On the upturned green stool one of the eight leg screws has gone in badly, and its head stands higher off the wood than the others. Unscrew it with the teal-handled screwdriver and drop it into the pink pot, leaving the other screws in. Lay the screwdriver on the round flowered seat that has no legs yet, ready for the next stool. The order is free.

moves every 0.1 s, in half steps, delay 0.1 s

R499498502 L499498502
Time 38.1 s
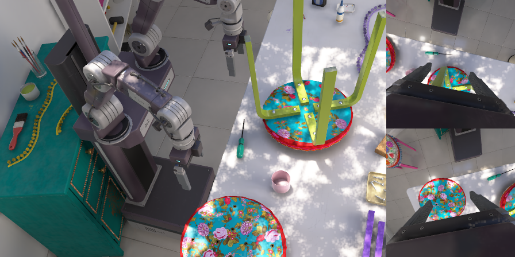C551 R456744402500600500531500595110e406669441 L495745515500600500531500595110e437667540

R501504508502504501500 L497498503
R506514518504508501484 L499500507500500500484
R513532534509516502500 L500500513
R522548552512524505483 L500500518500500500469
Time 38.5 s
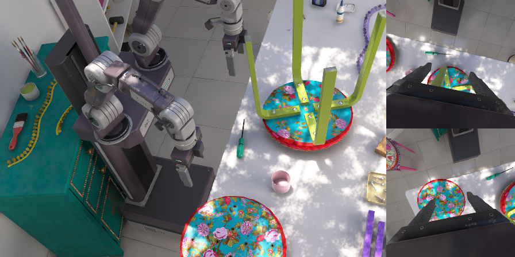C551 R457747404499600502535498593094e407670441 L495745515500600500531500595110e437667540

R530562568515532507500 L502498523
R537576582519538508484 L503498525500500500485
R539582589521542509500 L503498525
R539584591519544508492 L501498527500500500485
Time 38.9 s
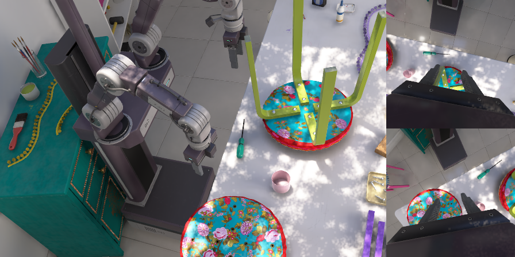C551 R464761419495599515558491581061e414674441 L496745520500600500531500595064e437667542

R539582591519544508500 L500498526
R539582591519546508500 L501498524
R539582591519546508500 L500498518
R540580593518546510500 L501500511
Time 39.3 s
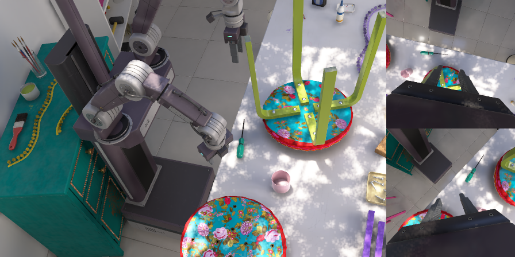C551 R473782441495595532584487552053e427684442 L496745525500600500531500595049e436666544

R539580591517548511500 L499500507
R539580591515548510500
R539580591515548510500
R539580591514548511500
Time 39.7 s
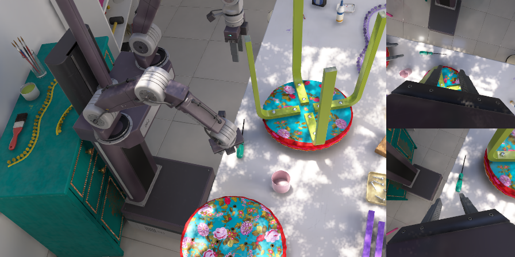C551 R480797458498591542597491524053e434692444 L497745526500600500531500595049e436666544

R538574583512546510500
R534564572509540508500
R525550554508532506500
R516534537506522502500
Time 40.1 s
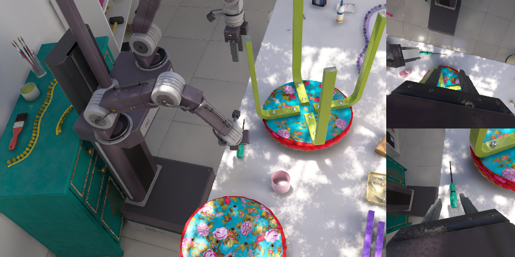C551 R487813475504588548600499493053e442704450 L497745526500600500531500595049e436666544

R509516520503512500500
R502504507
hold
hold
R500498500
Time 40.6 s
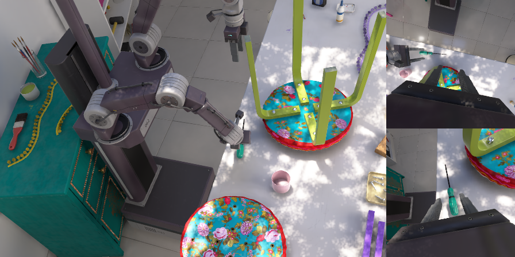C551 R489816479507587549599500485053e444708452 L496745526500600500531500595049e436666544

hold
L497498500
L497496500
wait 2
R499500502500500500497
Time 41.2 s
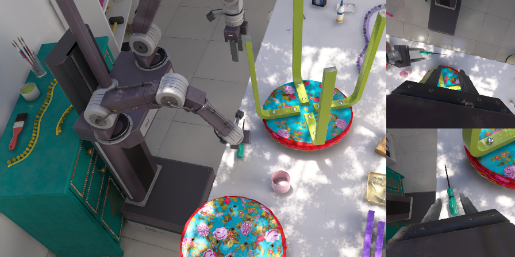C551 R489816479507587549599500485053e444708452 L496745526500600500531500595049e436666544

R499508504500500500497
R498520512500500500496
R500534518
R503544525
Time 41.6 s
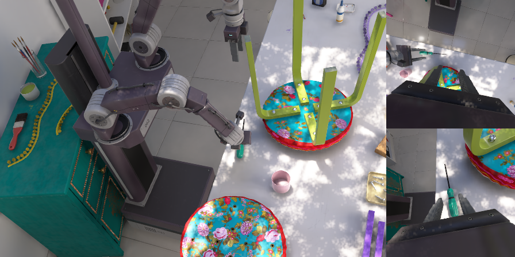C551 R489819480507587549599501485046e445710453 L496744526500600500531500595049e436666544

R504542524501502498500
R502536520
R500524516
R500514510498500499500 L496498499
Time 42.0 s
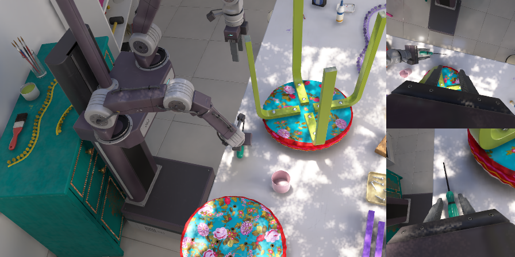C551 R490828485507586550599501484046e447717455 L497745526500600500531500595049e436666544

R499506504
hold
hold
R498498499500500500460
R498498499500500500460
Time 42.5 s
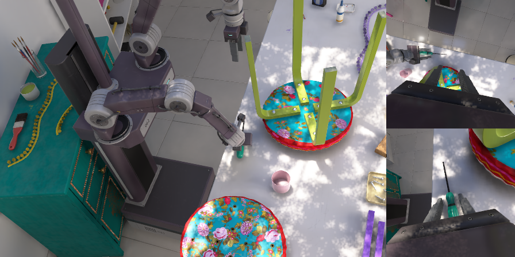C551 R490830486508587549599500484046e448719457 L496744526500600500531500595049e436666544

R497498500500500500460
R497498500500500500475
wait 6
R497496500
hold
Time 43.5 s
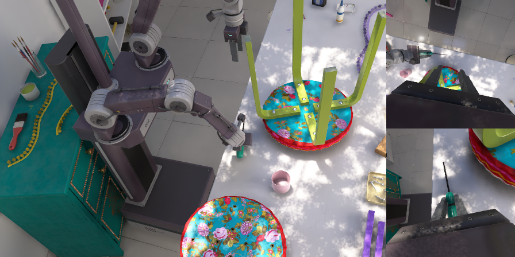C551 R490830486508587549599500484024e448719457 L496744526500600500531500595049e436666544

hold
hold
R497494500 L497496500
R497484500e500486500 L497484500e500486500
R498470499e501472498 L497468500e500470500
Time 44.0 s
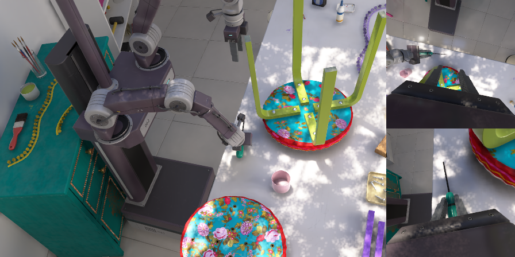C551 R490829486508587549599500484024e447718457 L496744526500600500531500595049e436666544

R498456499e500460500 L497456500e500458500
R497446500e498450499 L497446500e500456500
R497446500e498450499 L497446500e500456500
R497450500e500454500 L497452500e500458500
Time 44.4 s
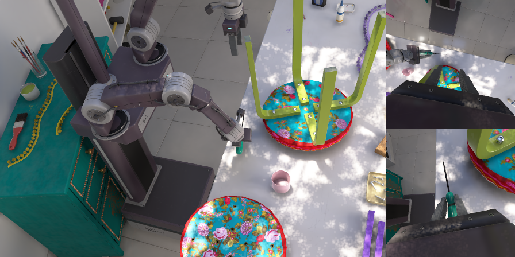C551 R490820486508587549599500484024e447710457 L496736526500600500531500595049e436658544

R497456500e500460500 L497458500e503460500
R498456499e500460500 L498458499e501460498
R498458499e500460500 L498458499e501460498
R498458499e500460500 L497458500e501458498
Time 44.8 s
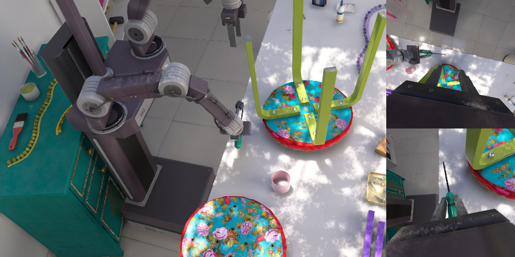C551 R490811486508587549599500484024e447700457 L496726526500600500531500595049e436649544

R497460500e500462500 L497460500e500458500
R497466500e501468498 L497466500e503458500
R497478500e503480500 L497480500e503470500
L497492500
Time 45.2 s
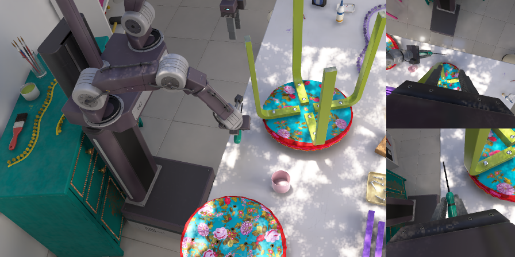C551 R490803486507587549599500484024e447692456 L496718526500600500531500595049e436640544

hold
hold
hold
hold
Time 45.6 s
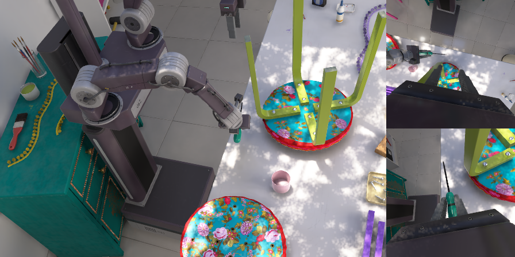C551 R490802486508587549599500484024e448691456 L496717526500600500531500595049e436638544

R502494494499494494500 L504498498500508497500
R509490486499484486500 L511500496500520497500
R516482480498472477500 L521502494501536498500
R523476478497462472500 L528506492501548498500
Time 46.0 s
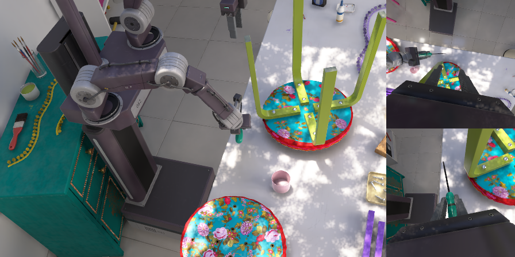C551 R492801484509586549599493492024e447691456 L498717526501600500541500591049e437639544

R528468482498452465500 L533510488498562499500
R531462487497444459500 L534514487498570499500
R532458495497442456500 L533518485500574500500
R533456504498442455500 L531520484500574500500
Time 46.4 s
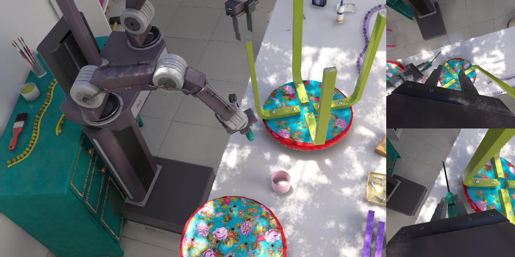C551 R498794481514584552590467528024e447689453 L506720523501600499578500563049e443643542

R533454507498444452500 L531522484498574499500
R536454506499446450500 L530524483497574500500
R541454500499448448500 L531524481496574499500
R546454494496450445500 L532522480497574497500
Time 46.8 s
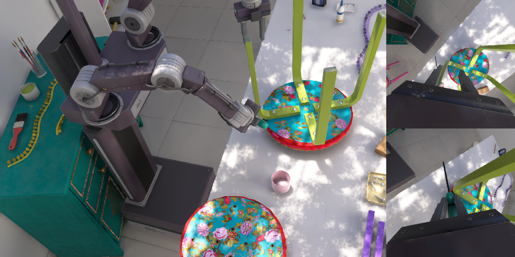C551 R506785482520579558555442560024e446688451 L513726520499600498599501513049e452649539

R548456485493454442500 L533520478497574495500
R549458481493458440500 L532518477495574493500
R549462475491460438500 L532518477494574492500
R547464477488462439500 L533516475494574492500
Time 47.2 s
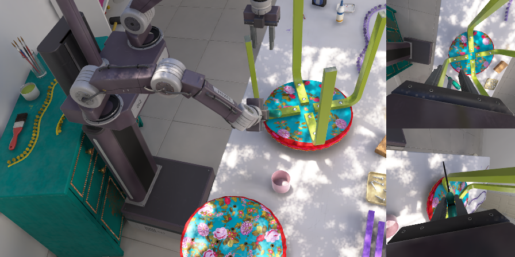C551 R517776479532570564504432573024e446689448 L521730515500600495591498459049e458656537

R544468484485462439500 L532514477495572491500
R539474496483460439500 L529514477496572489500
R530478517481458441500 L522516477499574489500
R520482539480456442500 L515518476502574491500
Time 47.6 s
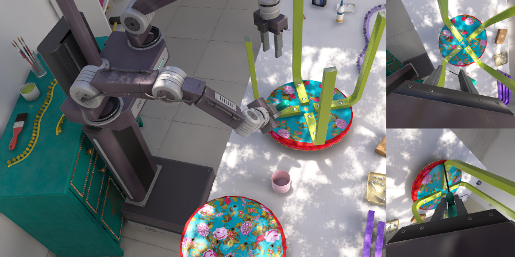C551 R527770477541561568455449573024e446694445 L528734510503600492557492418049e464664535

R509486564481454448500 L505522478505574494500
R501486584481452451500 L498526480507572495500
R491490590484454456500 L490528484508564499500
R486492587488458464500 L485526487510554500500
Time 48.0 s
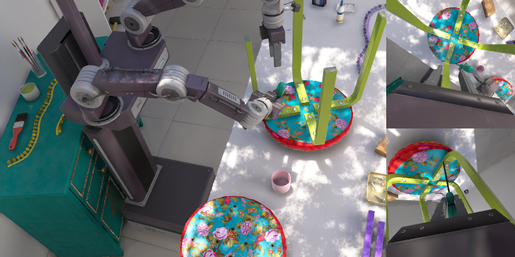C551 R529767491539555574419483556024e447698450 L529739505502600494507494400049e467671532

R485492568492468475500 L484520492509540502500
R486494545494480485500 L485514496506526502500
R491496521496490492500 L490506497504512501500
R495498506
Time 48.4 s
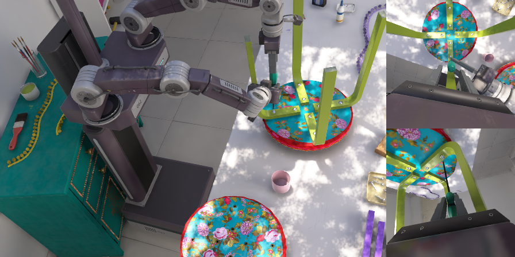C551 R527767504532554578408500538024e448699456 L527744504500600500480500402049e467674528

L494498501500500500500
L496498502
hold
hold
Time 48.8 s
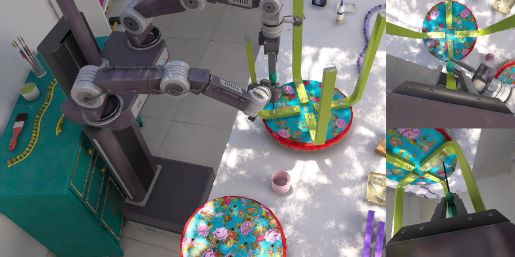C551 R527767504532554578407501537024e449700457 L527743503500600500480500402049e467675528

hold
R496496499501500498500
L494498501
hold
hold
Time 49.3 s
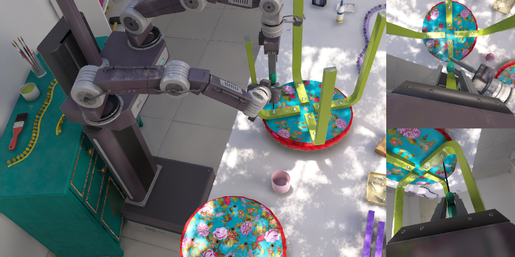C551 R526767504532553578407501537024e448700457 L527744504500600500480500402049e467675528

hold
R496506502 L495508503
R497512503 L493520505
R497514503 L495530503
R496512502 L497538500
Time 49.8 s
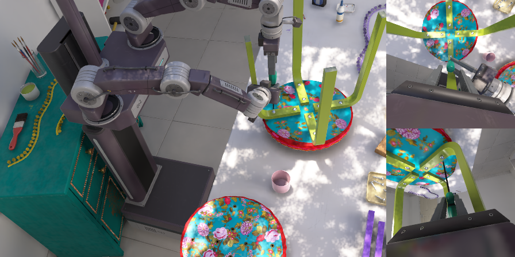C551 R526768504532553578407501537024e449701457 L526746504500600500480500402049e467674528

R497510500 L497544500
R497508500 L497544500
R496506499 L497536500
R496504499 L496528499
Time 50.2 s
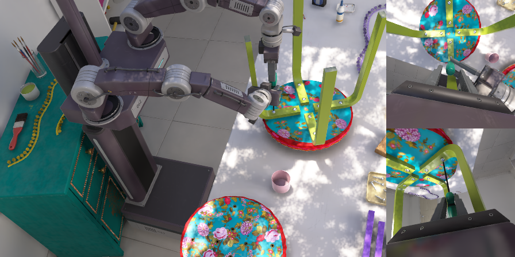C551 R527771505532553578407501537024e449704457 L526755504499600500480500402049e468676528

R496502499 L494518501
L497510500
L497504500
hold
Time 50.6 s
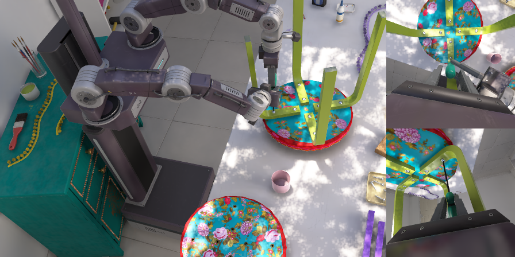C551 R526772504532553578407501537024e449705457 L526760504500600500480500402049e468677527

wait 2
L497498500500500500460
L497498500500500500460
L497498500500500500460
L497498500498500499462
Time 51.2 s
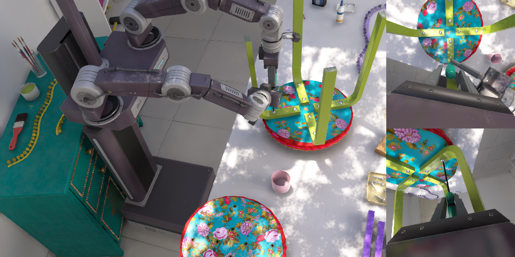C551 R526772504532553578407501537024e449705457 L526760504500600500480500402038e468677527

hold
hold
L498500499500500500500
hold
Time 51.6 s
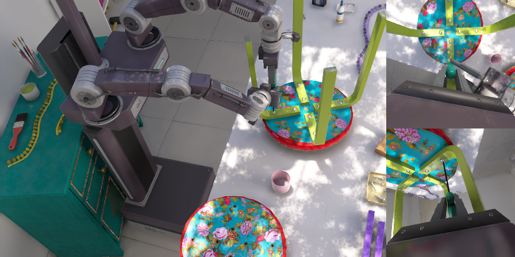C551 R526772504532553578407501537024e449705457 L526760504500600500480500402027e468677528

R497500500499500502511 L497502500
hold
hold
hold
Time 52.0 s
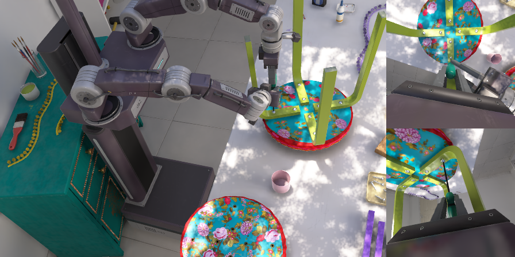C551 R526772504532554578407501537035e449705457 L526760504500600500480500402027e468677527

R497496500 L499502502500474500500
R497494500 L497502500500426500500
R497496503 L497502500500390500500
R498502506 L497502500501380498500
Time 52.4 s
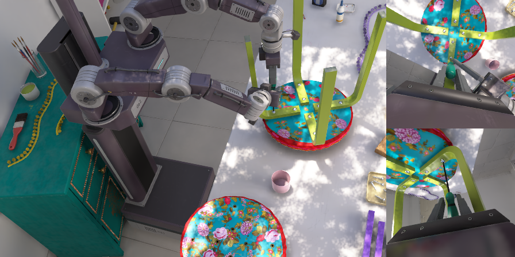C551 R526772504532554578407501537035e449705457 L526760504499600500504500400027e468677528

R499508507 L499502502501378498500
R502508507 L499500502500378500500
R501504506 L499498502500420500500
L497500500501492498500
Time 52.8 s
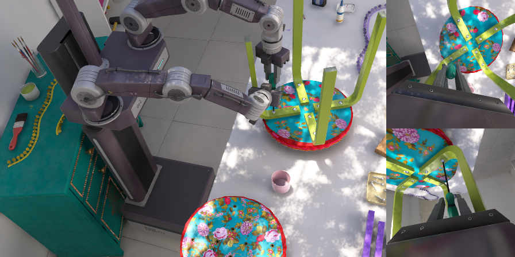C551 R527773506532554578407500537035e449707458 L526760504499600500580500440027e469677528

L497500500501530498500
L497500500501524498500
hold
hold
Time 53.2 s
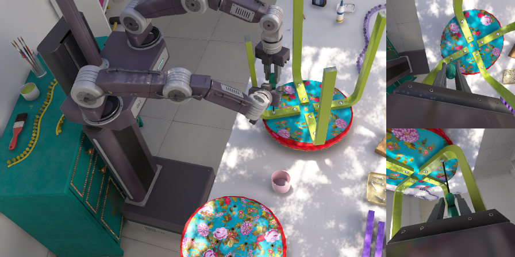C551 R527773506532554578407501537035e449708458 L526761504500600500579500438027e469678527

R496498502501500498497
R496498502501500498496
R496498499500500500500
R496498499500500500497
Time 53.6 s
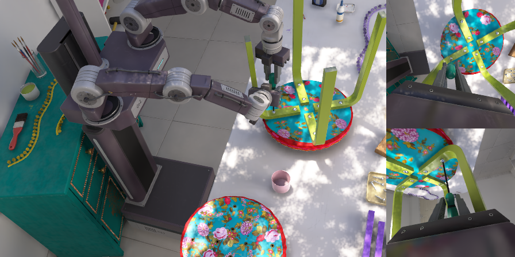C551 R527773506532553578407501537031e449708458 L526761504499600500578500438027e469678527

hold
R497498500500500500497
hold
R497498500500500500497
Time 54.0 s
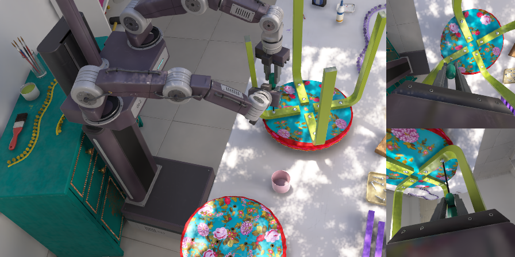C551 R527774506532553578407501537025e449708458 L526761504499600500578500438027e469678527

hold
hold
R497498500500500500496
R497498500500500500509
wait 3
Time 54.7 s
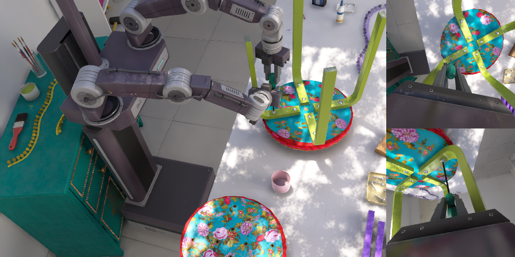C551 R527774506532553578407500537025e449708458 L526761504499600500578500438027e469678527

hold
L497500500500452500500
L497500500500404500500
L499500502501382498500
R497498500500502500497 L499502502501380498500
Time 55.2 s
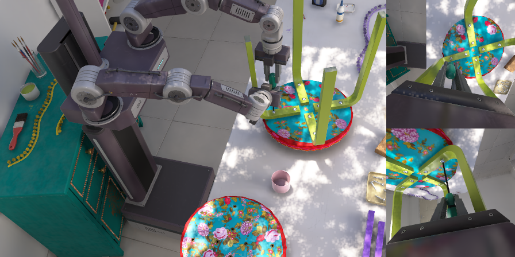C551 R527773506531553579407500537024e449708458 L526760504499600500594500467027e469678527

L497502503501380498500
L497502500501388498511
L499502502500428500500
L499502502500472500500
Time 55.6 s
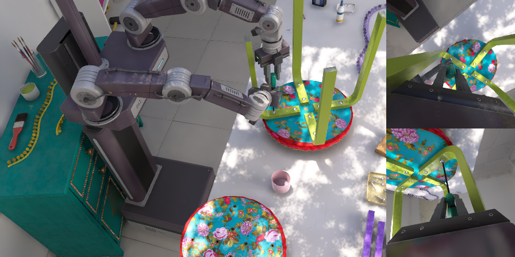C551 R527773506532553578407500537025e449708458 L526760504500600500587500549027e468677528

R499498502500500500509
L497496500501508498500
L496494499501550498500
L496494499500594500500
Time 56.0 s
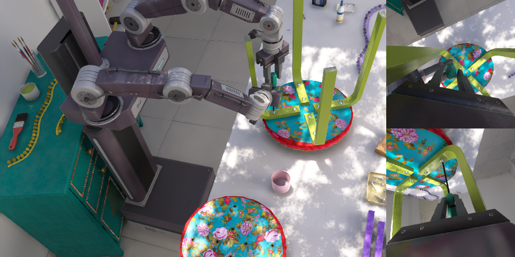C551 R527773506532554578407500537024e449708458 L526761504500600500582500558038e468677528

L497496500500614500500
L496498502500618500500
L496498502500620500500
L497498500500620500500
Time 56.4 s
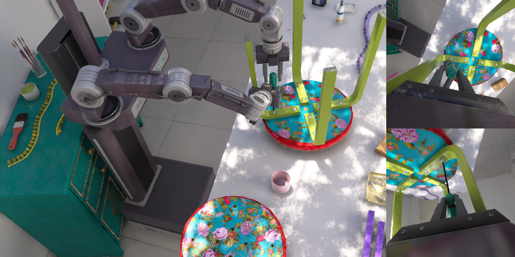C551 R527773506532553578407500537024e449708458 L526760504500600500599500485038e468677528

L497498500500618500500
L497498500500618500500
L497498500498620499500
L497500500498612499462
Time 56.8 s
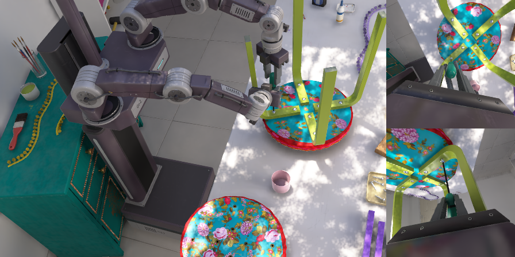C551 R527773506532553578407500537024e449708458 L526760504500600500552500415038e468677527

L497498500500570500500
L497498500500526500500
hold
R496498502 L497498500500492500500
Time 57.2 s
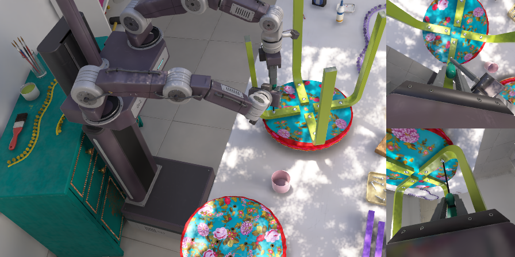C551 R527773506532553578407500538024e449708458 L526760504500600500501500400026e468677528

L497498500500452500500
L497500500500406500500
R494498501500500500497 L497500500501384498500
L497500500501382498500
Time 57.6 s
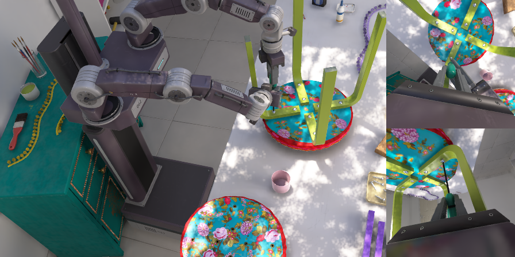C551 R527774506532553578407500537024e449708458 L526760504499600500535500406026e468677528

L499500502500380500500
L499500502500378500500
L499500502501378498500
L499500502501380498500
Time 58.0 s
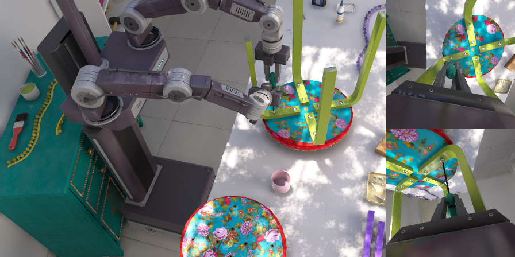C551 R527773506531553579407500537023e449708458 L526760504499600499594500467026e468677528

L497500503501380498500
L497500503503386500511
L497500503503428500500
L499500502501472498500
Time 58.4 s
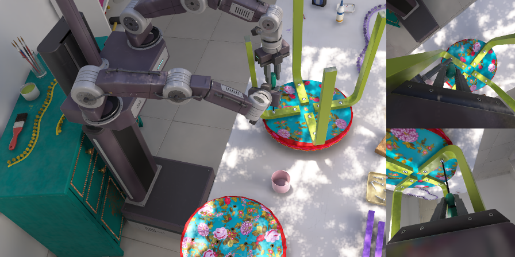C551 R527773506531553579407500537025e449708458 L526760504500600499587500549031e468677528

R498498499498502499509
R497498500 L497498500500508500500
L497496500500548500500
L497496500500592500500
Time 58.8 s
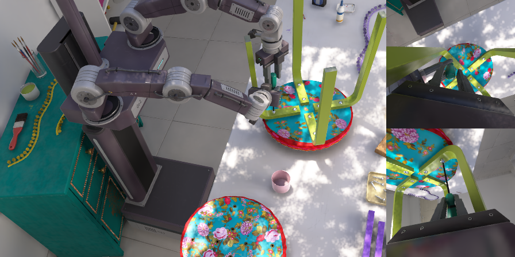C551 R527773506532554578407501538024e449707458 L526760504500600500582500558037e468677528

L497498500500616500500
L497498500500620500500
L496498502500620500500
L496498502500620500500
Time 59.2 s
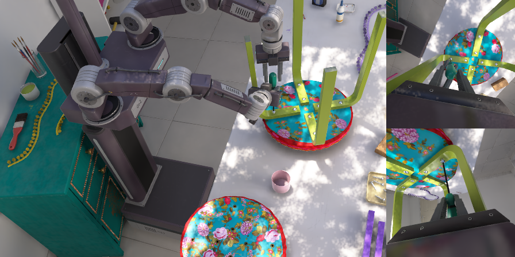C551 R527773506532554578407501538024e449707458 L526760504500600500599500485037e468677528

R497498500 L497498500500618500500
L497500500500618500500
L497500500498620499500
L497498500498612499463
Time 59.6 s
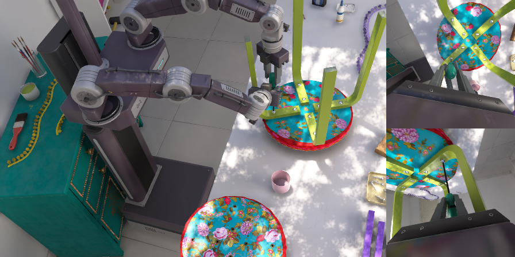C551 R527773506532554578407501538024e449707458 L526760504499600500552500415037e469678528

L497498500500570500500
L497498500500526500500
hold
hold
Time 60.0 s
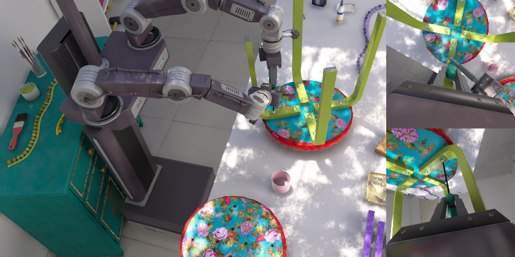C551 R527773506532554578407501538025e449707458 L526760504499600500501500400027e469677528

hold
L496498499501452498500
L496498499501402498500
L497498500500382500500
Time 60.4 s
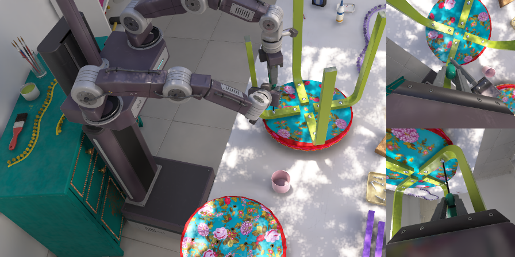C551 R527773506532554578407501537023e449707458 L526760504500600500524500403027e468677528

R497498500500500500497 L499498502500382500500
L499498502500380500500
L497500500500378500500
L497500500500378500500
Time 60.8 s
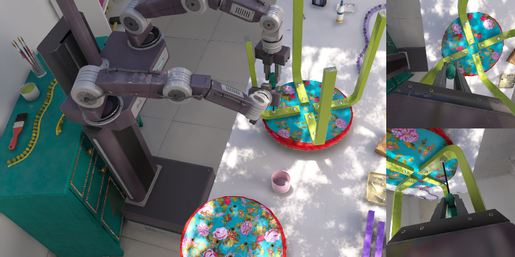C551 R527773506531554578407501537025e449708458 L526760504500600500590500456027e468677528

L497500500501380498500
L499500502501380498500
L499500502500386500511
L499500502500426500500
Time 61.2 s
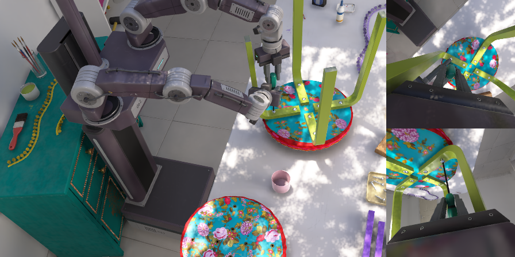C551 R527773506531554578407501537025e449708458 L526760504500600500592500540027e468677528

hold
R497498500500502500509
L497498500501508498500
L497498500501548498500
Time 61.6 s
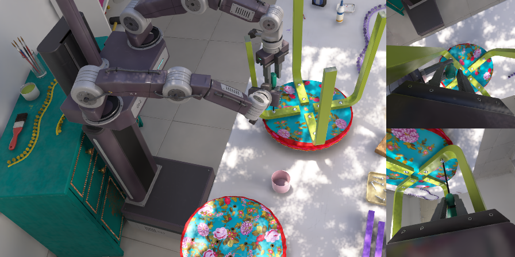C551 R527773506532554578407501538024e449707458 L526760504500600500581500559038e469677528

L497496500500592500500
L496496502500614500500
L496498502500620500500
L497498500500620500500
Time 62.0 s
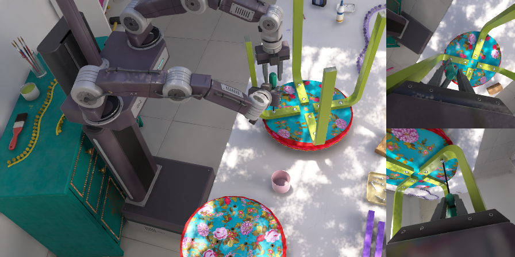C551 R527773506532554578407501538024e449707458 L526760504500600500600500496038e468677528

L497498500500620500500
L497498500500620500500
L497498500500620500500
L497498500500618500500
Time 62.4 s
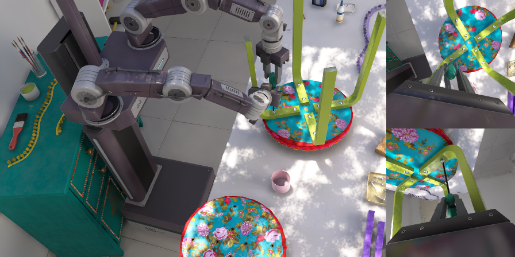C551 R527773506532554578407500538024e449707458 L526760504500600500561500420038e468677528

L497498500498610499462
L497498500498570499500
L497498500500526500500
hold
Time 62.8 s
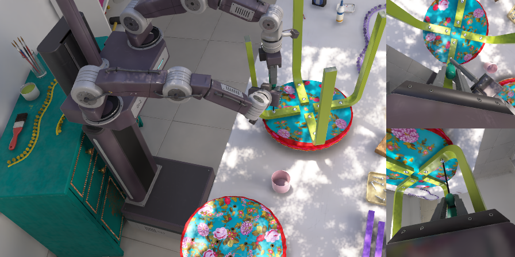C551 R527773506532554578407501538025e449707458 L526760504500600500501500400027e468677528

L496498502500492500500
L496498502500452500500
L496498502500408500500
R497498500500500500497 L496498499500386500500
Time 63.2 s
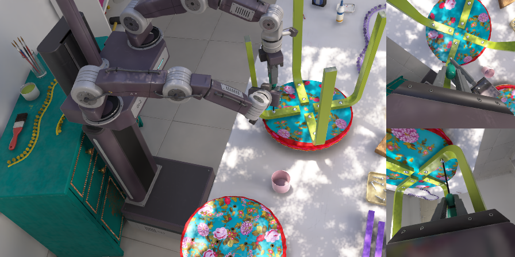C551 R527773506532554578407501538023e449707458 L526760504500600500524500403027e468677528

R497498500500500500496 L497498500500380500500
R497498500501500498497 L497500500500380500500
L497500500500380500500
L497500500500378500500
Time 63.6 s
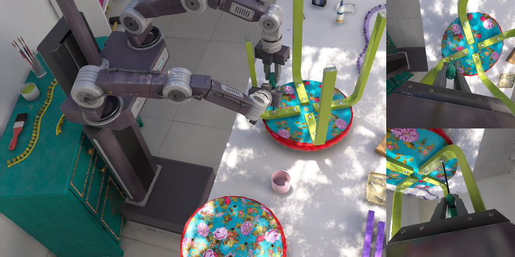C551 R527773506532553579407501537024e449708458 L526760504500600499590500456027e468677528

L497500500500378500500
L497500500500380500500
L499500502500388500511
L499500502500428500500
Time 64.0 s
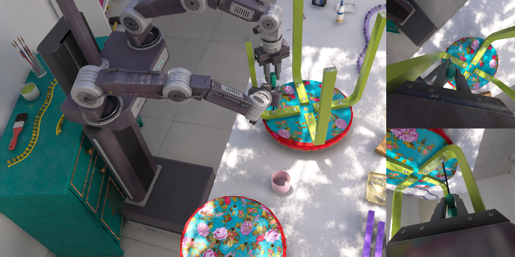C551 R527773506532553579407501537025e449708458 L526760504500600500592500540027e468676528

L499500502500470500500
R497500500499500502496
R497500500500500500509 L497498500500508500500
L497498500501550498500
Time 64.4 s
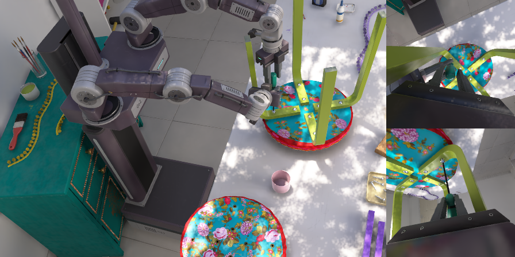C551 R527773506531553578407500537024e449708458 L526760504500600499580500559038e468677528

L496498499501594498500
L496496499500616500500
L497496500500618500500
L499498502500618500500
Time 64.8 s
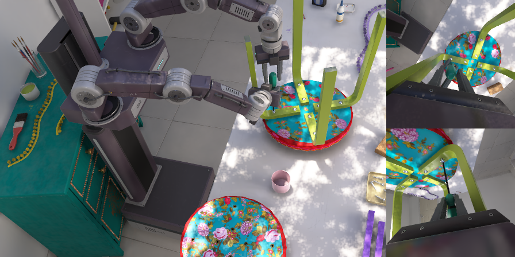C551 R527773506532553579407501537024e449708458 L526760504500600500600500496038e468677528

L499500502500620500500
L497500500500620500500
L497498500500620500500
L497498500500620500500
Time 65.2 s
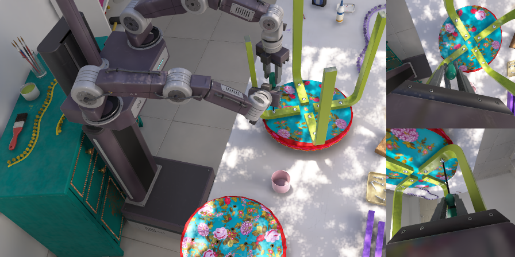C551 R527773506532553579407500537024e449708458 L526760504500600500561500421038e468677528

L497498500500612500463
L497498500498570499500
L497498500498526499500
hold
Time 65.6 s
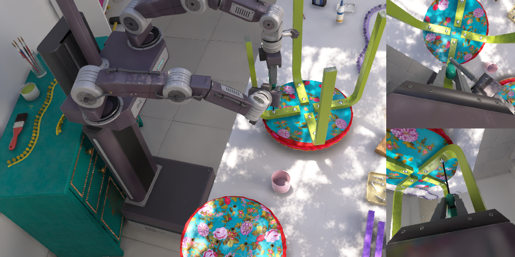C551 R527773506532553579407500537025e449708458 L526760504500600500501500400027e468677528

hold
hold
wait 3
L498498499
hold
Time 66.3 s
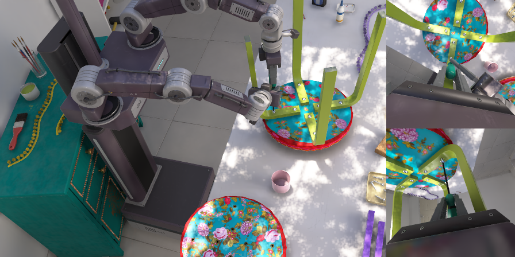C551 R527773506532553579407500537024e449708458 L526760504500600500501500400027e468677528

hold
hold
L497498500500452500500
L497498500500402500500
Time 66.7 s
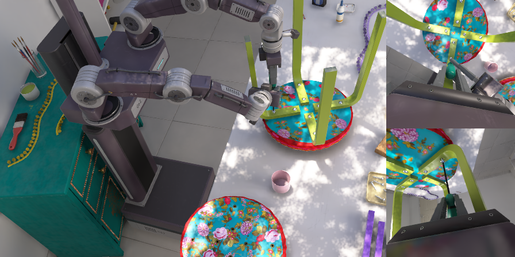C551 R527773506532553579407501537025e449708458 L526760504500600500505500400027e468677528

L499498502500382500500
R497496500498500499497 L499498502501382498500
L497498500501380498500
L497498500501378498500
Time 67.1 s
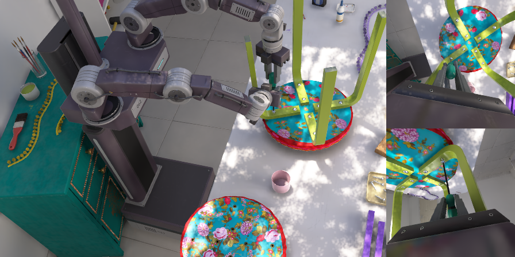C551 R527774506532553578407501537025e449708458 L526760504499600500578500437027e468677528

L499500502500378500500
L499500502500380500500
L499500502501380498500
R496498499500502500500 L499500502501386498511
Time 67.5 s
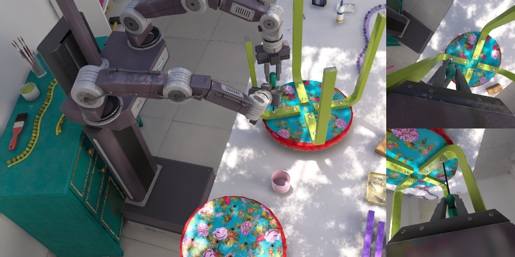C551 R527773506531554578407501537025e449708458 L526760504499600500598501520027e468677528

L499500502501428498500
L499500502501472498500
R497498500500500500509
L497498500500508500500
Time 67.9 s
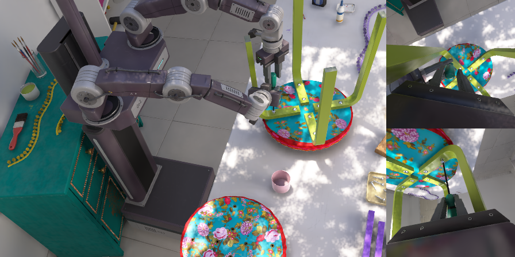C551 R527773506532553578407501537024e449707458 L526760504500600500580500559038e468677527

L497498500500548500500
L497496500500592500500
L497496500500616500500
L497498500500620500500
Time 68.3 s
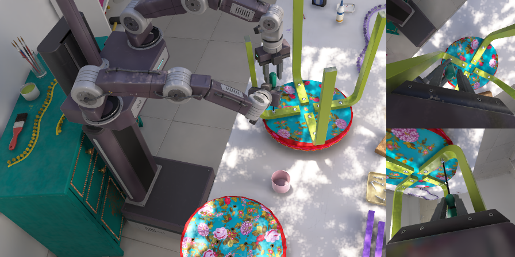C551 R527773506532554578407501537024e449707458 L526759504500600500598500518038e468677527

L497500500500620500500
L497498500500620500500
L496498502500620500500
L496498502500618500500
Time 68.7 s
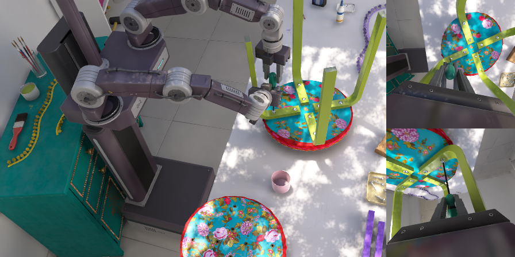C551 R527773506532554578407501537024e449707458 L526759504500600500576500435038e468677527

L497498500500618500500
L497498500500612500463
L497498500498572499500
hold
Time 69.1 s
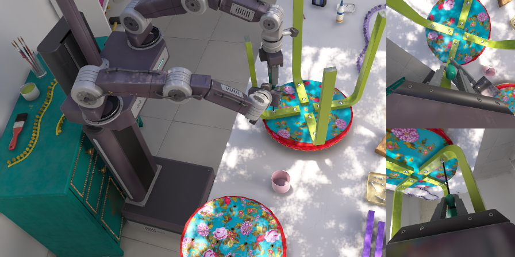C551 R527773506532554578407501537024e449707458 L526759504500600500506500400037e468677527

L497498500500504500500
L497498500500492500500
R497498500500500500500 L497498500500450500500
L497498500500406500500
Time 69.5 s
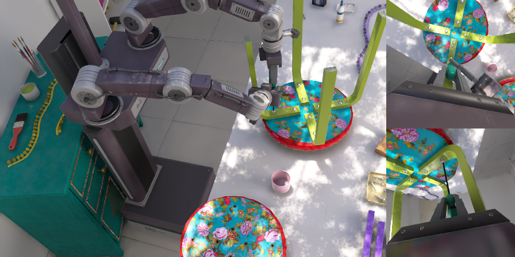C551 R527773506532554578407501537024e449707458 L526759504500600500507500400027e468677528

R497498500 L497498500500386500500
R496498499500500500497 L496498499500382500500
L496498499500380500500
L497500500500380500500
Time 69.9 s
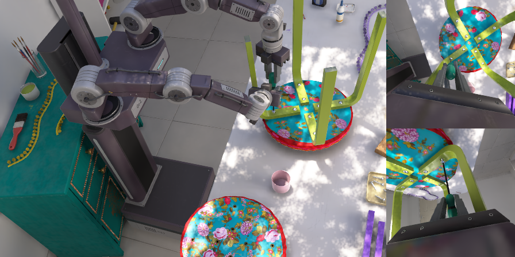C551 R527773506531554578407501537025e449708458 L526759504500600500578500437027e468677528

L499500502500380500500
L497500500501378498500
L497500500501378498500
L499500502501386498511
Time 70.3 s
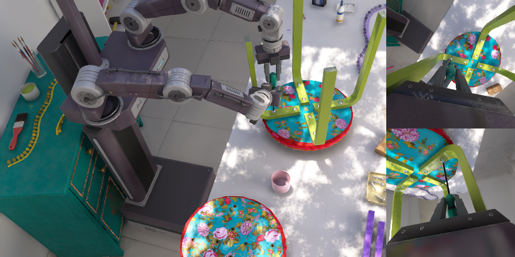C551 R527773506531554578407501537025e449708458 L526759504500600500598500520027e468677527

L500500503500428500500
L500500503500472500500
R497500500500502500509
L497498500500508500500
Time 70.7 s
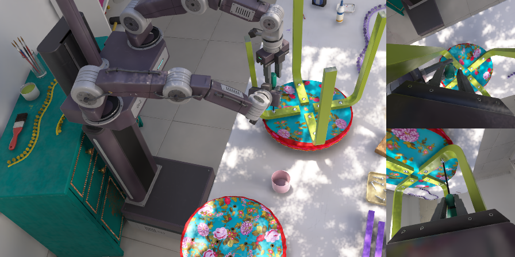C551 R527773506532553578407501537024e449708458 L526759504500600500580500559038e469677528

L497498500500550500500
L497498500500592500500
L497498500498614499500
L497498500498620499500
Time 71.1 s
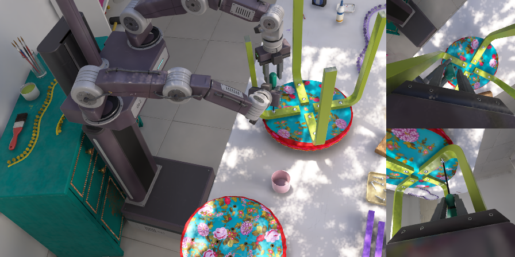C551 R527773506532553578407501537024e449707458 L526759504499600500598501518038e469678528

L496498502500620500500
L497498500501620498500
L497498500501620498500
L497498500500618500500
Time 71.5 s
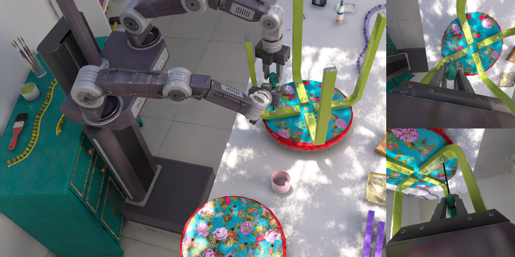C551 R527773506532553578407501537024e449707458 L526759504500600500576500435038e468677528

L497498500500618500500
L497498500500612500462
L497498500500572500500
hold
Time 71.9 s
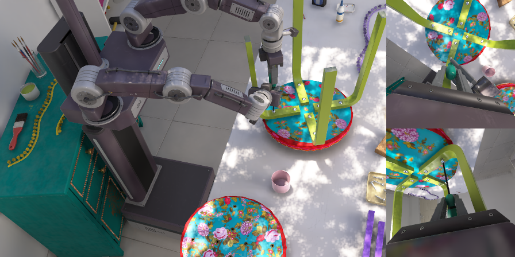C551 R527773506532553578407500537025e449708458 L526759504500600500506500400027e468677527

hold
L496498502500500500500
hold
hold
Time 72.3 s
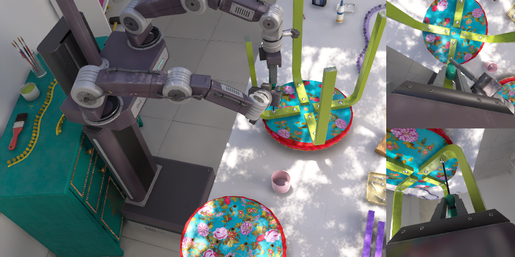C551 R527773506532553578407500537024e449708458 L526759504500600500501500400027e468677527

L497498500500452500500
L497498500500402500500
L497500500500382500500
L497500500500382500500
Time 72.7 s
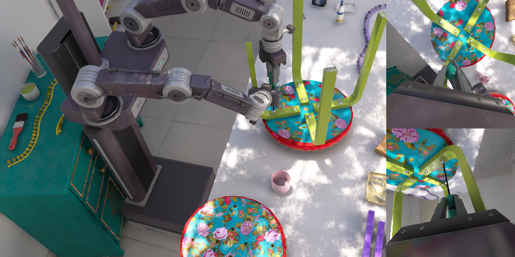C551 R527773506532554578407500537024e449708458 L526759504500600500545500411027e468677528

R497498503500500500509 L497500500500380500500
R497498503500502500509 L497500500500380500500
L497500500500380500500
R496498499501500498497 L497500500498380499500
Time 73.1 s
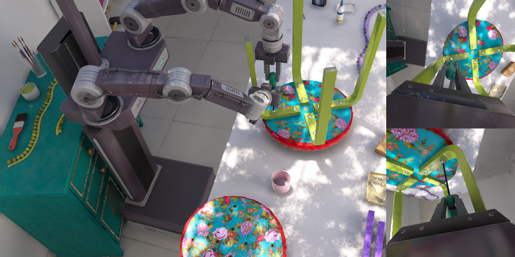C551 R527774506532554578407500538025e449707458 L526759504499600500597501477027e468677528

L498500499501380498500
R496498499500500500500 L500500500501388498511
R496498499500500500509 L500500500501428498500
L499500502498472499500
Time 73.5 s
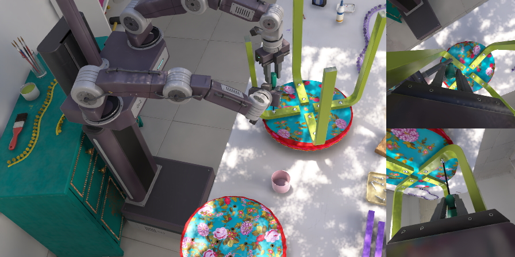C551 R527773506532553578407501537025e449708458 L526759504500600500584500555038e468677527

R497498500500500500497
R497498500500500500509 L497498500500508500500
L497498500501548498500
L497498500500592500500
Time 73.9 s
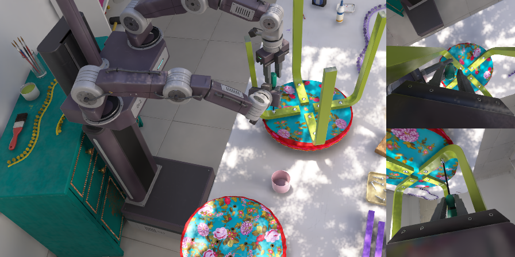C551 R527773506532553578407501537025e449708458 L526759504500600500584500554038e468677528

L497498500500616500500
L497498500500620500500
L494498501500620500500
L496498502500620500500
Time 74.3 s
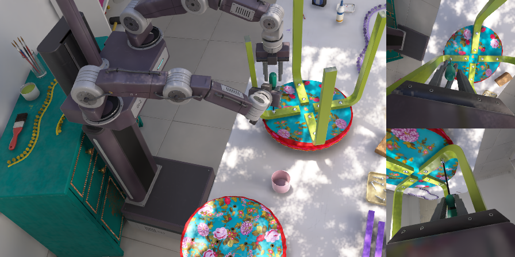C551 R527773506532553579407501537025e449708458 L526759504499600500593501464038e468677528

L497498500498620499500
L497498500498618499500
L497498500500618500500
L497498500501612498462
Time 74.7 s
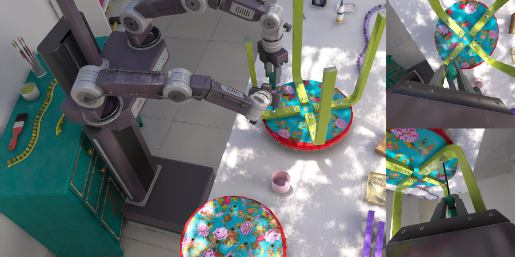C551 R527773506532553579407501537025e449708458 L526759504500600500542500409038e468677528

L497500500500572500500
L497498500500526500500
hold
R496498499 L496498502500492500500
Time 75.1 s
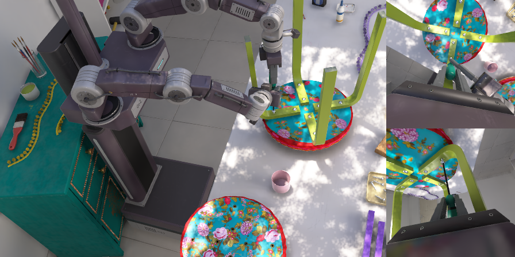C551 R527773506532553579407501537025e449708458 L526759504500600500500500400027e469677527

L496498502500450500500
L496496502500406500500
R497498500500500500497 L497496500500386500500
R497498500500500500496 L497496500500382500500
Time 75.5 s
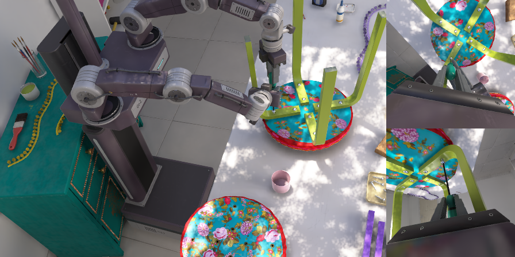C551 R527774506532553579407501537024e449708458 L526759504500600500545500411027e468677528

R497498500500502500509 L496496499500380500500
R497498500500502500509 L496496499500380500500
R497498500 L497496500500378500500
R497498500500500500497 L497498500500380500500
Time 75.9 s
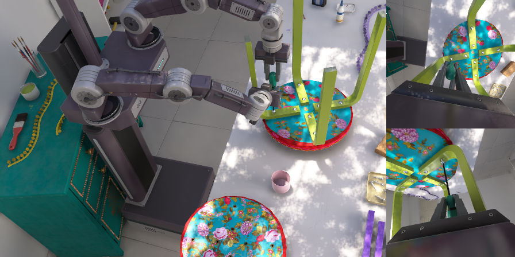C551 R527774506532553578407500537025e449708458 L526759504500600500597500477027e468677528

R496498502500500500496 L497498500500380500500
L498498499501388498511
R497498500498502499509 L500498500501428498500
R496498499 L499498502500472497500
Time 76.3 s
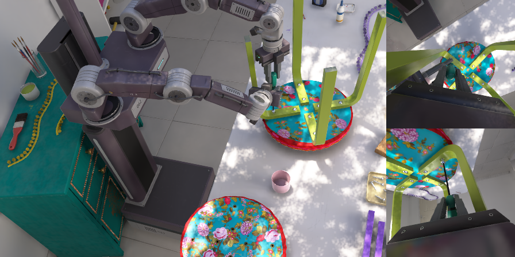C551 R527773506531554578407500537024e449708458 L526759504499600500584501555027e468677528

R496498499501500498497
L497498500500506500500
R496498499500500500500 L497498500500542500500
R497498500500500500496 L497498500500582500500
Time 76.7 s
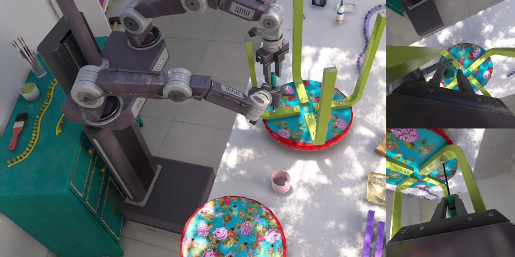C551 R527774506532553579407501537024e449708458 L526759504500600500584500555038e468677528

R497498500500500500509 L497498500500602500500
L497498500500604500500
L497498500500604500500
L497498500500596500462
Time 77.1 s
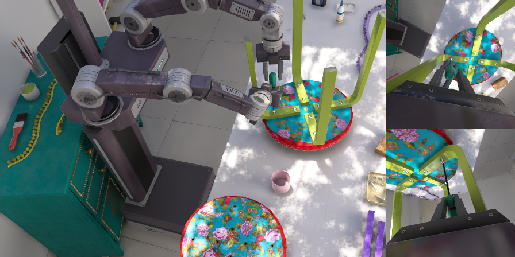C551 R527774506532553578407501537024e449708458 L526759504500600500599500486038e468677528

L496500499498562499500
hold
R494498501500500500509 L496500502500504500500
L496500502500494500500
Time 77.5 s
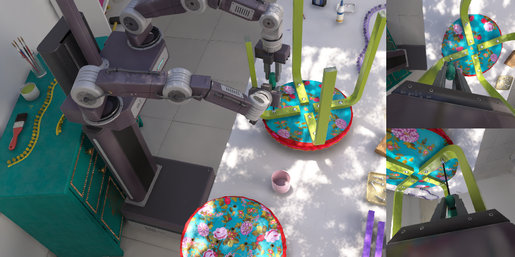C551 R527774506532553578407501537025e449708458 L526759504500600499587500451027e468677528

L497498500500458500500
L497498500500418500500
R497496500500500500497 L497498500500398500500
R496496499500500500496 L497498500500396500500
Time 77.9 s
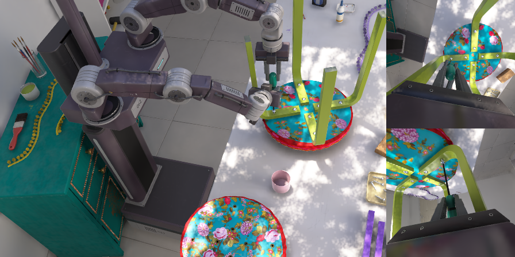C551 R527774506532553578407500537024e449708458 L526759504500600500599500488027e468677528

R494498501 L499498502500396500500
R494498501500500500509 L499498502501402498500
L500498500501436498500
hold
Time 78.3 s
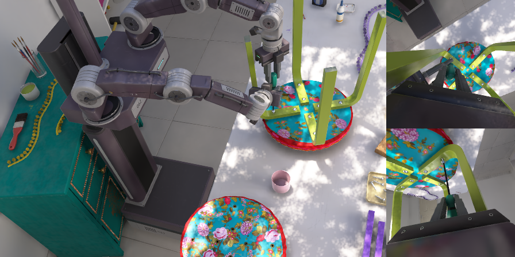C551 R527773506531553579407500537024e449709458 L526759504499600500583501555027e468676528

hold
hold
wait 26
R496498499500500500515
hold
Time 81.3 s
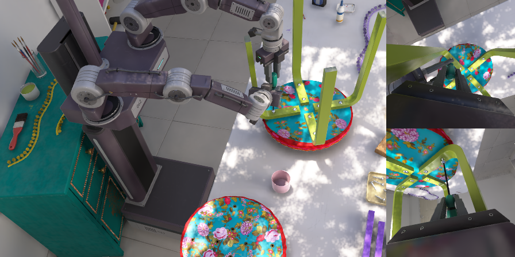C551 R527773506532553578407501537025e449708458 L526759504499600500581501559027e468677528

hold
L497498500500500500500
R496494499 L499496502500518500500
R493486496 L502494501500552500500
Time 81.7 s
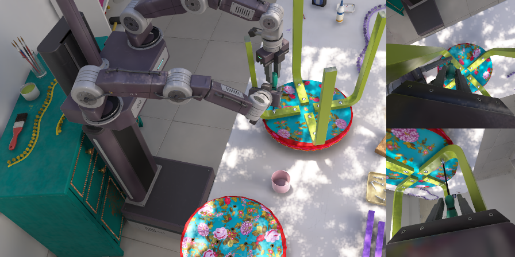C551 R527773506532553578407500537040e449708458 L526759504500600500581500559027e468677528

R492478494 L499494502500576500500
R492474494 L492494501498584499500
R494480495 L492494501500574497500
R494490498 L498492499501556498500
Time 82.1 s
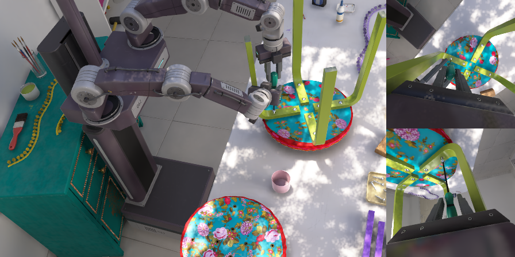C551 R527770505532553578407501537040e449703457 L526758504499600500599501515027e468677528

L501494498500534500500
L497498500500514500500
R497498500500500500460
hold
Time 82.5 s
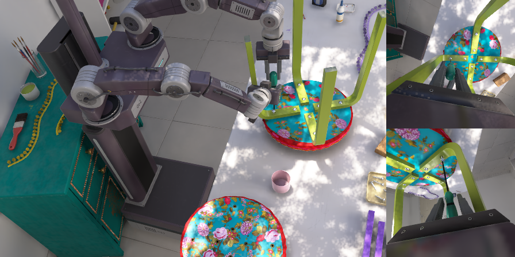C551 R527769504532553578407500537040e449702457 L527757504500600500599500487027e468677528

hold
hold
L497498500500500500521
hold
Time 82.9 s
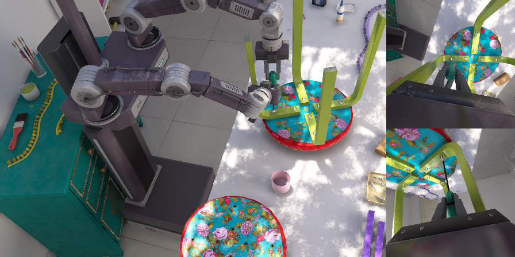C551 R527769504532553578407500537022e449702457 L526757504500600500599500487027e468676528

hold
L497498500
R494496501 L497490500
R492494501 L497480500
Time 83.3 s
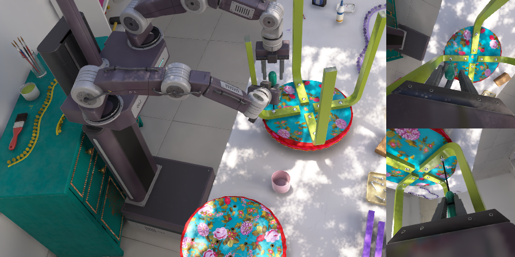C551 R527769504532553578407500537022e449702457 L526757504500600500599500486048e468676528

R494494501 L496466502
R500494500 L494452501
R502494501 L494450501
R496494499 L497456500
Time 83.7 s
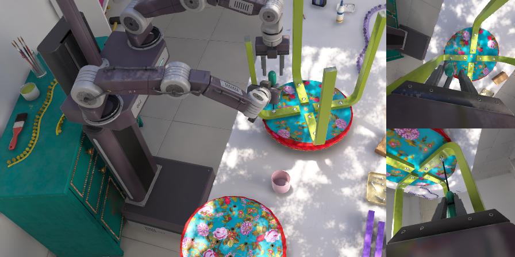C551 R526768505532554578407500537022e449701457 L526751504500600500599500487048e467674528

R493496499 L497470500
R496496499 L496486502
L494496501
hold
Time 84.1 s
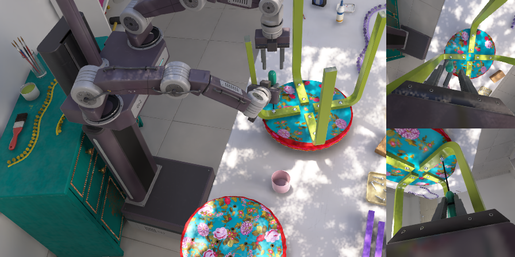C551 R526768504532553578407500537022e449701457 L526744504500600500599500487048e467674528

hold
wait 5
R493494486497500500500
R491492467494500501500 L496500502498500499500
R485490439489500504500 L503510505493498499500
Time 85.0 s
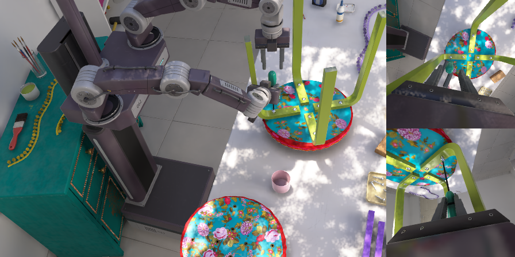C551 R526767502532555578407501537022e448700456 L526744504500600500599500487048e467674528

R479492415484500507500 L511522509486498501490
R470496395477500512500 L517548514479498504500
R461502380472500516500 L520572516471498504484
R449514376464498519500 L514594517465498505500
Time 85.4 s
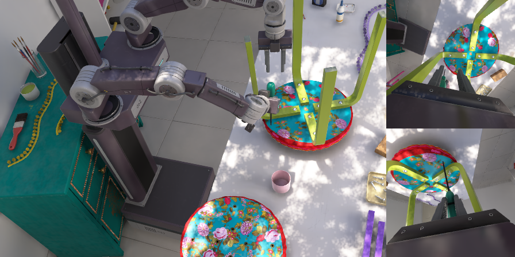C551 R522767483528566570407500538022e447694450 L529752506498599488599501488031e469675532

R442524375457498521500 L506610518462498505500
R438536377451498525500 L496620515463496504500
R435544377447498527500 L486622511466494501500
R438550377446498525500 L481610508472492500500
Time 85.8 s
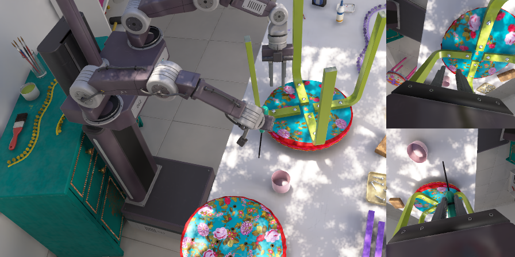C551 R511773457516588546407497537022e444687443 L530776509495593463599501490032e475685542

R439552375445498522500 L479590504476492498500
R442552375447498521500 L480564499483494499500
R443548373446498518500 L484540497490498500500
R446546373449498518500 L491518498494498501500
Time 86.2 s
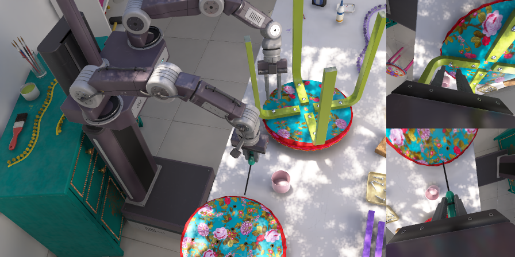C551 R499784431501600510407497537022e444687442 L527794510497586448600500494032e478696548

R445544375453496516500 L494504498
R444540376456496513500
R440538378457496511500
R440540387461496512500 L497498500
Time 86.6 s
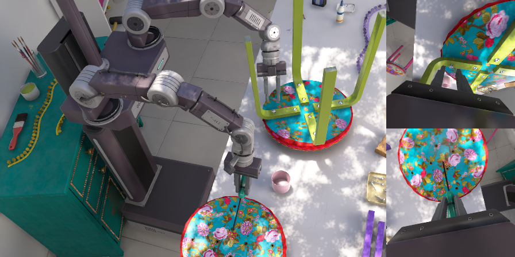C551 R488793404491597478406499535022e444692439 L526795509497585447600500495032e478698549

R444542395466496511500
R452542414472496508500
R463540438479496506500
R475534464486496504500
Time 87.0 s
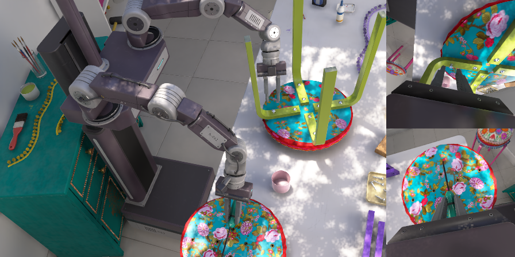C551 R478802384485589457406500533022e442701434 L526795509497585447600500495032e478698549

R486528483492498501500
R494520495
R497512500
R499506502
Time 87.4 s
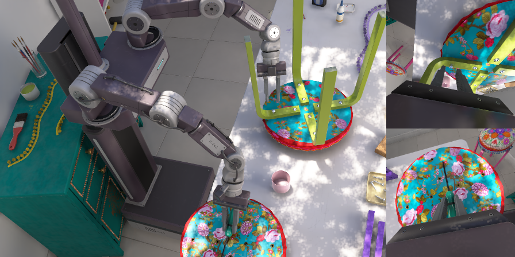C551 R475808380484587453405500532022e442707433 L526795509497585447600500495032e478698549

hold
hold
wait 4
R499498502 L499496502
hold
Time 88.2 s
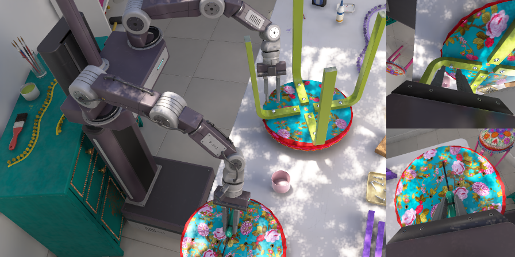C551 R476809380484587453405500532022e442708433 L526795509497585447600500495032e478698549

hold
hold
R497498500500500500524 L496512492
R497496503 L496526483500500500497
R499486507 L493534476
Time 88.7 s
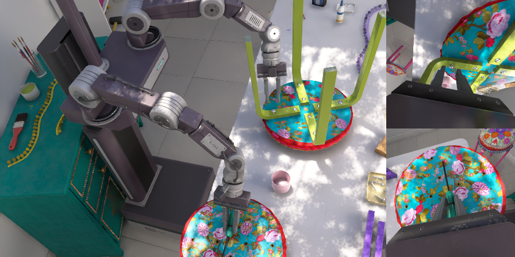C551 R476809380484587453405500532036e442709433 L526797508497585447600500495032e478699548

R501470511 L495536478
R500442513 L497528482
R501418514500500500503 L496518489
R501400511
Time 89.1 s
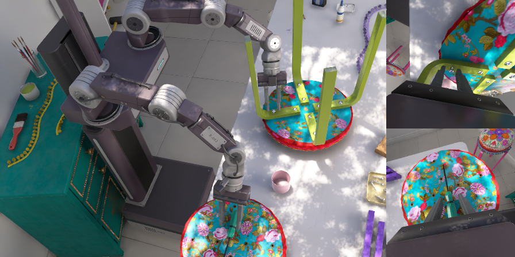C551 R476800382485587452405500531049e443702434 L526804504496585447600501494029e478706545

R499392507 L497500500500500497471
R498388506
R498388506500500503504 L497498500500500500500
R499388504
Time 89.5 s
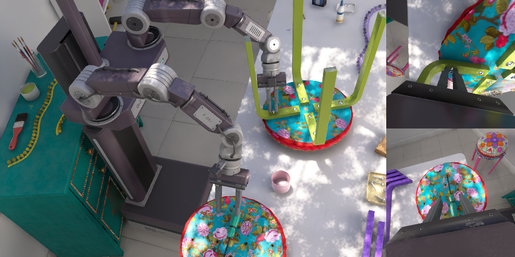C551 R477778384485587452405501531053e440683436 L526805503497585447600500494014e478707545

R499390504
R499390504 L499492502
R499398504 L497486500
R497420503
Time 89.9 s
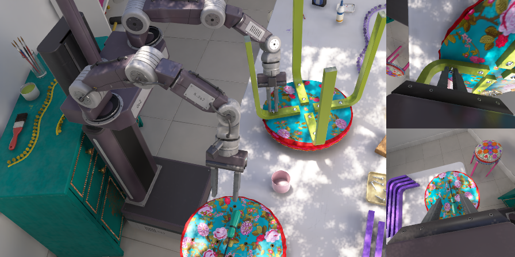C551 R477755385484587452405500531053e435669439 L526804503497585447600500494014e478707545

R497446503500502500503
R497472500
R498490499500500500500
hold
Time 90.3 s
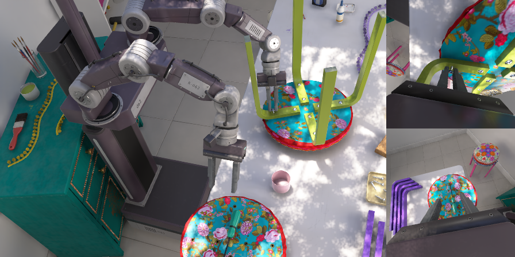C551 R477745385484587453405500532056e432664441 L526803503497585447600500494014e478705545

hold
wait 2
L499492502
L499486502
L499474502
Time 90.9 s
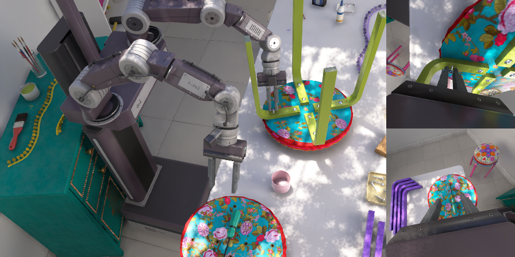C551 R477745385484587453405500531056e432664441 L526802503497585447600500494014e478705545

L502462501
L508442496500498500500
L517426488500494500500
L530412476501490498500
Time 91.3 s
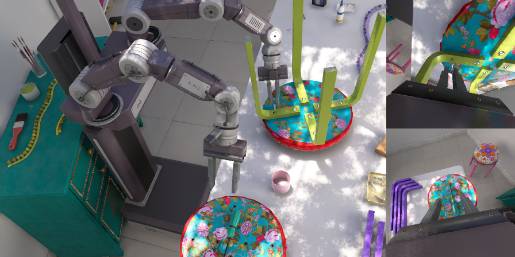C551 R477745385484587453405500531056e432664441 L527793503498585447600500496014e478698545

L539402459501488498500
L541398440503486497500
L540400426504484493500
L534404414505482491500
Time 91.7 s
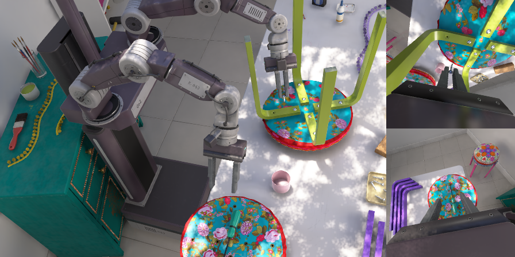C551 R477745385484587453405500531056e432664441 L536773493504586449600498506014e476689540

L523412405505480491500
L511426395503474490500
L500442389502468491500
L486466385499464494500
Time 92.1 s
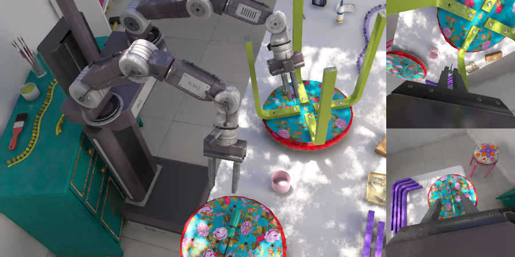C551 R477745385484587453405500531056e432664441 L541756472518587455597491522014e471683529

L474492383495460496500
L463520387492456501500
R497498503 L454540395489454504500
L450548410486458504500
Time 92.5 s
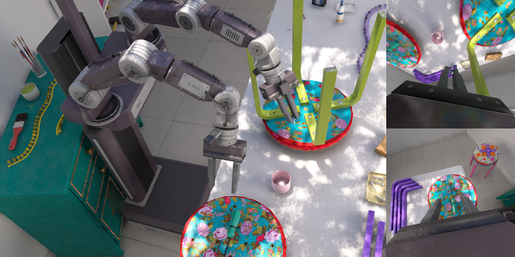C551 R477745385484587453405500531056e432664441 L536756447532586460586491550014e464685514

L449546427486466504500
L460536451489476504500
L472524472492484504500
L486510489493492502500
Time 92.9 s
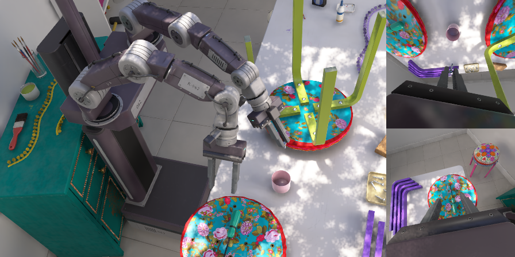C551 R477745385484587453405500531056e432664441 L527765432539583461573498568014e457690503

hold
hold
hold
L497498503
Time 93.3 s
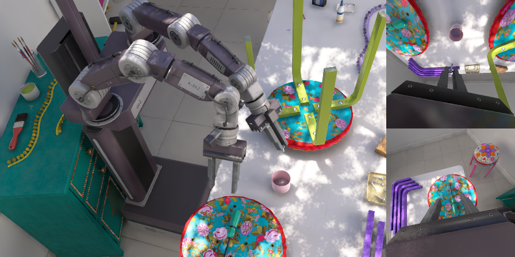C551 R477745385484587453405500531056e432664441 L526766431539583460571500570014e456691502

hold
hold
L498498506
hold
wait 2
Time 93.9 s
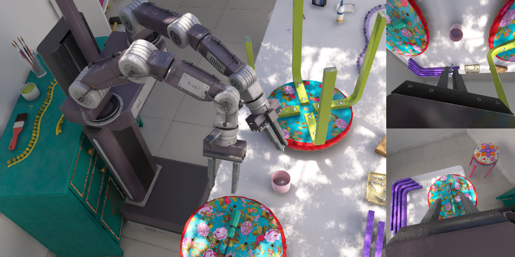C551 R477745385484587453405500531056e432664441 L526766431539583460571500570014e456690503

hold
R497504503e503510500 L497504503e501514498
R497516503e503522500 L497516503e501524498
R499528502e503536500 L497528503e500536500
R499540502e503544500 L499540504e500546500
R499550502e504550498 L499550504e501554498
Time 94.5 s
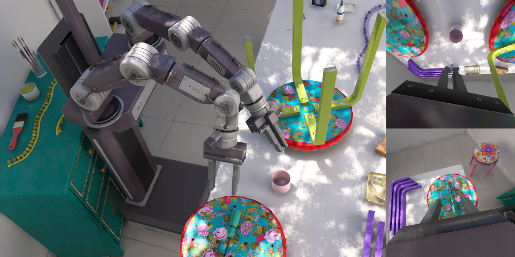C551 R477749385484587453405500531056e432668441 L526769431539583460571500570014e456694503

R497552503e504550498 L497550503e501556498
R497548503e503548500 L497546503e501554498
R499542504e503546500 L497542503e500550500
R499538504e503546500 L497540503e500548500
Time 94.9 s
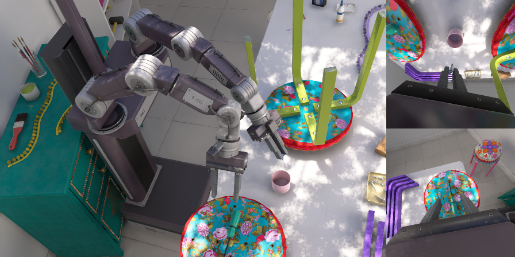C551 R477760385484587453405500531056e433678441 L526781431539583460571500570014e456705502

R497540503e503546500 L497540503e500548500
R497540503e501546498 L497540503e500548500
R499542502e503546500 L497540503e500548500
R499540502e503546500 L497540503e500548500
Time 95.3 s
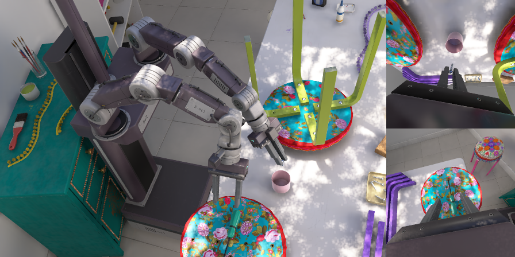C551 R477769385484587453405500531056e433687441 L526790431539583460571500570014e456714502

R499538502e503544500 L499540504e500548500
R497538503e503544500 L499540504e500548500
R497540503e502544501 L497538503e500546500
R497538503e502544501 L497536503e500546500
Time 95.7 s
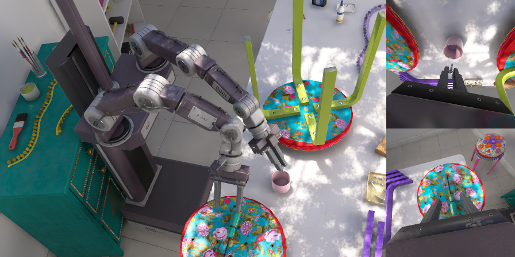C551 R477779385484587453405500531056e433696441 L526799432539583460571500570014e456723502

R499528502e499542502 L497528503e500540500
R499516502e500528500 L497516503
L497504503
R497498503
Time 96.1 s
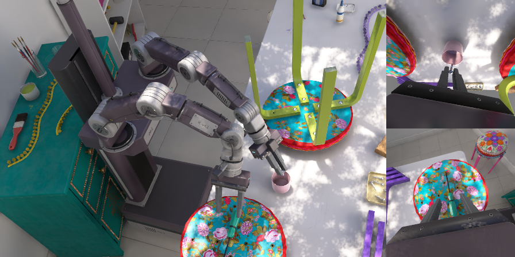C551 R477785385484587453405500531056e432704441 L526806432539583460571500570014e456730503

hold
hold
L497514503
L496528502
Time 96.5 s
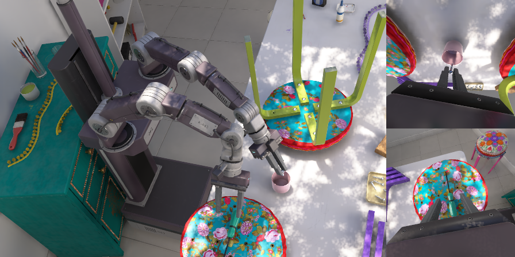C551 R477785385484587453405500531056e432704441 L526805432539583460571500570014e456730503

L494544501
L494550501
L496544502
L497530503
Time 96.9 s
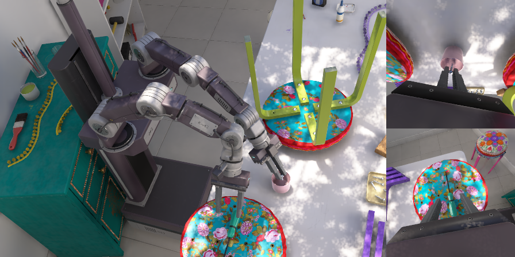C551 R477785385484587453405500531056e432704441 L525814431539583460571500570014e456736502

L499512502
L499502502500500500510
L497498503500500500507
hold
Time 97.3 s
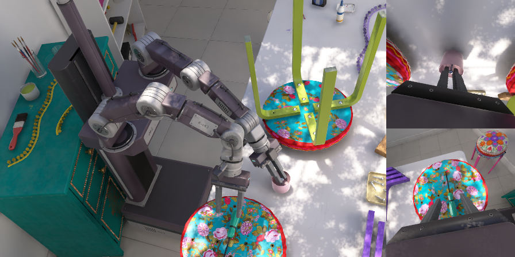C551 R477785385484587453405500531056e432704441 L525818431539583460571500570014e457740501

hold
hold
hold
hold
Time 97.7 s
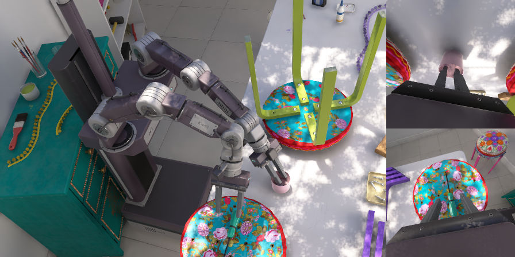C551 R477785385484587453405500531056e432704441 L525818431539583460571500570021e457739501

hold
hold
L497484503
L496468505500500500509
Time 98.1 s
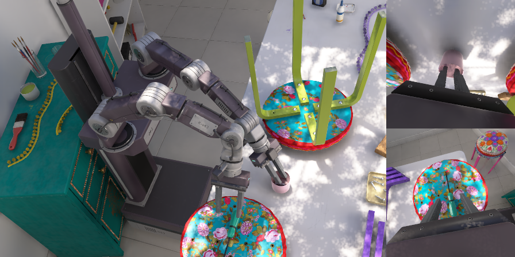C551 R477785385484587453405500531056e432704441 L525818431539583460571500570021e457739501

L492444509
L489426514500500500517
L485416516
L482420519500500500504
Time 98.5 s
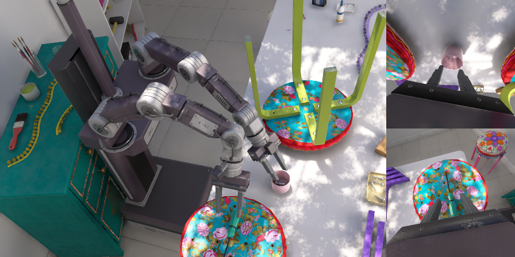C551 R477785385484587453405500531056e432704441 L524808432539583460571500570046e455728503

L485438516
L490460512502500501500
R500498503 L494480508
hold
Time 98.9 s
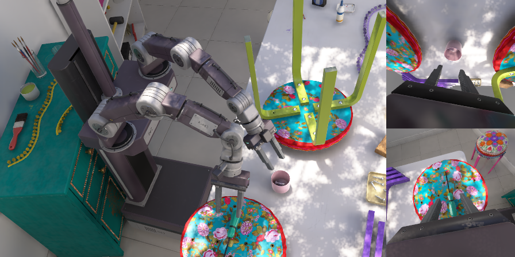C551 R477785385484587453405500532056e432704441 L521795435539583460571500570050e453716505

hold
hold
hold
hold
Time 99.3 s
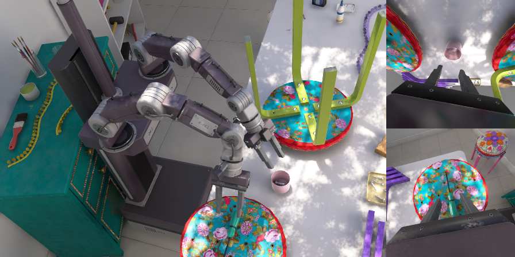C551 R477785385484587453405500531056e433704441 L521794435539583460571500570050e453715505

hold
hold
hold
hold
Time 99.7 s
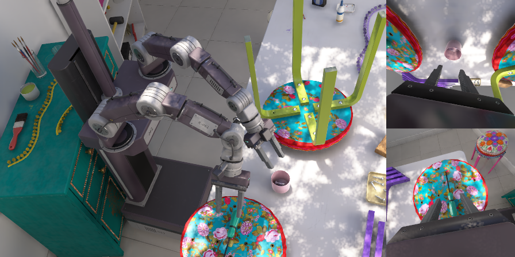C551 R477785385484587453405500531056e433704441 L521794435539583460571500570050e453715505

done
